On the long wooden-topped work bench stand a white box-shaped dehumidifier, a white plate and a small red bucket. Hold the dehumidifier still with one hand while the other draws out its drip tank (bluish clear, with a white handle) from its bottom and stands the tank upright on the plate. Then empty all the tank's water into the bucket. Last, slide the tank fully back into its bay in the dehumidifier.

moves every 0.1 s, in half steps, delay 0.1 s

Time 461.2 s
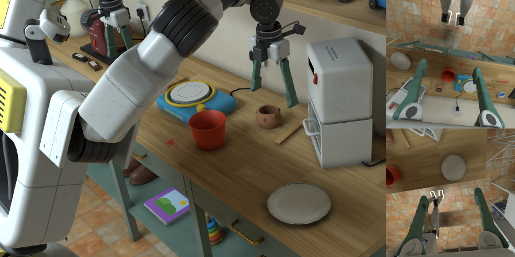C532 R522686573500600500558500419124e474604517 L419672631500600500442500581124e367595683

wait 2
R502500499500498500500
R505502497502496499500
R510504494503492498500
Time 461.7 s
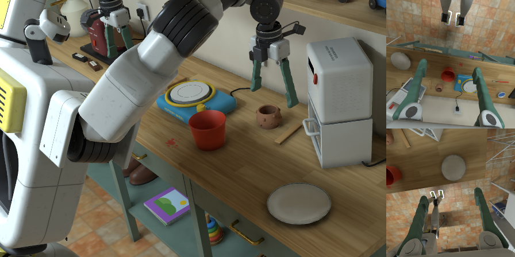C532 R522686573500600500559500419124e474604517 L419672631500600500442500581124e367595683

R513508490502490496500
R514510489502488496500
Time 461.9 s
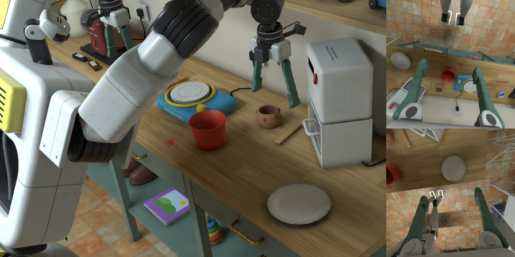C532 R523687573501600501561501421124e474605516 L419672631500600500442500581124e367595683

R518510487505484497500
R521512485504480495500
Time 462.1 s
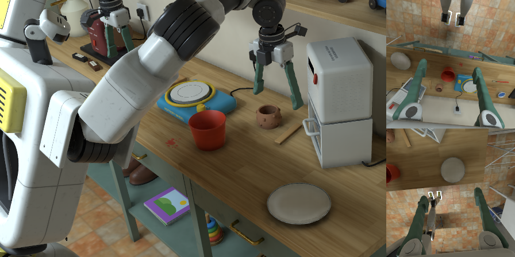C532 R525688571502600502565500424124e475605514 L419672631500600500442500581124e367595683

R522516482506478494500
R524518482507476493500
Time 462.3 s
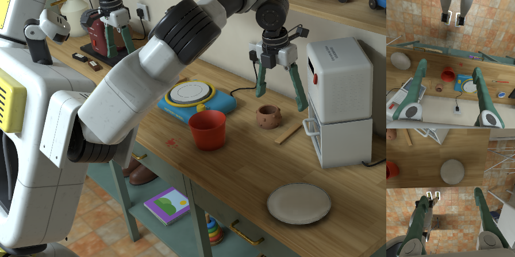C532 R527689570503600504570501429124e475606511 L419672631500600500442500581124e367595683

R526518481506474491500
R526520481507472489500
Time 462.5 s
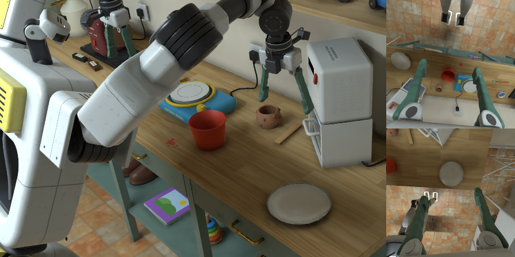C532 R530691568505600507577501436124e476608507 L419672631500600500442500581124e367595683

R528522480507470489500
R531526481509468488500
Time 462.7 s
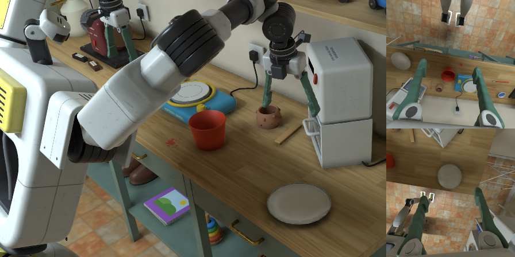C532 R533693566508599511583499444124e476610503 L420672631500600500442500581124e367595683

R530528484509466485500
R530530484509464485500
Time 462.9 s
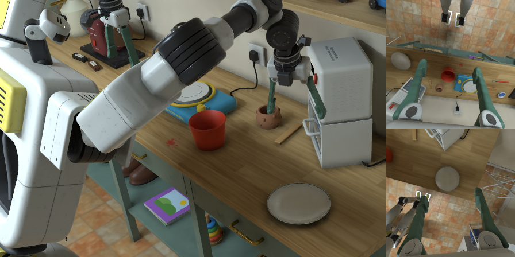C532 R536696564511598515589497455124e476612498 L419672631500600500442500581124e367595683

R528530485508462483500
R526532489509462480500
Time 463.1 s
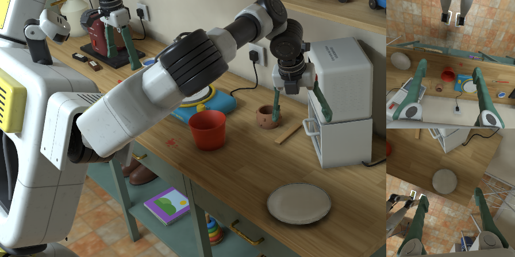C532 R539699562514597520594493468124e476616493 L420672631500600500442500581124e367595683

R524532492510462478500
R525532494510462478500
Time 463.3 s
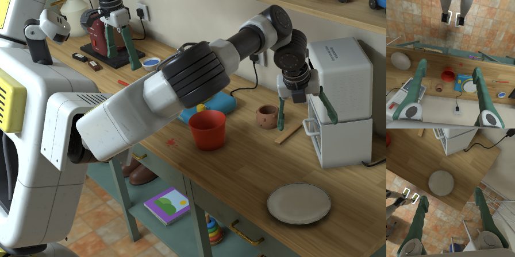C532 R542703560518595525597487482124e476620487 L420672631500600500442500581124e367595683

R522534498510462475500
R520534502511464472500
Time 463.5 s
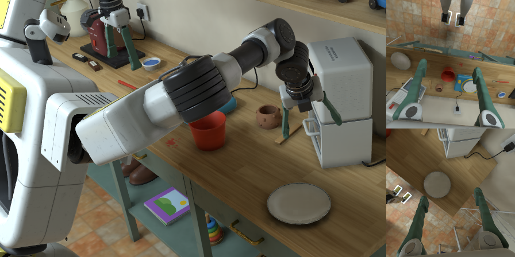C532 R545707560522592532598479496124e476625482 L419672631500600500442500581124e367595683

R517532504510464470500
R514530508510464470500
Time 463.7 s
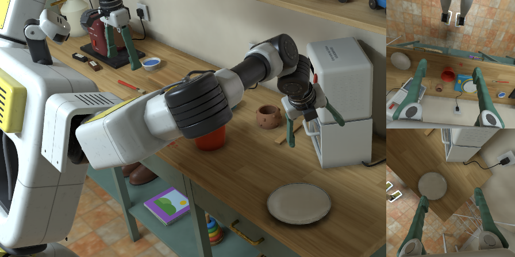C532 R547710560526589538594468509124e476630476 L420672631500600500442500581124e367595683

R512528511509466469500
R511528514509468466500
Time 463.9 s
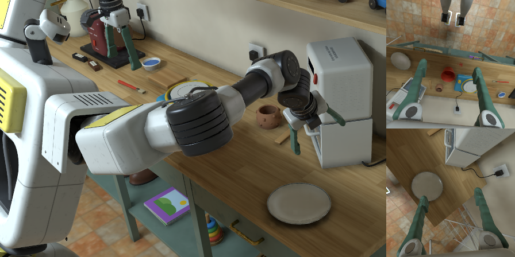C532 R549714561530584545588457520124e475637471 L419672631500600500442500581124e367595683

R511526517508470464500
R506522517506474464500
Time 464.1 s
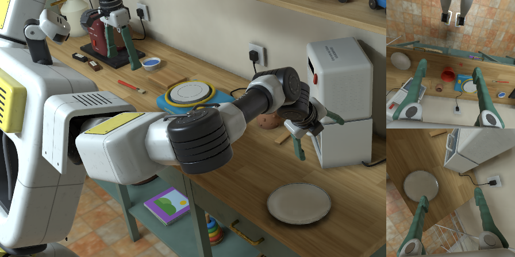C532 R550717562534578552579446529124e474644466 L419672631500600500442500581124e367595683

R504520518505476462500
R503518520505478462500
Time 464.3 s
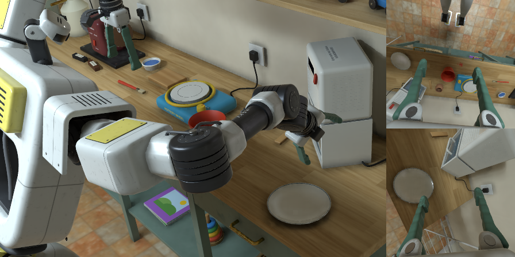C532 R551719564539572557567435536124e473651462 L420672631500600500442500581124e367595683

R501518521503480463500
R500518519501484464500
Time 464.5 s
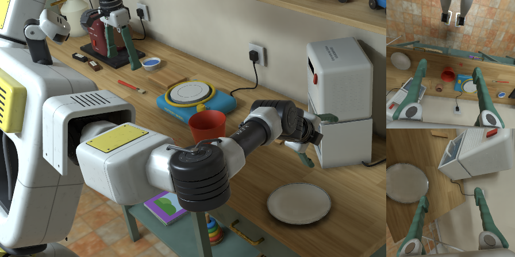C532 R551721566544565562553426540124e472659459 L419672631500600500442500581124e367595683

R499516517499486465500
R497514518498488466500
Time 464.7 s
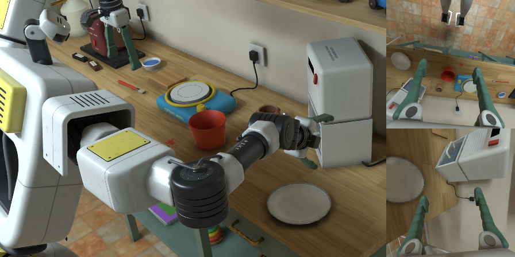C532 R551724568548559565540419543124e470667457 L420672631500600500442500581124e367595683

R497512518496490467500e488558491
R494514518494492468500e488566496
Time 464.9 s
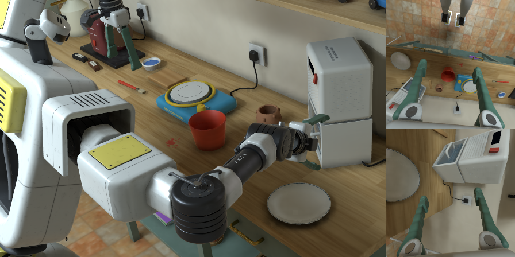C532 R551725570552553567527415546124e469674455 L420672631500600500442500581124e367595683

R493512519493494469500e488570500
R493510519494496471500e488562500
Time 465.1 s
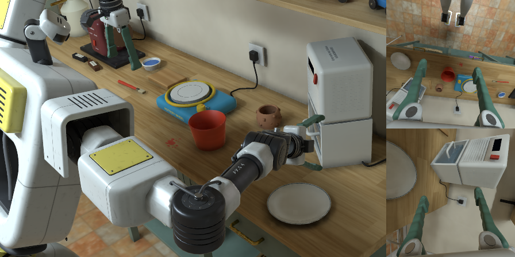C532 R550727572556548567515414549124e468681455 L419672631500600500442500581124e367595683

R493510519493496474500e489556502
R490512518492498476500e490556506
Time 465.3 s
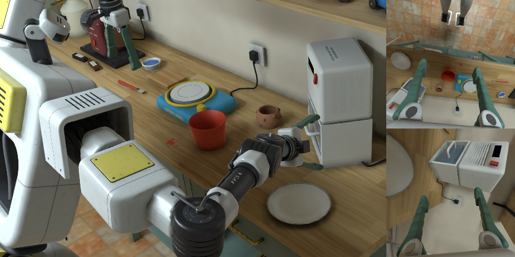C532 R550728574560543567504414552124e467687455 L420672631500600500442500581124e367595683

R490508518492498476500e489554509
R487508517492498479500e489552509
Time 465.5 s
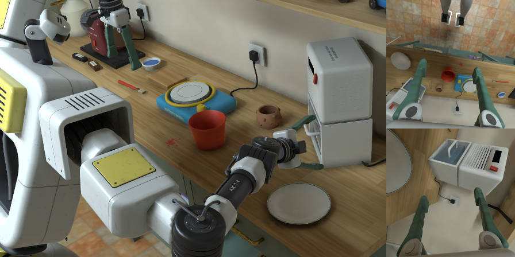C532 R549729576563540566496416554124e466693456 L420672631500600500442500581124e367595683

R487506517491498482500e490550511
R487506517492500484500e493542511
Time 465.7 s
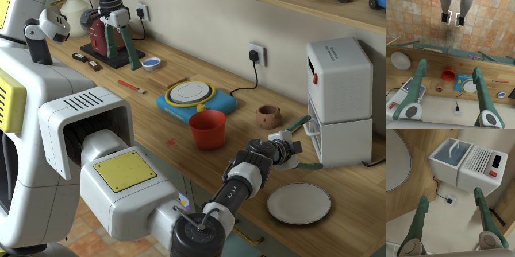C532 R547730578566537566489419557124e464699457 L419672631500600500442500581124e367595683

R487506517492500484500e493538511
R488504515492500486500e493536511
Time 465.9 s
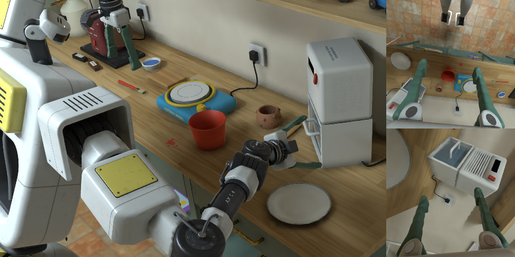C532 R546730580568535565483422560124e464704458 L420672631500600500442500581124e367595683

R490504514493500488500e494534513
R490504514494500490500e494532513
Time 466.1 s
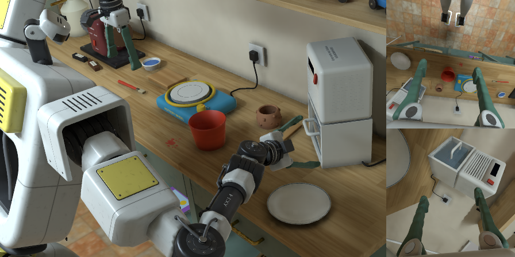C532 R545731582570533563479425562124e463708459 L419672631500600500442500581124e367595683

R490504511495500492500e495526510
R492500510495500492500e496520509
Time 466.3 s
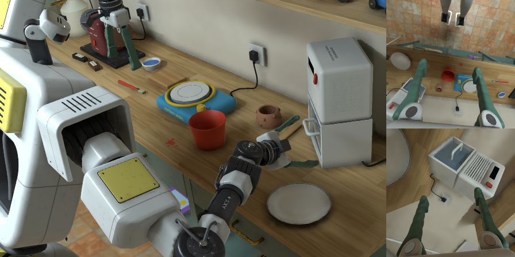C532 R543731583571532563476427564124e462711461 L419672631500600500442500581124e367595683

R492502510494500494500e497518507
R493502507495500496500e495516508
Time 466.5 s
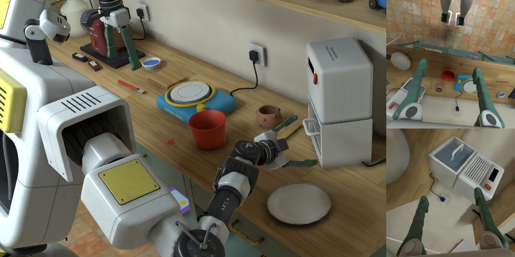C532 R543732584572531562474430566124e462713462 L419672631500600500442500581124e367595683

R494502506498500497500
hold
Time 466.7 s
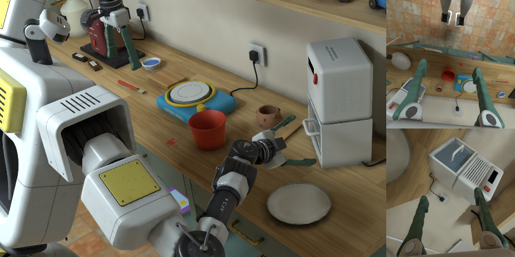C532 R542732585573531561473431567124e462715463 L419672631500600500442500581124e367595683

R498500501499500498500
hold
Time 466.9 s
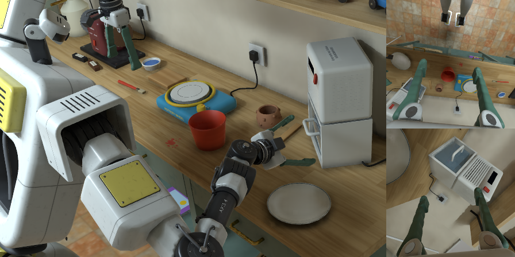C532 R541732586573531561472432568124e461716463 L419672631500600500442500581124e367595683

hold
hold
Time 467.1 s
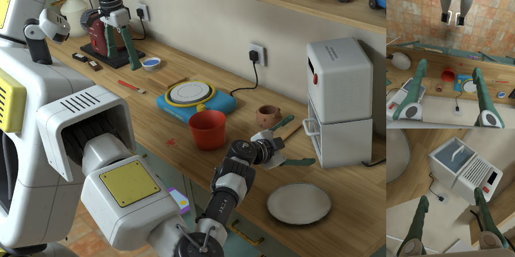C532 R541732586573531561472432568124e461716463 L419672631500600500442500581124e367595683

R500502504503504505500 L511502507498496497500
R501502509509510511500 L525506517497490492484e490502514
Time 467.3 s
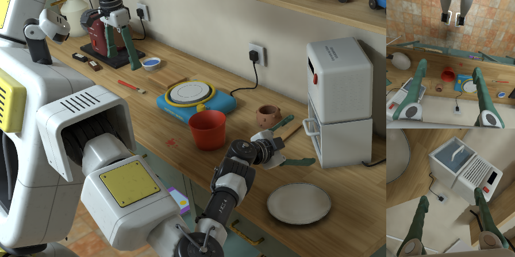C532 R541732586573531561472432568124e461716463 L420672631500600500441500581124e367595683

R499504517514520519500 L546512533494480487500e481504523
R498506523521530527500 L565516544491472482460e489516542
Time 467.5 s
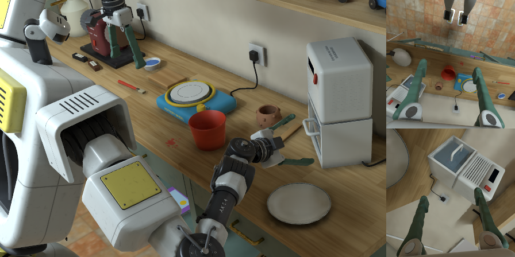C532 R541732587574532558480428566124e462719465 L423673634504600499437503578121e366595684

R498506532527538533500 L585522553485464476468e501536563
R499508536532542537500 L600528558480460472460
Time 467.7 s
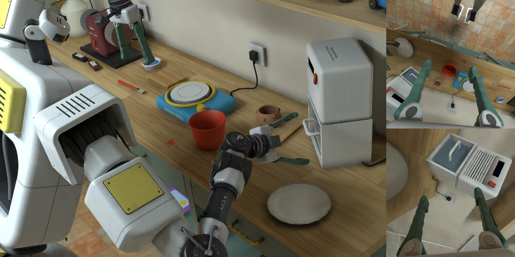C532 R541733589578536552496420560124e463725471 L431675639511599496429511569095e365596688

R500510538534546535500 L607530558476458473470
R502508537536546534500 L609528555474458474460
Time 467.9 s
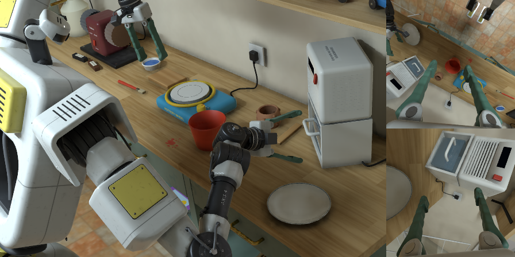C532 R541734593580540544517414548124e465733481 L443678645522597490421524556067e366602696

R500510538537546533500 L611530549471458473500
R500512538536548532500 L612532544469458472465
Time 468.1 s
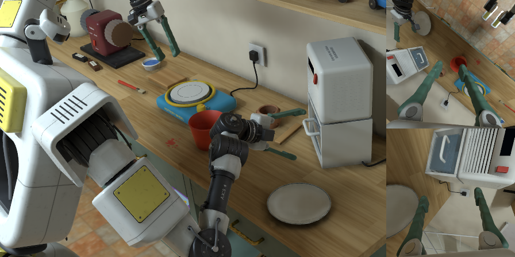C532 R541735598582545536536412531124e464742495 L455681651533593485416536540038e368609703

R503512538537548529500 L614532540465458474500
R504512540539548528500 L615532537464460476474
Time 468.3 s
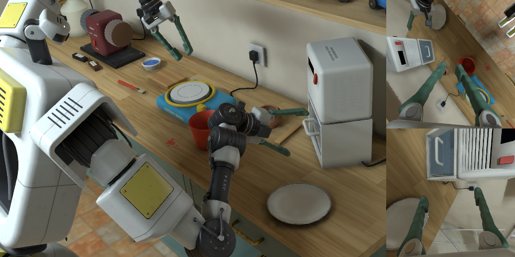C532 R541736602582551527550414510124e468743505 L467685655544588480415547521020e370617710

R503512543539548528500 L616534531462462477500e522582538
R501514544539548525500 L617534529460462478500
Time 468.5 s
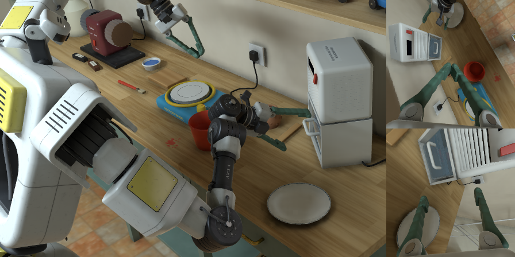C532 R542737607581556520558420487124e473740513 L480688659553581475417556502000e373626714

R504514545540548522500 L616534524460464478500
R507514545540550522500 L618536519457466477500
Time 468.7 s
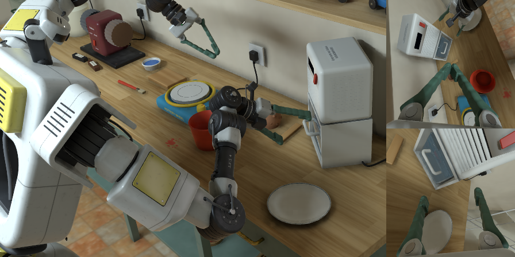C532 R542739612579560514561429465124e476739522 L492692662563573472422560482000e376635717

R507518550540550522500 L620538515457468477500
R508518551539550521500 L619538513457470477500
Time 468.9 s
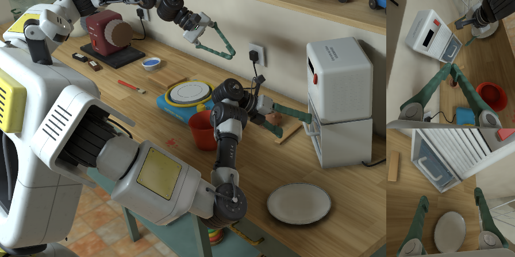C532 R543741617575565509557441443124e478737530 L505696664571563469430561463000e380645719

R509518553539550521500 L618536509459472476500
R510518555540550520500 L617538507459472476500
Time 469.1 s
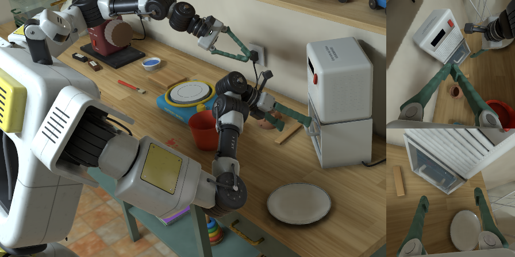C532 R544743623571570504548455425124e479735539 L518700665579553468439559446000e385656718

R512520556539550518500 L616540501458472474500
R513520558537550517500 L612538499461474475500
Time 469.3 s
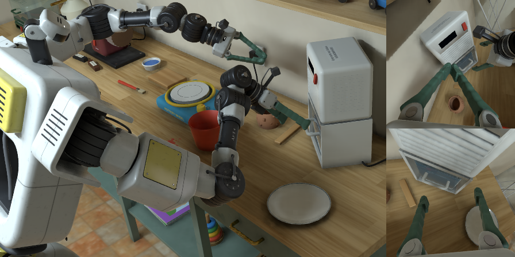C532 R545745629567575502534471411124e479733548 L531704666586541469450553432000e391667714

R513520555534546517500 L600534499465478477500
R512516549527538514500 L585528497471482480500
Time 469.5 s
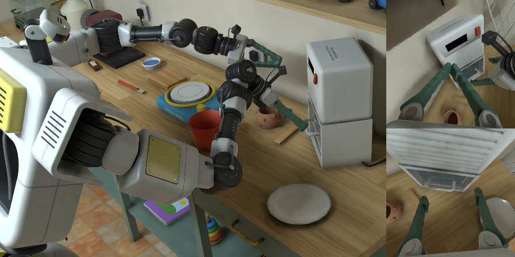C532 R547747635561579500518486403124e478731557 L543709665591530471460546421000e397678707

R509512534520526509500 L559520496481488484500
R505506520512516504500 L533512496489492490500
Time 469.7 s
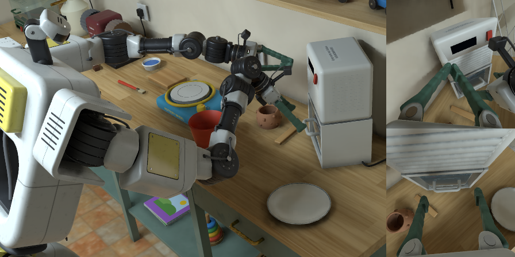C532 R548749641557582499505496400124e477728565 L552712665594522474467540415000e402686699

R501504509506508501500 L515506498494494494500
R500500504503502501500 L508502497
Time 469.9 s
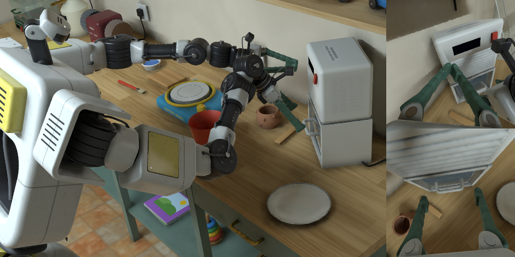C532 R548750642556583499499499400124e476727568 L554713665595519475470538413000e404689694

hold
R503500501
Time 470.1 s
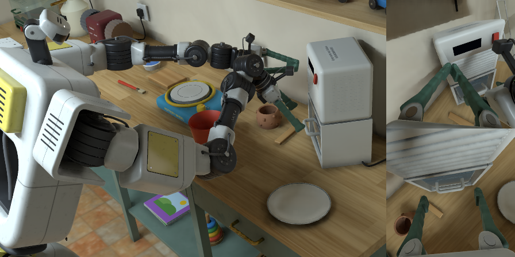C532 R548750642556583499499500400124e476726569 L555713665595518476471538412000e405690692

hold
hold
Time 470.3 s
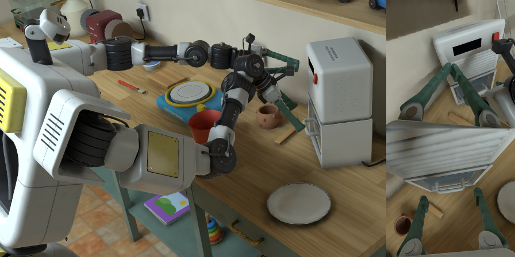C532 R549750642556583499499500400124e476726569 L555713665595518476471538412000e405690692

R504506500 L504500500
R512514500 L509502499
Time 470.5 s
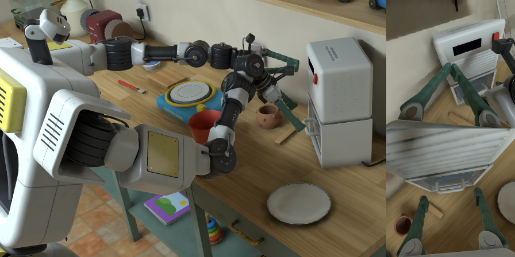C532 R549750643556583499499500400124e476726569 L555713665595518476471538412000e405690692

R522524501 L514504496
R530532503 L518504496
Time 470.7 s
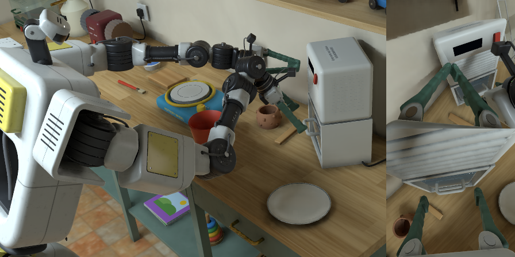C532 R550752642556583499499500400124e475727569 L556713665596518476471538412000e406690691

R533536503 L521504496
R532534502502502499500 L520502497
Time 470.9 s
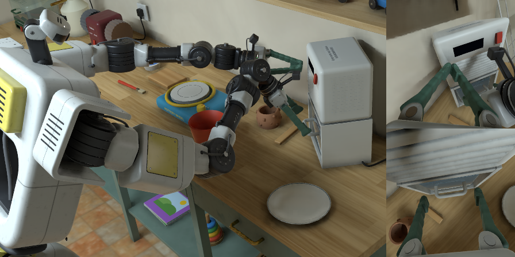C532 R554756643555583499499500400124e475726570 L558714664595518476471538412000e407690687

R528528499 L515500498
R521522499 L511500498
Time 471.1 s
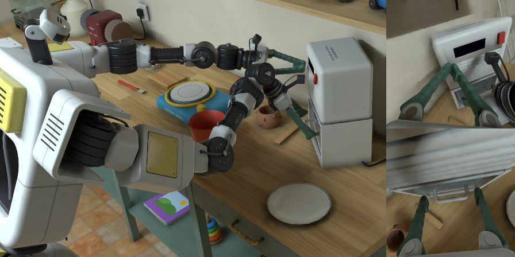C532 R557760643555583499498500400124e474726571 L560714664595518476471538412000e409690683

R513514502 L507500500
R508508502 L506500501
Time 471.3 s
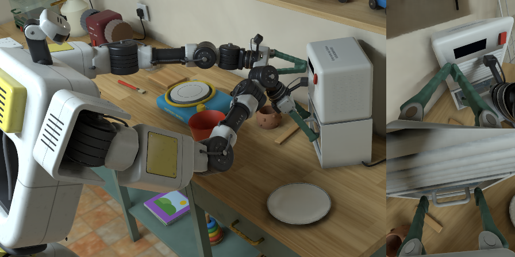C532 R559762643556583499498500400124e474726572 L561714664595518476471538412000e411689680

hold
hold
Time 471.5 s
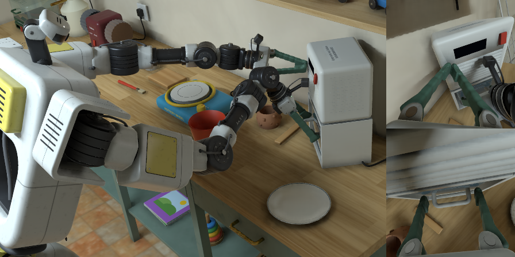C532 R560762643556583499498500400124e474726573 L561714664595518476471538412000e411689678

hold
R502500499500500500460
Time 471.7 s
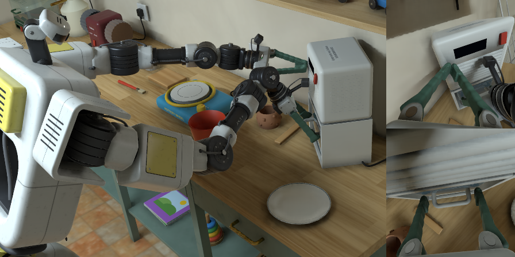C532 R560762643556583499498500400124e474726573 L562714664595518476471538412000e411689678

R502500499500500500460
R500500500500500500460
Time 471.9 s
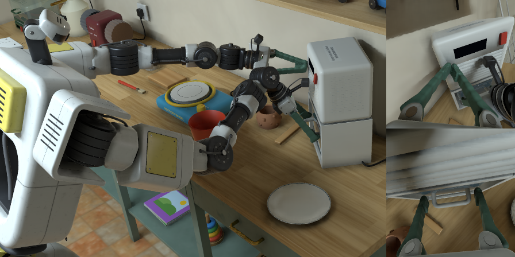C532 R560762643556583499498500400124e474726573 L562714664595518476471538412000e411689678

hold
R500502500500500500460
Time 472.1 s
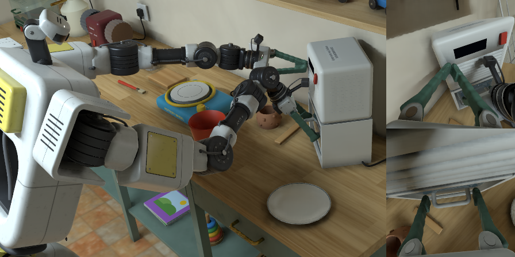C532 R560762643556583499498500400109e474726572 L562714664596518476471538412000e411689678

R503502501500500500460
R503502501500500500490
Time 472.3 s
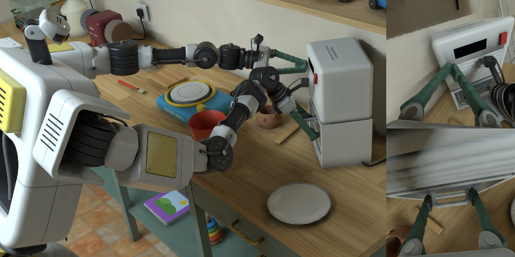C532 R560762643556583499498500400100e474726572 L562714664596518476471538412000e411689678

R502502499500500500490
R502502499500500500490
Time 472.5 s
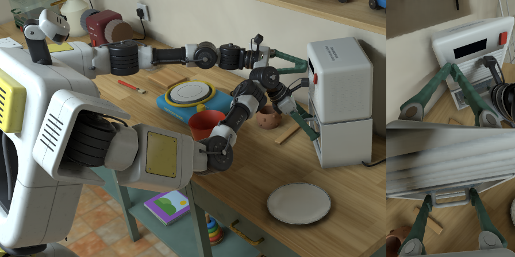C532 R560762643556583499498500400100e474726573 L562714664596518476471538412000e411689678

hold
hold
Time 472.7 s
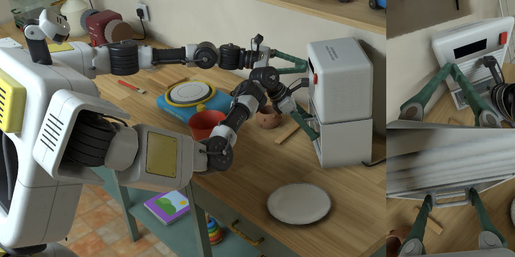C532 R560762643556583499498500400100e474726572 L562714664595518476471538412000e411689678

hold
hold
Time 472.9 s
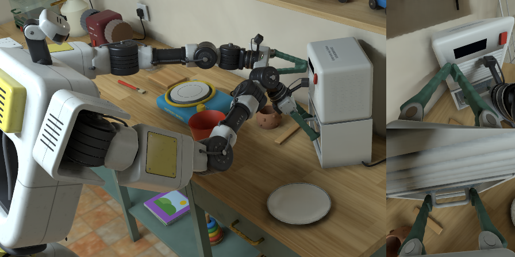C532 R560762643556583499498500400100e474726572 L562714664596518476471538412000e411689678

R496502500 L504500500
R491500501
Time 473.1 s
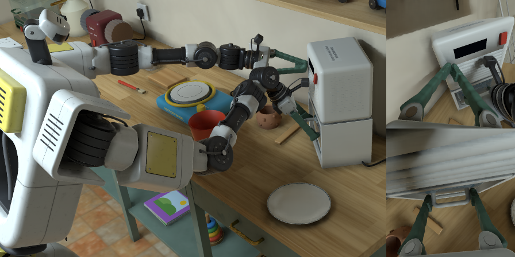C532 R560762643556583499498500400100e474726572 L562714664596518476471538412000e411689678

R481498500 L504500500
R472496501
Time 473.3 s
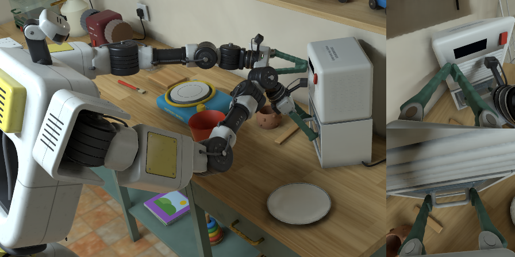C532 R558762643556583499498500400100e474726572 L562714664596518476471538412000e412689678

R456492501 L503500498
R443488500
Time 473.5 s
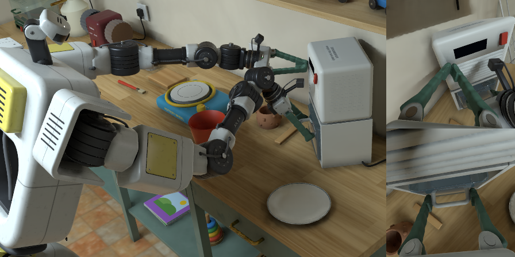C532 R555762643556583499498500400100e473728571 L562714664596517476471538412000e412689677

R433492502
R426494502
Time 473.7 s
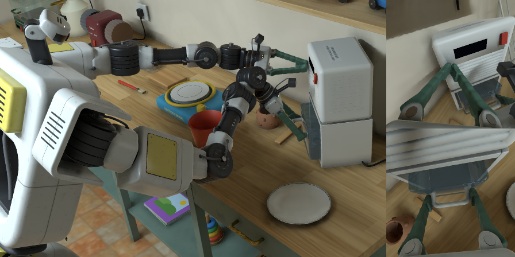C532 R548761643556583499498500400100e473730569 L562714664596517476471538412000e412689677

R423496501 L503500498
R425498500
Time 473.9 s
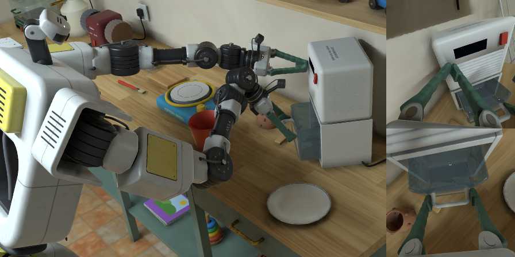C532 R539760643556583499498501400100e473732566 L562714664596517476471538412000e412689677

R425500500
R430500501
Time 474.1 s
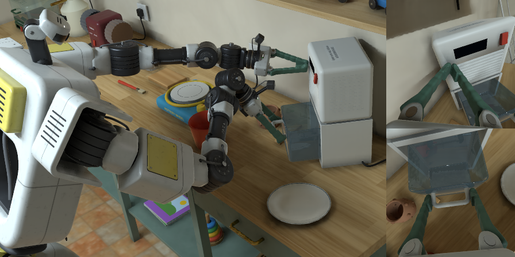C532 R531760643556583499498500400100e473733564 L562714664596518476471538412000e412689676

R449500501
R469498500
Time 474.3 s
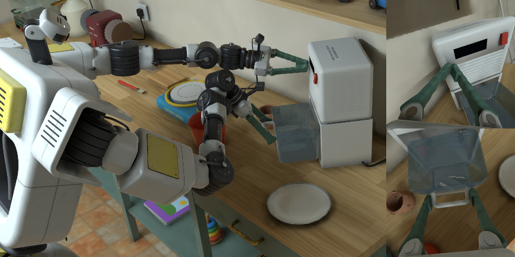C532 R523760643556583499498500400100e473734562 L562714664596518476471538412000e412689676

R486498500
hold
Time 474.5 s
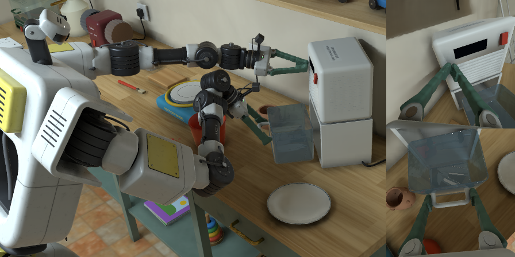C532 R521760643556583499498500400100e473734562 L562714664596518476471538412000e412689676

L502500496
hold
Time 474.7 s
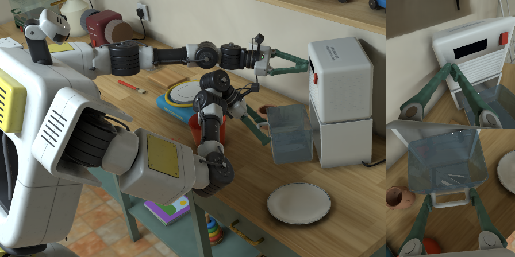C532 R520760643555583499498500400100e473734562 L562714664596518476471538412000e412689676

hold
hold
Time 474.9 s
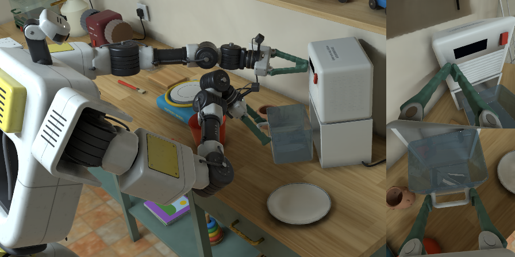C532 R520760643555583499498500400100e473734562 L562714664596517476471538412000e412689676

hold
R503498501
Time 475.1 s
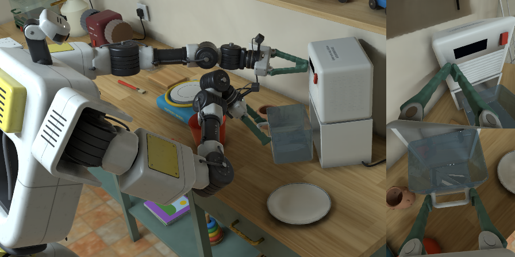C532 R520760643555583499498500400100e473734562 L562714664596517476471538412000e412689676

hold
hold
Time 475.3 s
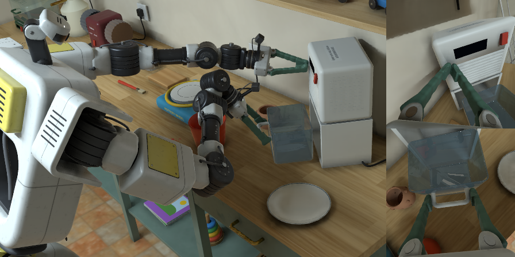C532 R521760643555583499498500400100e473734562 L562714664596517476471538412000e412689676

hold
R496494490501496497500
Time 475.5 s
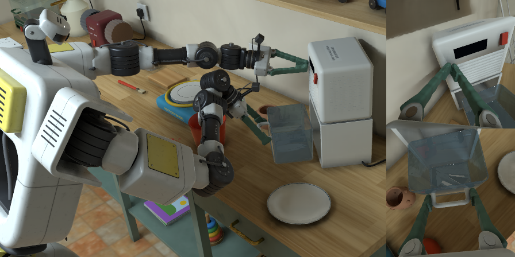C532 R521760644555583499498500400100e473734562 L562714664596517476471538412000e412689676

R495488480501492497500
R491480463499486498500
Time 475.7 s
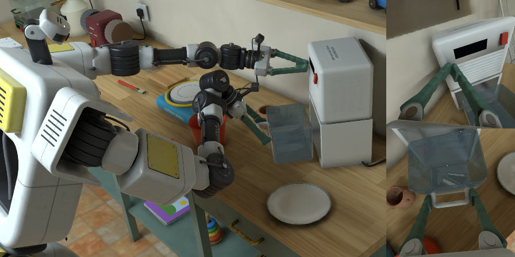C532 R520759642556583501500501400100e473735561 L562714664596517476471538412000e412689676

R490474450499480498500
R488468435499474498500
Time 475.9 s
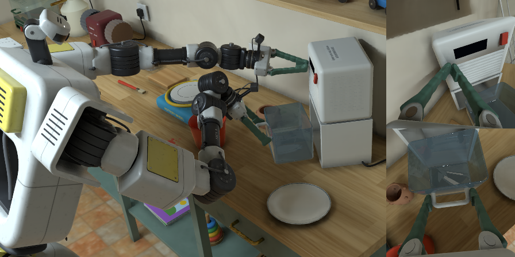C532 R519757638556583504507500400100e473736556 L562714664596517476471538412000e412689676

R492468423499472498500
R499472416499474498500
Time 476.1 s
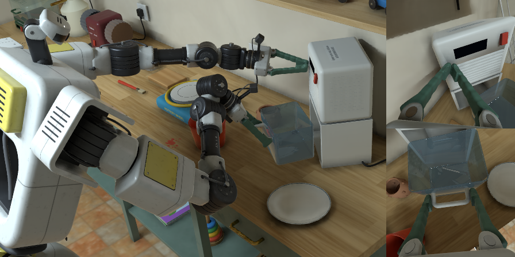C532 R518753630555583511518501402100e473740549 L562714664596517476471538412000e412689676

R506480411499476498500
R512488410499480498500
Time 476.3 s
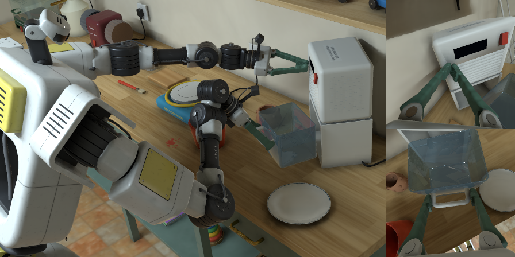C532 R518751621554583517528501404100e470744540 L562714664596517476471538412000e412689676

R516496408499486498500
R515500406498492497500
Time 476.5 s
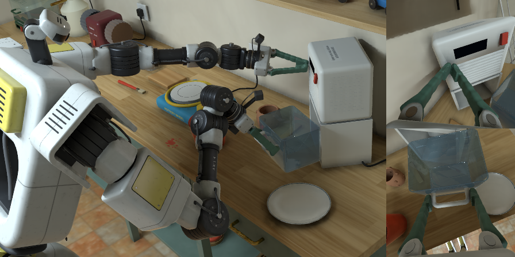C532 R519750611552583521536501407100e465749533 L562714664596517476471538412000e412689676

R512502405
R505506405499504498500
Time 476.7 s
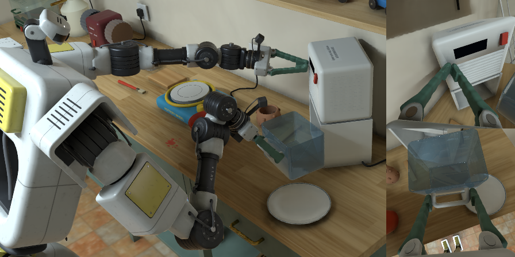C532 R520750600552582522539500408100e461752527 L562714664596517476471538412000e412689676

R496508403500506500500
R490508405499508498500
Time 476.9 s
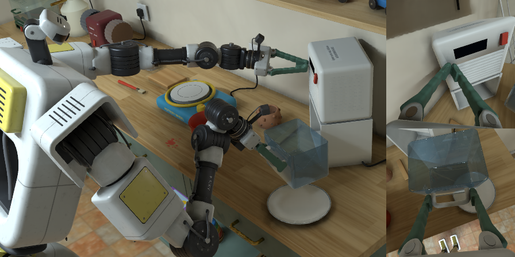C532 R520750590552582522537501407100e457754520 L562714664596517476471538412000e412689676

R486510410497510499500
R486514421500510500500
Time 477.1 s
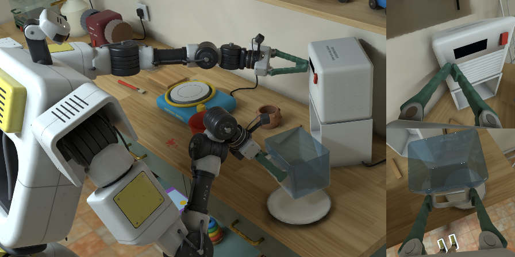C532 R518751579553582520535500406100e452755513 L562714664596517476471538412000e412689676

R486520436500508500500
R490526457499506498500
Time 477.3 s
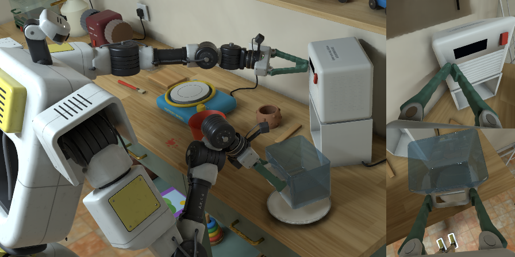C532 R517753571553583519532501405100e448756506 L562714664596517476471538412000e412689676

R494526475499504498500
R497524488
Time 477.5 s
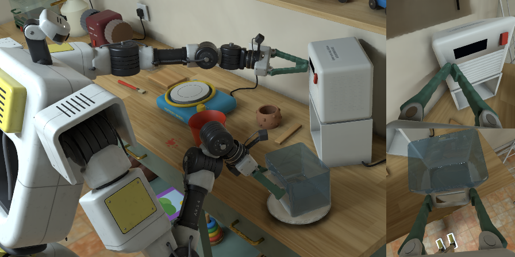C532 R515756567554582517530500405100e444757502 L562714664596517476471538412000e412689676

R500520496
R502514499
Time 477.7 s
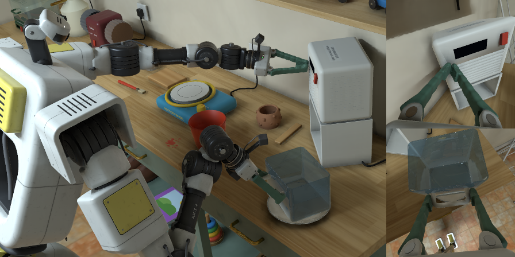C532 R515758566554583517530500405100e441757500 L562714664596517476471538412000e412689676

R501508502500500500524
R500504500
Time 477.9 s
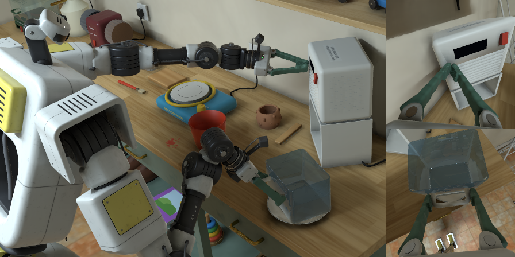C532 R515760566554583517530500405100e440758500 L562714664596517476471538412000e412689676

R500504500
hold
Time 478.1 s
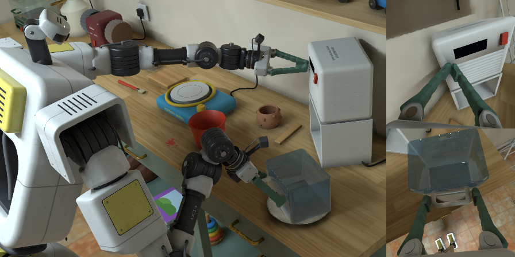C532 R515760566554583517530500405119e440758500 L562714664596517476471538412000e412689676

hold
hold
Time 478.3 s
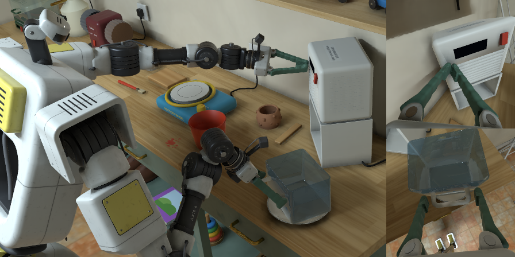C532 R515760566554583517530500405124e440758500 L562714664596517476471538412000e412689676

L490500504
L476498515500502500510
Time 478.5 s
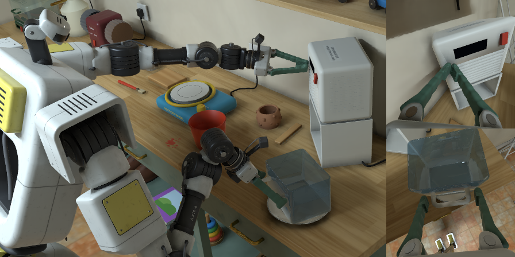C532 R515760566554583517530500405124e440758500 L562714664596517476471538412000e412689676

L460492541
L446488562500504500519
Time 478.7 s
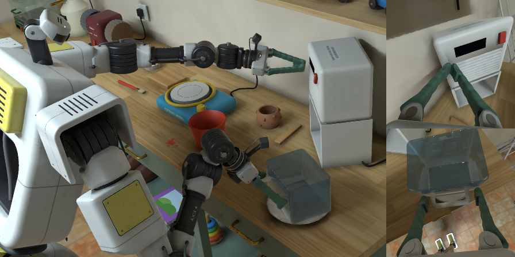C532 R515760566554583517530500405124e440758500 L559714666595518476471538412004e409689683

L443484578502506499500
R500500500500500500460 L443484587502506499509
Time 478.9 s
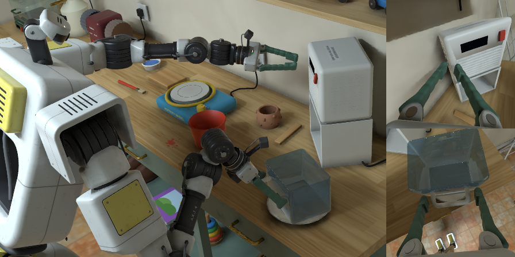C532 R515760566554583517530500405124e440758500 L553712674595517475470539413019e404690694

R502500499500500500460 L444484589501508502500
R500500500500502500460 L444482589501508502511
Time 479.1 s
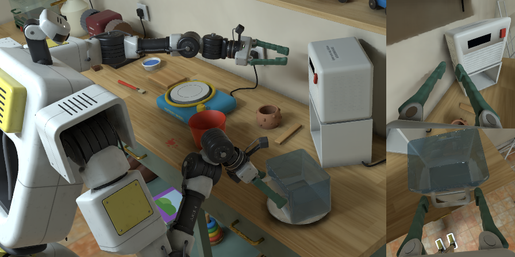C532 R515760566554583517530500405124e439758500 L547710684595518474469539414028e398689703

L445482590502506499500
R500500500500500500460 L445484590502506499512
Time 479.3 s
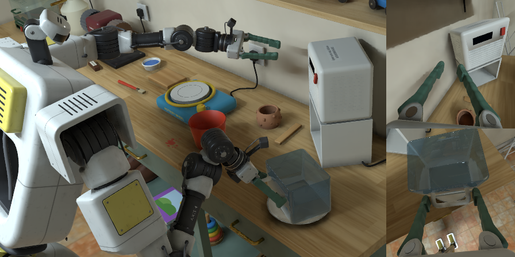C532 R515760566554583517529500404108e440758500 L541708694594518471466540415038e392687711

R500500500500498500460 L448482587502506499500
R500498500500500500490 L453484579501506502505
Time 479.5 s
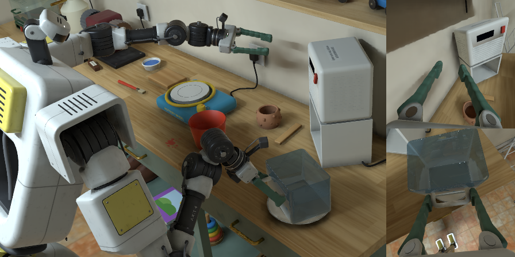C532 R515760566554583517529500404101e440758500 L535706704594518470465541415048e387686717

R500496500500500500490 L463490558501504502500
R500490500500498500490 L478494537
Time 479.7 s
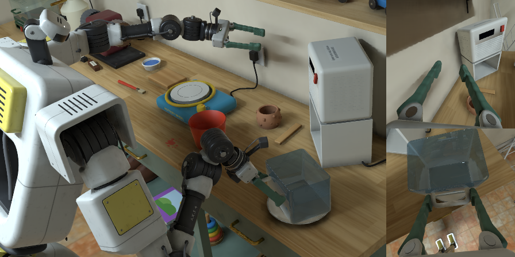C532 R515760566554583517529500404100e440758500 L530705712593518468463541416050e382684721

R499482503 L491498515500502500500
R503474508498496497500 L497498507
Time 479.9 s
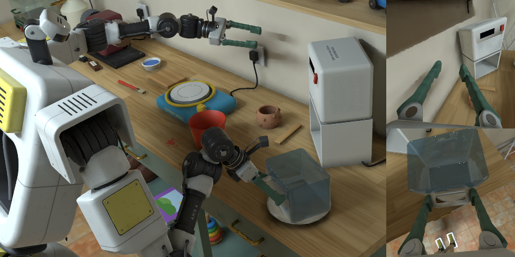C532 R515759567553583517530500405100e440758501 L528704715593518468463541417050e380683723

R500474519497490495500
R497476530496484493500
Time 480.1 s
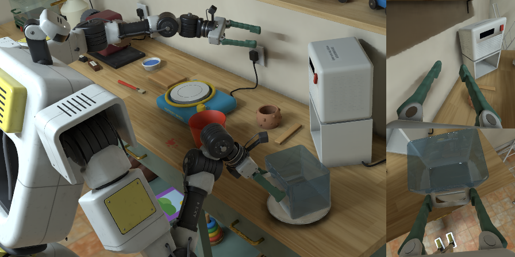C532 R515756568553583517532499405100e443757501 L528704715593518467462541417050e380683723

R496482543494480490500
R495486553492474486500
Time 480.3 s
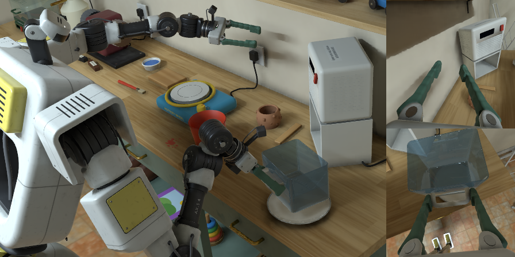C532 R515754572554582519539496408100e445757503 L528704715593518467462541417050e380683723

R492488559492470486500
R490486563492470486500
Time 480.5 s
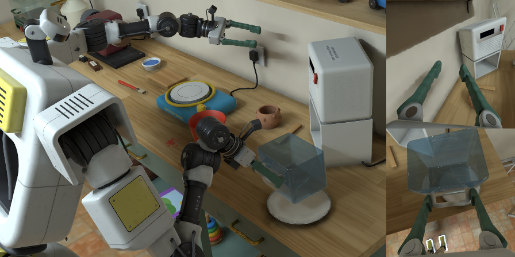C532 R515753578556580521548490413100e446757505 L528704715593518467463541417050e380683723

R487482567492470486500
R486480568492470486500
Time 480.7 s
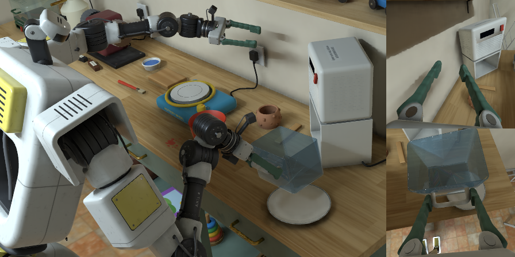C532 R513752585557579524557484419100e448757508 L528704715593518467463541417050e380683723

R484478569492470486500
R482474570492470486500
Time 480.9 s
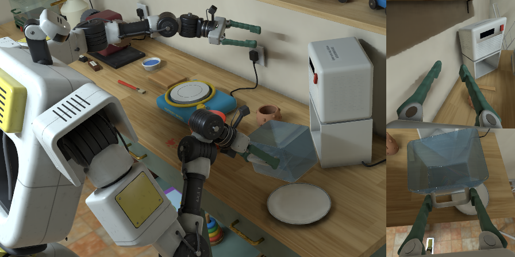C532 R512749593557577528565478427100e450757512 L528704715593518467463541417050e380683723

R481470571492470486500
R477470573492470486500
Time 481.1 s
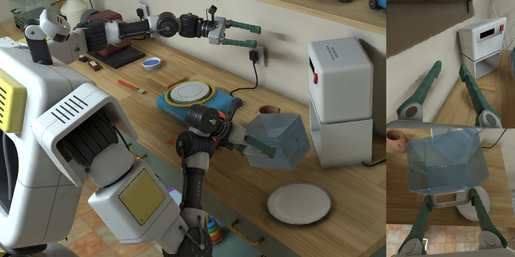C532 R510747600558576531572472436100e452756517 L528704715593518467463541417050e380683723

R475468574493470485500
R473466573493470485500
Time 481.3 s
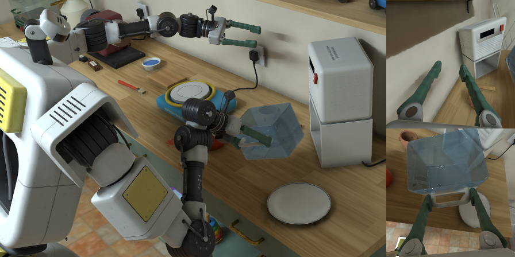C532 R508744609557574535577466446100e454756522 L528704715593518467463541417050e380683723

R471462575494470487500
R472462576494470487500
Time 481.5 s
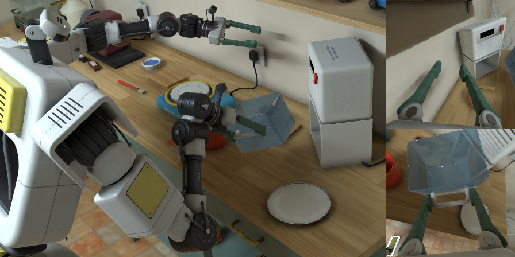C532 R505740617557572539581460456100e456755528 L528704715593518467463541417050e380683723

R474466568496474486500
R478470556497480488500
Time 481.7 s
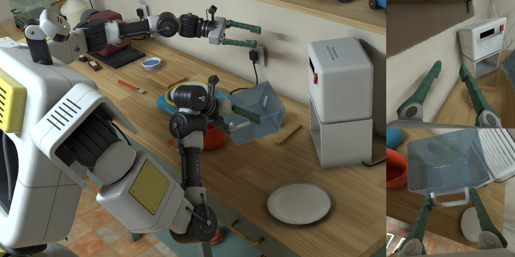C532 R502736625556571543583455467100e456754536 L528704715593518467462541417050e380683723

R485476537497486492500e506492532
R489484524500490496500e501496521
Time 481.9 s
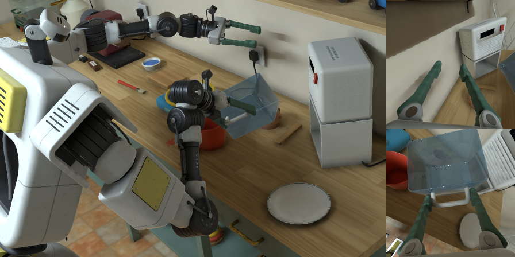C532 R500733631556570545583451473100e458753541 L528704715593518467463541417050e380683723

R495492510e498500508
Re497500499
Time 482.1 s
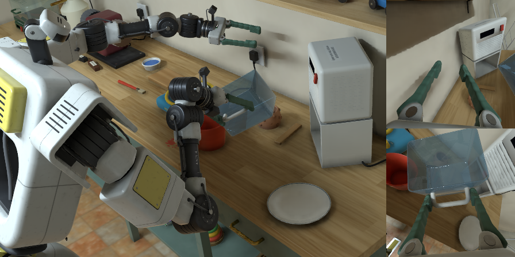C532 R499732633555569547583450476100e458752544 L528704715593518467463541417050e380683723

R500498500
hold
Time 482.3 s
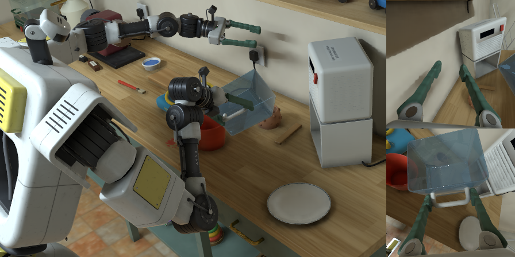C532 R499731633555569547583450476100e458752544 L528704715593518467463541417050e380683723

hold
R503498501501496497500
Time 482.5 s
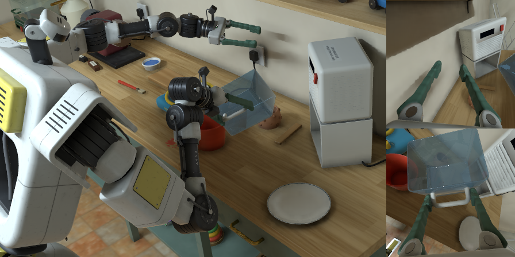C532 R499732633555569547583450476100e458752544 L528704715593518467463541417050e380683723

R507496503499492494500
R512492509495486489500
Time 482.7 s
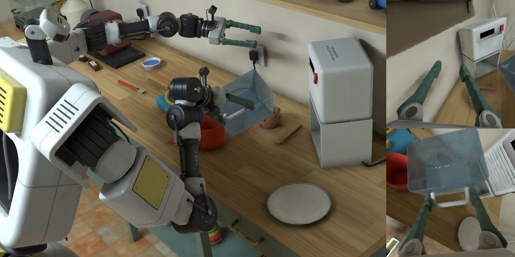C532 R499732633555569548583449479100e457753544 L528704715593518467463541417050e380683723

R518488514490480485500
R522486520488476481500
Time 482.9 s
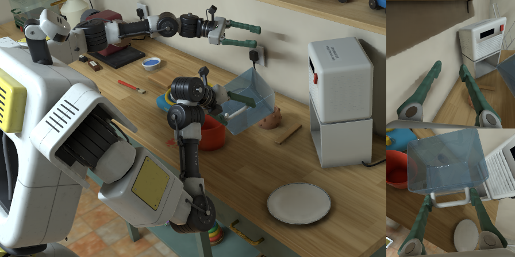C532 R501731635555568549582445486100e456753545 L528704715593518467463541417050e380683723

R522484524487476480500
R521484527487476480500
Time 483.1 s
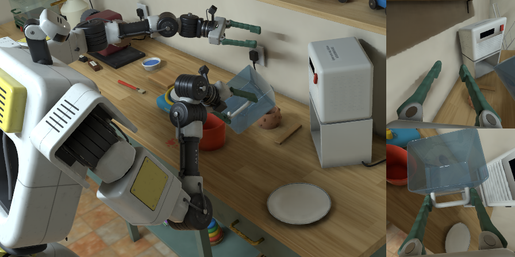C532 R503729637554567550579438497100e454754548 L528704715593518467463541417050e380683723

R518484529487476482500
R515484531487476482500
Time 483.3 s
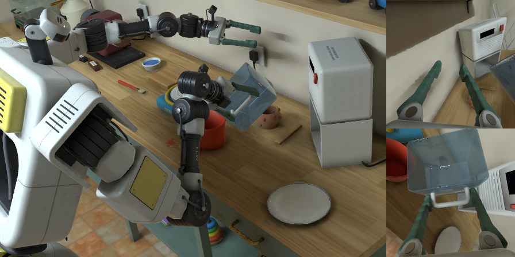C532 R506728640554566551574433508100e453753552 L528704715593518467463541417050e380683723

R513482532488476481500
R507482531488476481500
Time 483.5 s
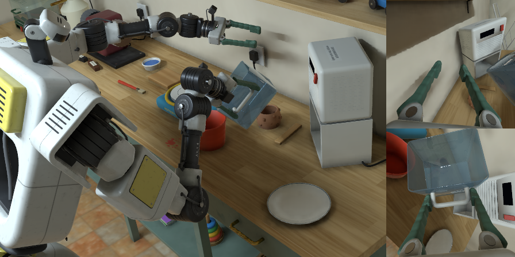C532 R508726644554566553568429519100e452752557 L528704715593518467463541417050e380683723

R505482530488478484500
R505482530490480485500
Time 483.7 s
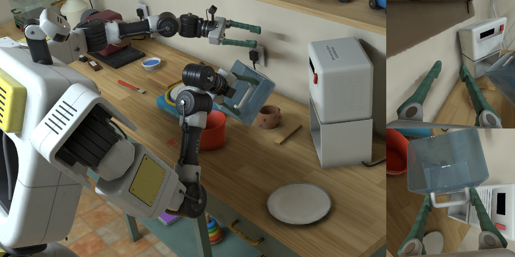C532 R508725647553566554561427529100e451752561 L528704715593518467463541417050e380683723

R503484531492482486500
R501486528492482486500
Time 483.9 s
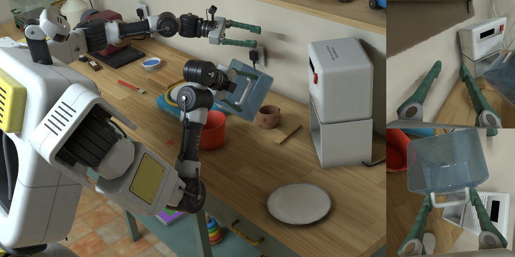C532 R509723650552565555555425537100e451750564 L528704715593518467463541417050e380683723

R500486526493484485500
R498490523496486486500
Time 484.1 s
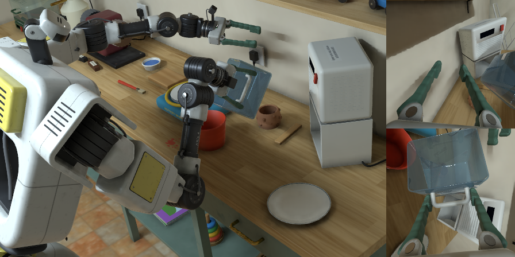C532 R509722654552565556548424544100e450749567 L528704715593518467463541417050e380683723

R495490519499486484500
R493492516501486483500
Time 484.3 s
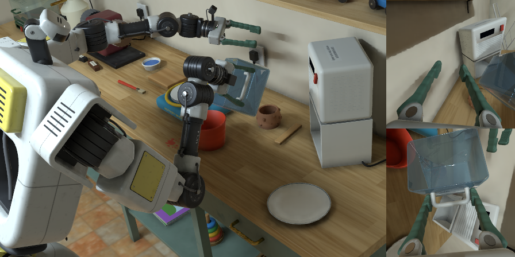C532 R509721656553563557541422548100e451748568 L528704715593518467463541417050e380683723

R491494512504486483500
R489494512506488482500
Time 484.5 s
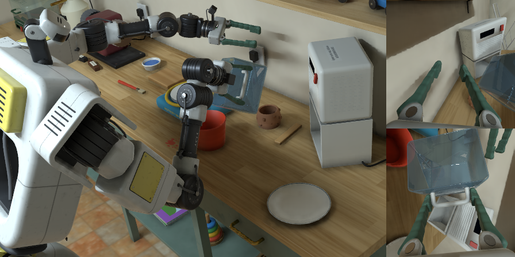C532 R508720658554559560533420550100e449749568 L528704715593518467463541417050e380683723

R487494510506488482500
R488494507506488482500
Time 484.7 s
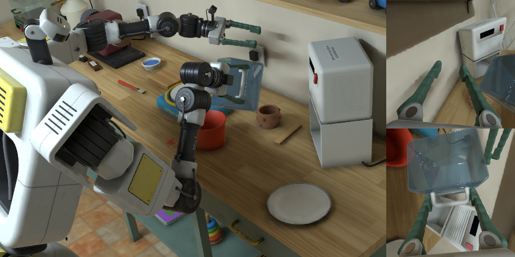C532 R507720659555555563525417550100e447751566 L528704715593518467463541417050e380683723

R485496507507488484500
R485496507507490481500
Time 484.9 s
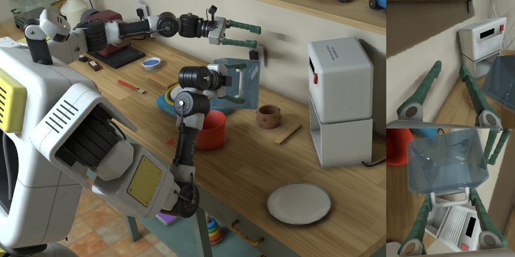C532 R506719660555550567517415549100e445753564 L528704715593518467462541417050e380683723

R484496505507490481500
R483494503506490482500
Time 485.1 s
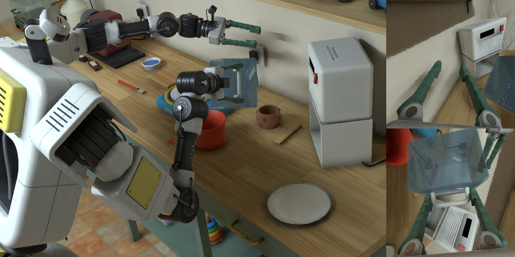C532 R504719661556544570509413548100e445755560 L528704716593518467463541417050e380683723

R480494503507490484500e494512471
R482494502508492483500e500512462
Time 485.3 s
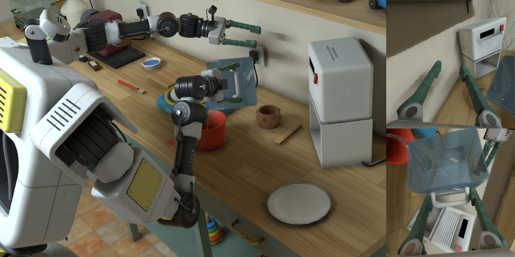C532 R502718661556540573502412547100e445756556 L528704715593518467462541417050e380683723

R481496500509492480500e506510454
R480496498509492480500e517504447
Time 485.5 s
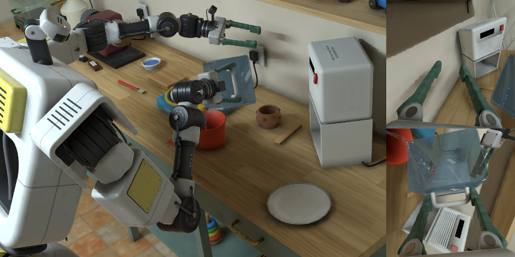C532 R500718661556534575494410544100e445757552 L528704715593518467462541417050e380683723

R479494497507492481500e513502449
R475494494508492483500e505504455
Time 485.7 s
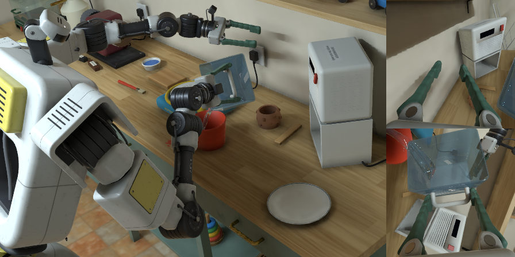C532 R498717661557527578486410541100e448758546 L528704715593518467463541417050e380683723

R474496493510492482500e496508455
R473494491511492479500e488510458
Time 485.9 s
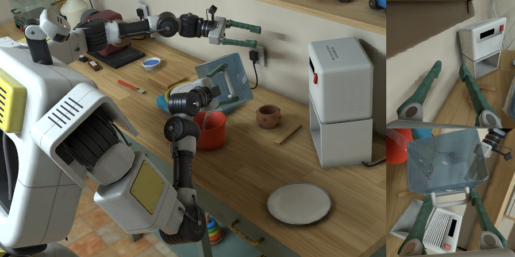C532 R496717660556521580479410538100e448758541 L528704715593518467462541417050e380683723

R473494491511492479500e485510460
R472496489512494481500e480510461
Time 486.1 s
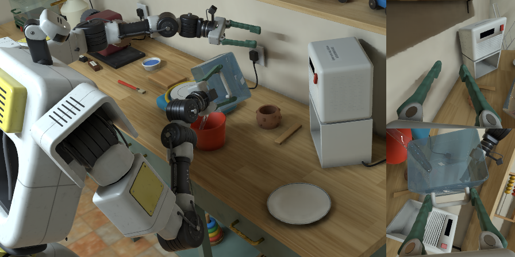C532 R493716659555513583470411534100e447759536 L528704715593518467463541417050e380683723

R474498488510494482500e480508463
R480498491508496486500e485506472
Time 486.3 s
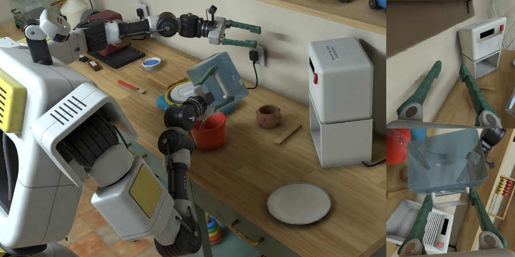C532 R490716658554506584463412530100e445761532 L528704715593518467463541417050e380683723

R487498494506496491500e491504482
R493500497502498496500e495502492
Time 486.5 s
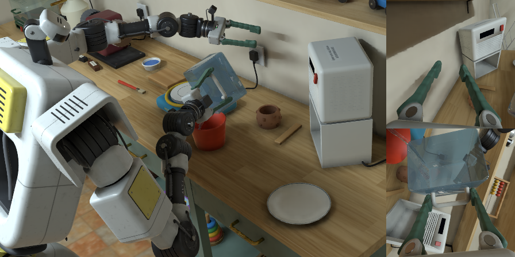C532 R488716657553502585459413527100e443761528 L528704715593518467463541417050e380683723

Re499498498
hold
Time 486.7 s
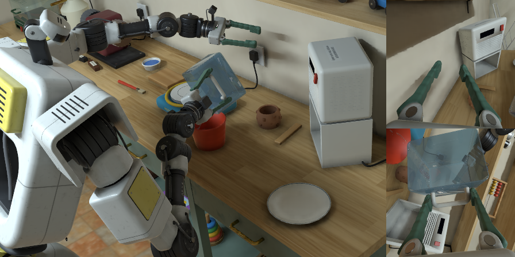C532 R487716657552501585458414527100e443762527 L528704715593518467463541417050e380683723

hold
hold
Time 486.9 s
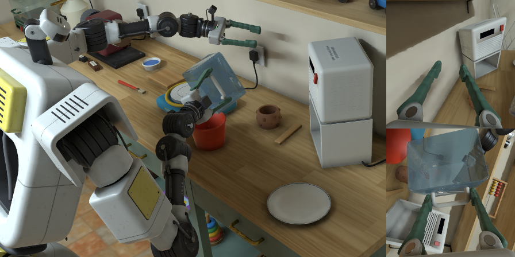C532 R487716657552501585458414527100e443761527 L528704715593518467463541417050e380683723

hold
hold
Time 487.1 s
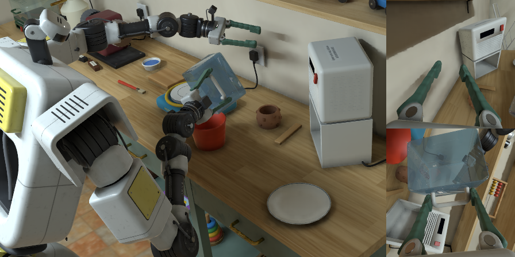C532 R487716657552501585458414527100e443761527 L528704715593518467463541417050e380683723

hold
hold
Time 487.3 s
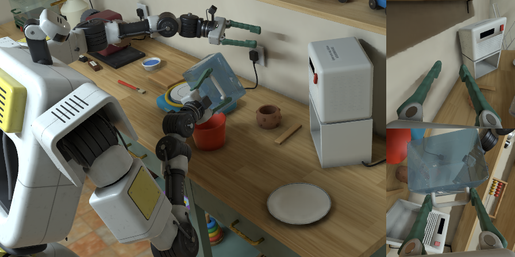C532 R487716657552501585458414527100e443761527 L528704715593518467463541417050e380683723

hold
hold
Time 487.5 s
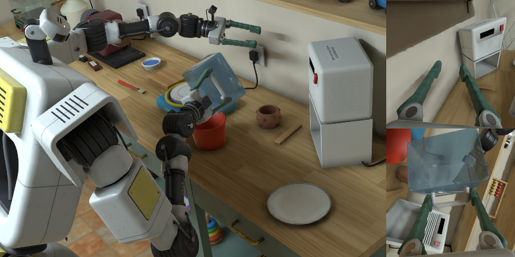C532 R487716657552501585458414527100e443761527 L528704715593518467463541417050e380683723

hold
hold
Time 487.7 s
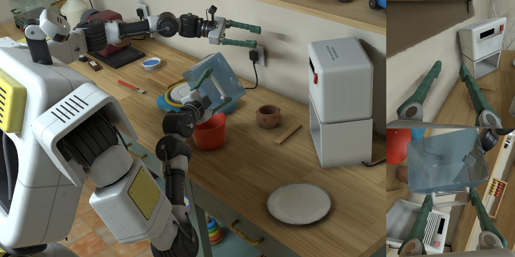C532 R487716657552501585458414527100e443761527 L528704715593518467463541417050e380683723

hold
hold
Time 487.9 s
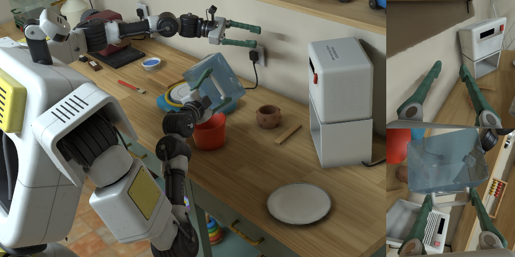C532 R487716657552501585458414527100e443761527 L528704715593518467463541417050e380683723

R506500499503500505500
R512500497503500512500
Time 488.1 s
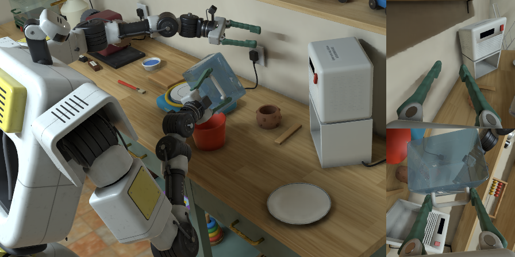C532 R487716657552501585458413527100e443761527 L528704715593518467463541417050e380683723

R520500495505500520500
R527500495509500530500
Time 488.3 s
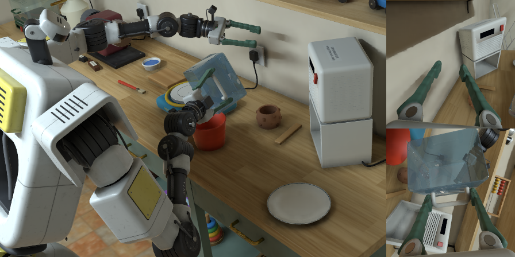C532 R489716657552503585464411526100e444761527 L528704715593518467463541417050e380683723

R532502492509500541500
R536502489511504548500e528486504
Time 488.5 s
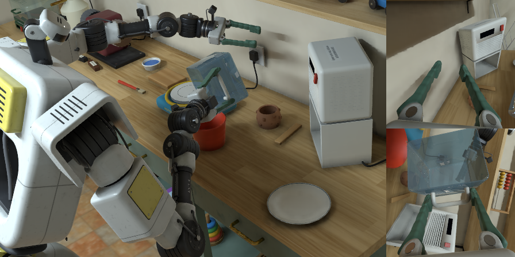C532 R492716656551507586476406522100e447759526 L528704715593518467463541417050e380683723

R533502489512508549500e513494518
R527504490512512549500e511494526
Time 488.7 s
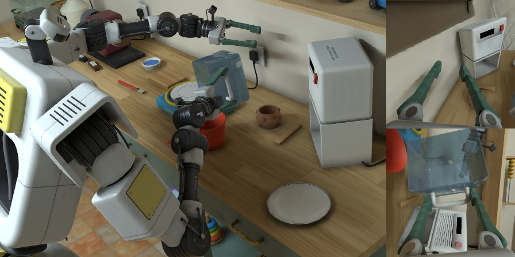C532 R496717655551513585494402519100e451758526 L528704715593518467463541417050e380683723

R522504491510516550500e508494532
R520506490510520550500
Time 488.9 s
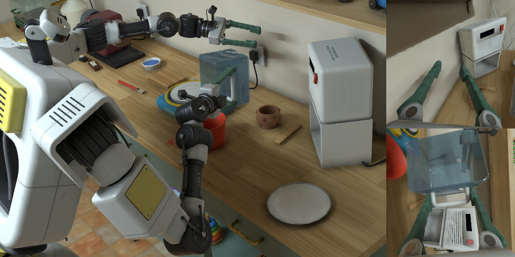C532 R499717654552520583514402515100e452757528 L528704715593518467463541417050e380683723

R515506493511522548500
R510508494511526545500
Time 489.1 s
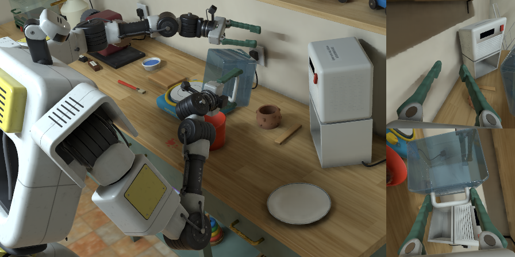C532 R501718653555527579533406509100e452757533 L528704715593518467463541417050e380683723

R509510492510530543500
R506512494512530542500
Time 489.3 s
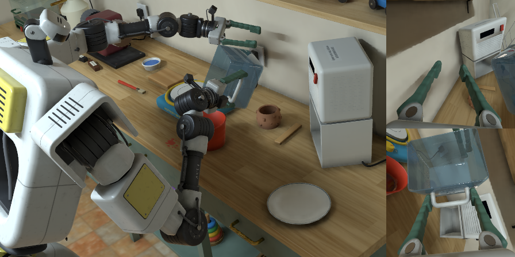C532 R502719652558533575549413501100e449758539 L528704715593518467463541417050e380683723

R506514494513532539500
R506520491512534538500
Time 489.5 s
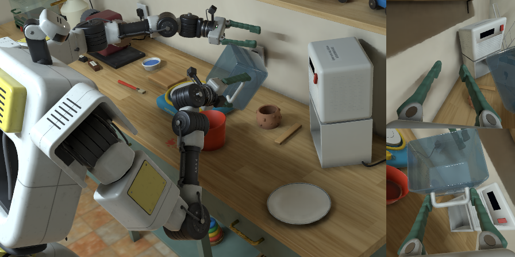C532 R503721652560540569562422490100e452756542 L528704715593518467463541417050e380683723

R510524489511536536500
R502528496511538536500
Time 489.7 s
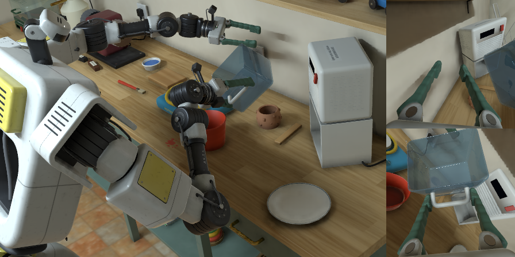C532 R504723650564545562570432478100e466747538 L528704715593518467463541417050e380683723

R504526495511540533500
R506528494513540532500
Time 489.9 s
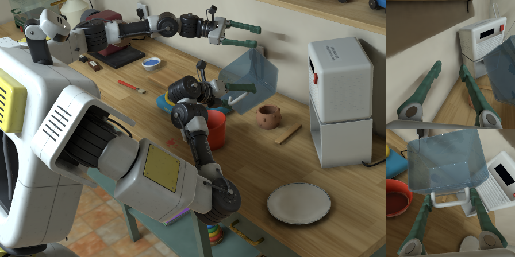C532 R505726649567551554573442464100e474740539 L528704715593518467463541417050e380683723

R507532493513540529500
R512532493512542528500
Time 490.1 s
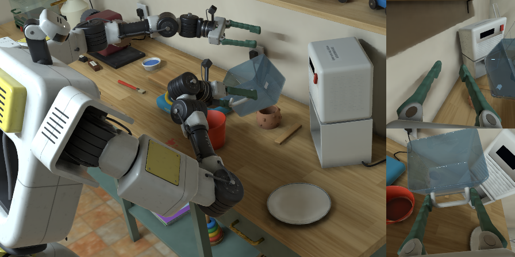C532 R505730649568557546573454449100e477736543 L528704715593518467463541417050e380683723

R512536493512544528500
R513538494513544525500
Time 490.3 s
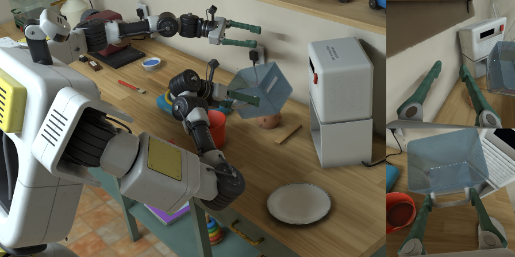C532 R507734648568563537568464436100e479734546 L528704715593518467463541417050e380683723

R515540493514544522500
R516544492514546522500
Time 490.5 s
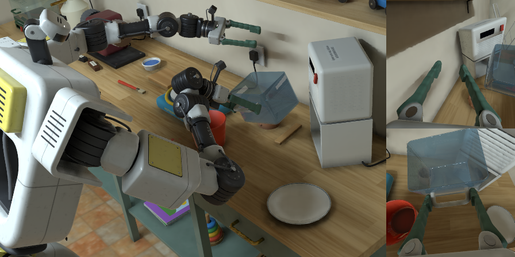C532 R509738647568568528558474423100e479732550 L528704715593518467463541417050e380683723

R521546492514546519500
R522546493513546518500
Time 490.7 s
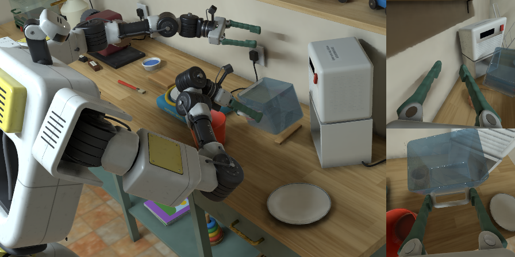C532 R511743646566572519545483412100e479731553 L528704715593518467463541417050e380683723

R524548492513546518500
R525548494514544515500
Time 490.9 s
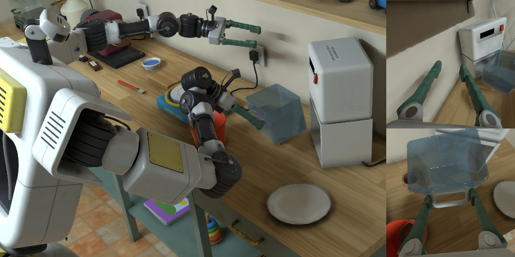C532 R513749645564576511529490405100e478731556 L528704715593518467463541417050e380683723

R522546493512540511500
R518536496509532511500
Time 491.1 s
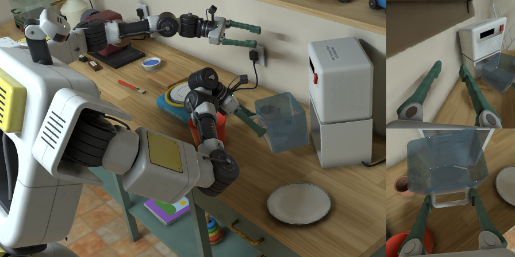C532 R516754645560580504513496401100e476731559 L528704715593518467463541417050e380683723

R512522497507522507500
R506514499504512502500
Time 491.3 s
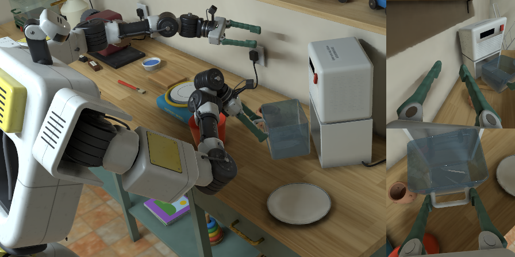C532 R518758644557582500501499400100e475732562 L528704715593518467463541417050e380683723

R504506500502506499500
R502502499
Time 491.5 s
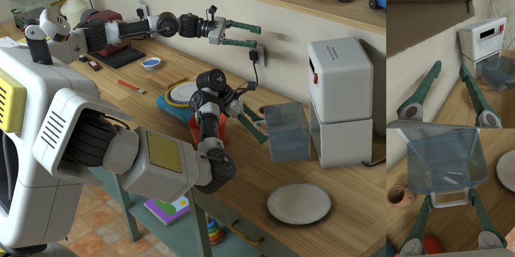C532 R518759644556583499498500400100e474732563 L528704715593518467463541417050e380683723

hold
hold
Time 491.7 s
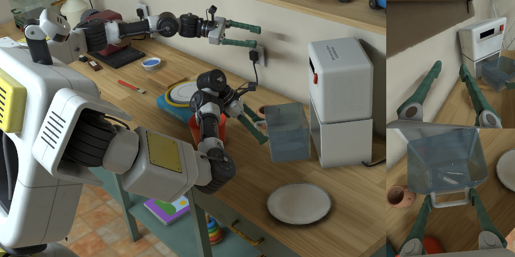C532 R518760644556583499497500400100e474732563 L528704715593518467463541417050e380683723

hold
hold
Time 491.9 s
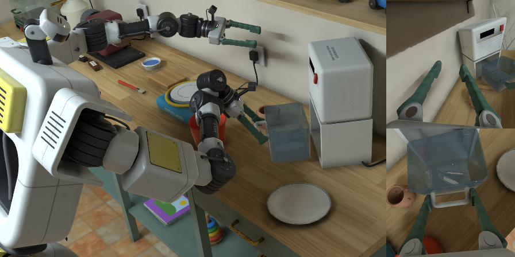C532 R518760644556583499497500400100e474732563 L528704715593518467463541417050e380683723

hold
hold
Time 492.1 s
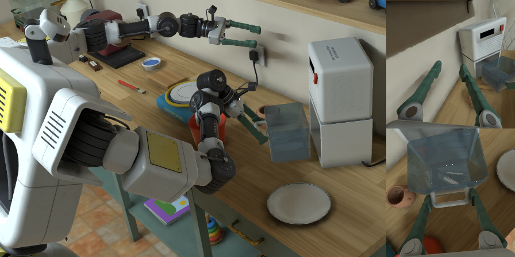C532 R518760644556583499497500400100e474732563 L528704715593518467463541417050e380683723

hold
hold
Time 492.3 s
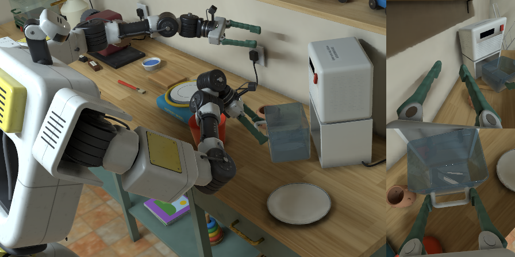C532 R518760644556583499497500400100e474732563 L528704715593518467463541417050e380683723

hold
hold
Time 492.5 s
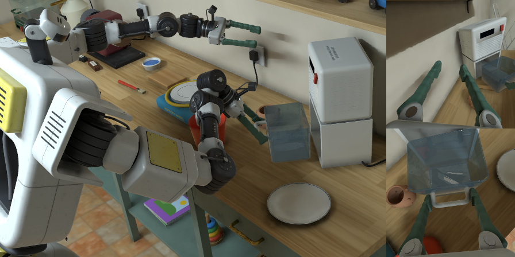C532 R518760644556583499497500400100e474732563 L528704715593518467463541417050e380683723

R507500500
R518502498
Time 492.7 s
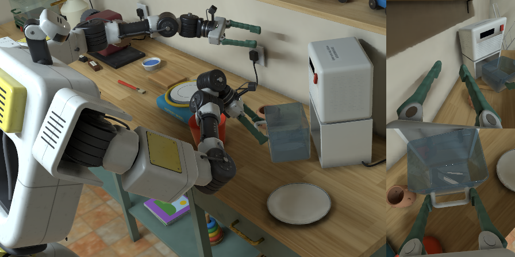C532 R519760644556583499497500400100e474732563 L528704715593518467463541417050e380683723

R534502498
R549504500
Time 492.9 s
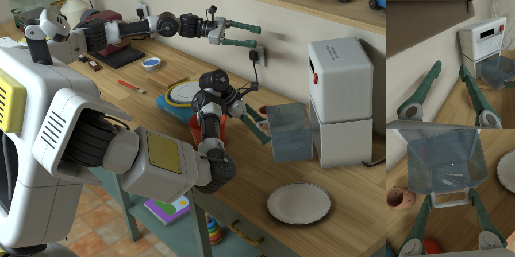C532 R521760644556583499497500400100e474732563 L528704715593518467463541417050e380683723

R564502500
R573500500
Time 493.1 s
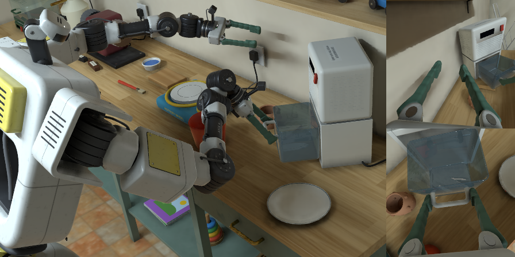C532 R528761644556583499497500400100e474732563 L528704715593518467463541417050e380683723

R579498498
R581498497
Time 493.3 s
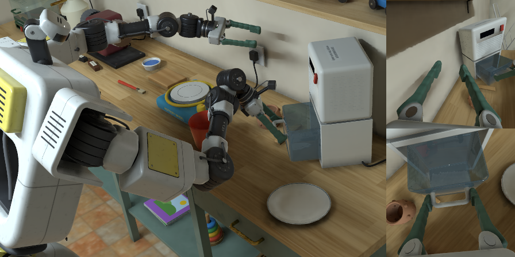C532 R536761643556583498497500400100e473732565 L528704715593518467463541417050e380683723

R579498498
R574500498
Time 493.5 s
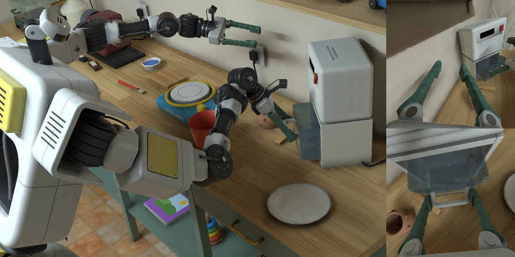C532 R545761643556583498497500400100e473731568 L528704715593518467463541417050e380683723

R563502499
R551502499
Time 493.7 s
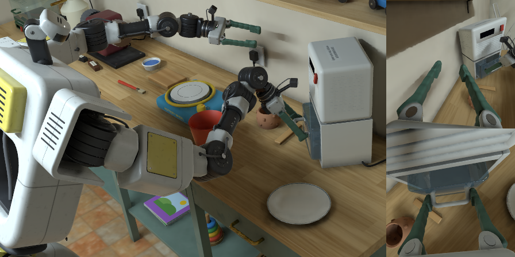C532 R553761643556583498497500400100e473729570 L528704715593518467463541417050e380683723

R538504500
R531504500
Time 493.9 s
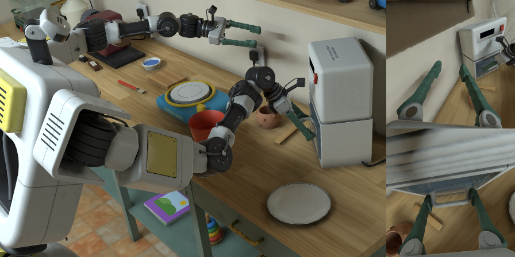C532 R558762643556583499497500400100e473727572 L528704715593518467463541417050e380683723

R522502501
R514502500500500500524
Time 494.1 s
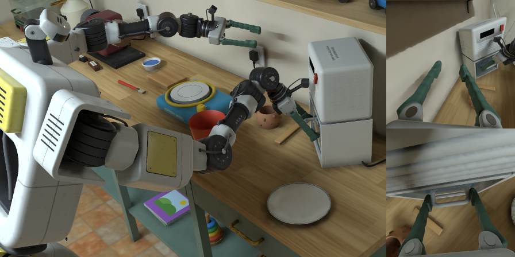C532 R561763643556583499497500400100e473726574 L528704715593518467463541417050e380683723

hold
hold
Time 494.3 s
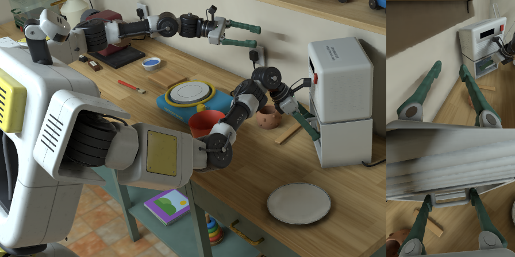C532 R562763643556583499497500400100e474725574 L528704715593518467463541417050e380683723

hold
hold
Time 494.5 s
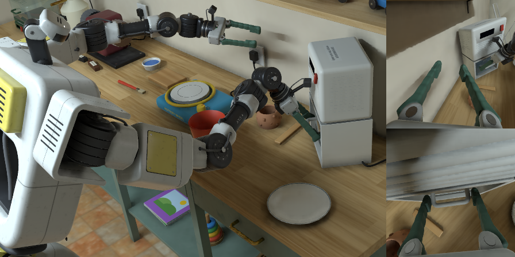C532 R562763643556583499497500400115e473725575 L528704715593518467463541417050e380683723

hold
hold
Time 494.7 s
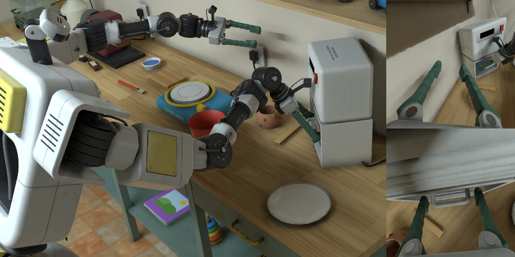C532 R562763643556583499497500400124e473725574 L528704715593518467463541417050e380683723

hold
R486492500
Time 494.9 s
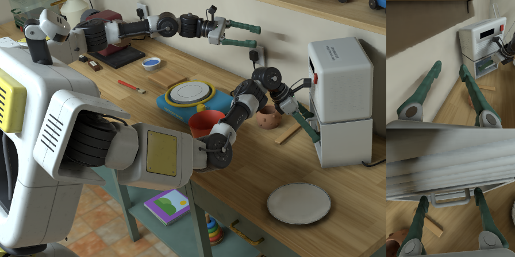C532 R562763643556583499497500400124e473725574 L528704715593518467463541417050e380683723

R471480499
R451464500
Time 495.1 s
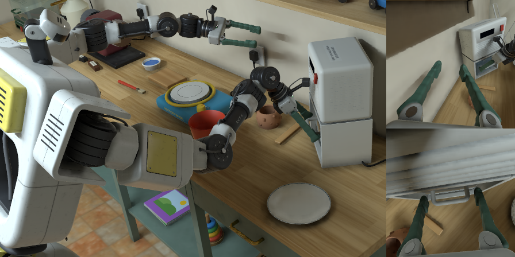C532 R560762643556583499497500400124e473725574 L528704715593518467462541417050e380683723

R433452502
R422448504
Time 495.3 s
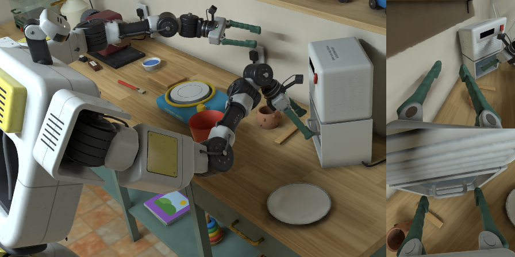C532 R554757643556583499498501400124e474726572 L528704715593518467462541417050e380683723

R426450502
R442460501
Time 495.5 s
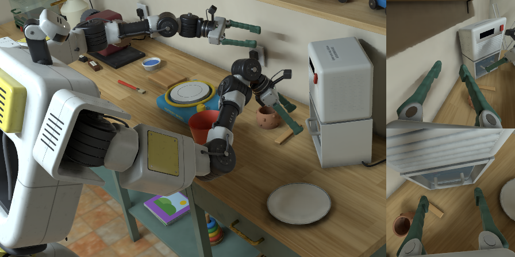C532 R545751643557582499498501400124e475727569 L528704715593518467462541417050e380683723

R464474499
R484488501
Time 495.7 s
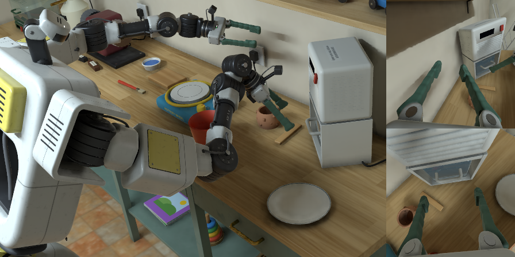C532 R539747643557582499498501400124e477726567 L528704715593518467463541417050e380683723

R496496500
hold
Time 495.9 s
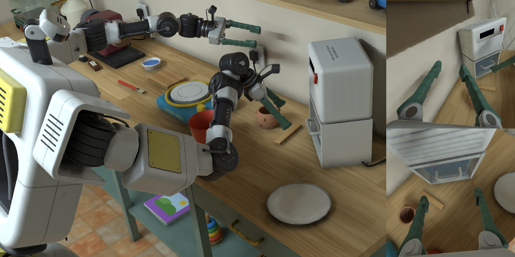C532 R538746643556583499497500400124e477726567 L528704715593518467463541417050e380683723

hold
hold
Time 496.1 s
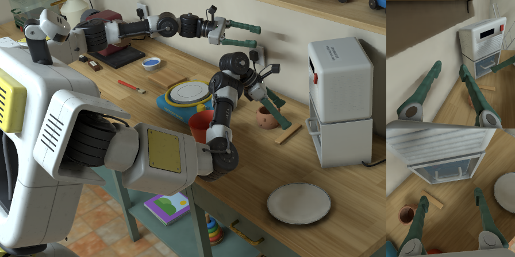C532 R538746643556583499497500400124e477726567 L528704715593518467463541417050e380683723

hold
hold
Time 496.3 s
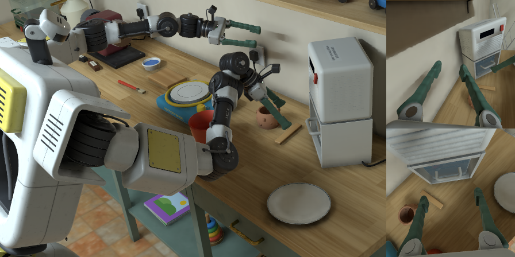C532 R538746643556583499497500400124e477726567 L528704715593518467463541417050e380683723

hold
hold
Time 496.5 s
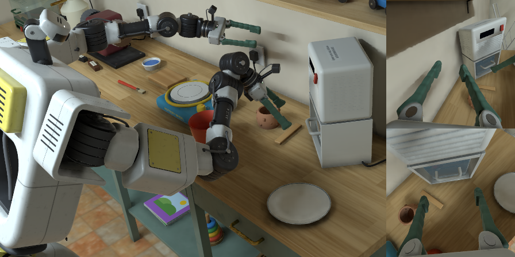C532 R538746643556583499497500400124e477726567 L528704715593518467463541417050e380683723

hold
hold
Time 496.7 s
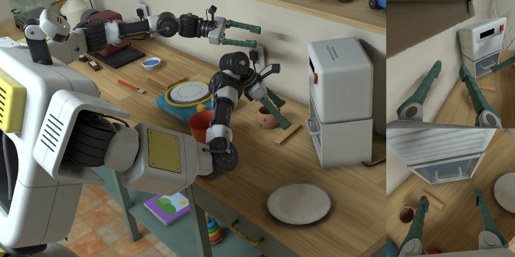C532 R538746643556583499497500400124e477726567 L528704715593518467463541417050e380683723

hold
hold
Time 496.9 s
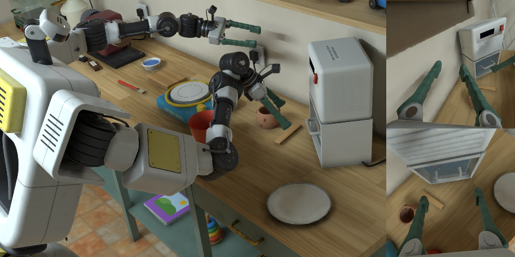C532 R538746643556583499497500400124e477726567 L528704715593518467463541417050e380683723

hold
hold
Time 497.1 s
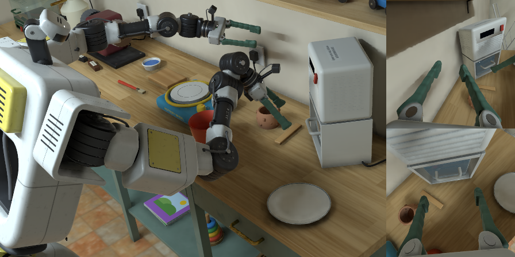C532 R538746643556583499497500400124e477726567 L528704715593518467463541417050e380683723

hold
hold
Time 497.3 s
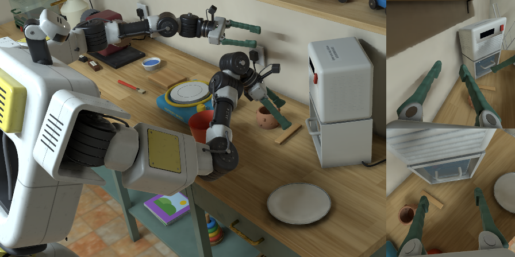C532 R538746643556583499497500400124e477726567 L528704715593518467463541417050e380683723

done
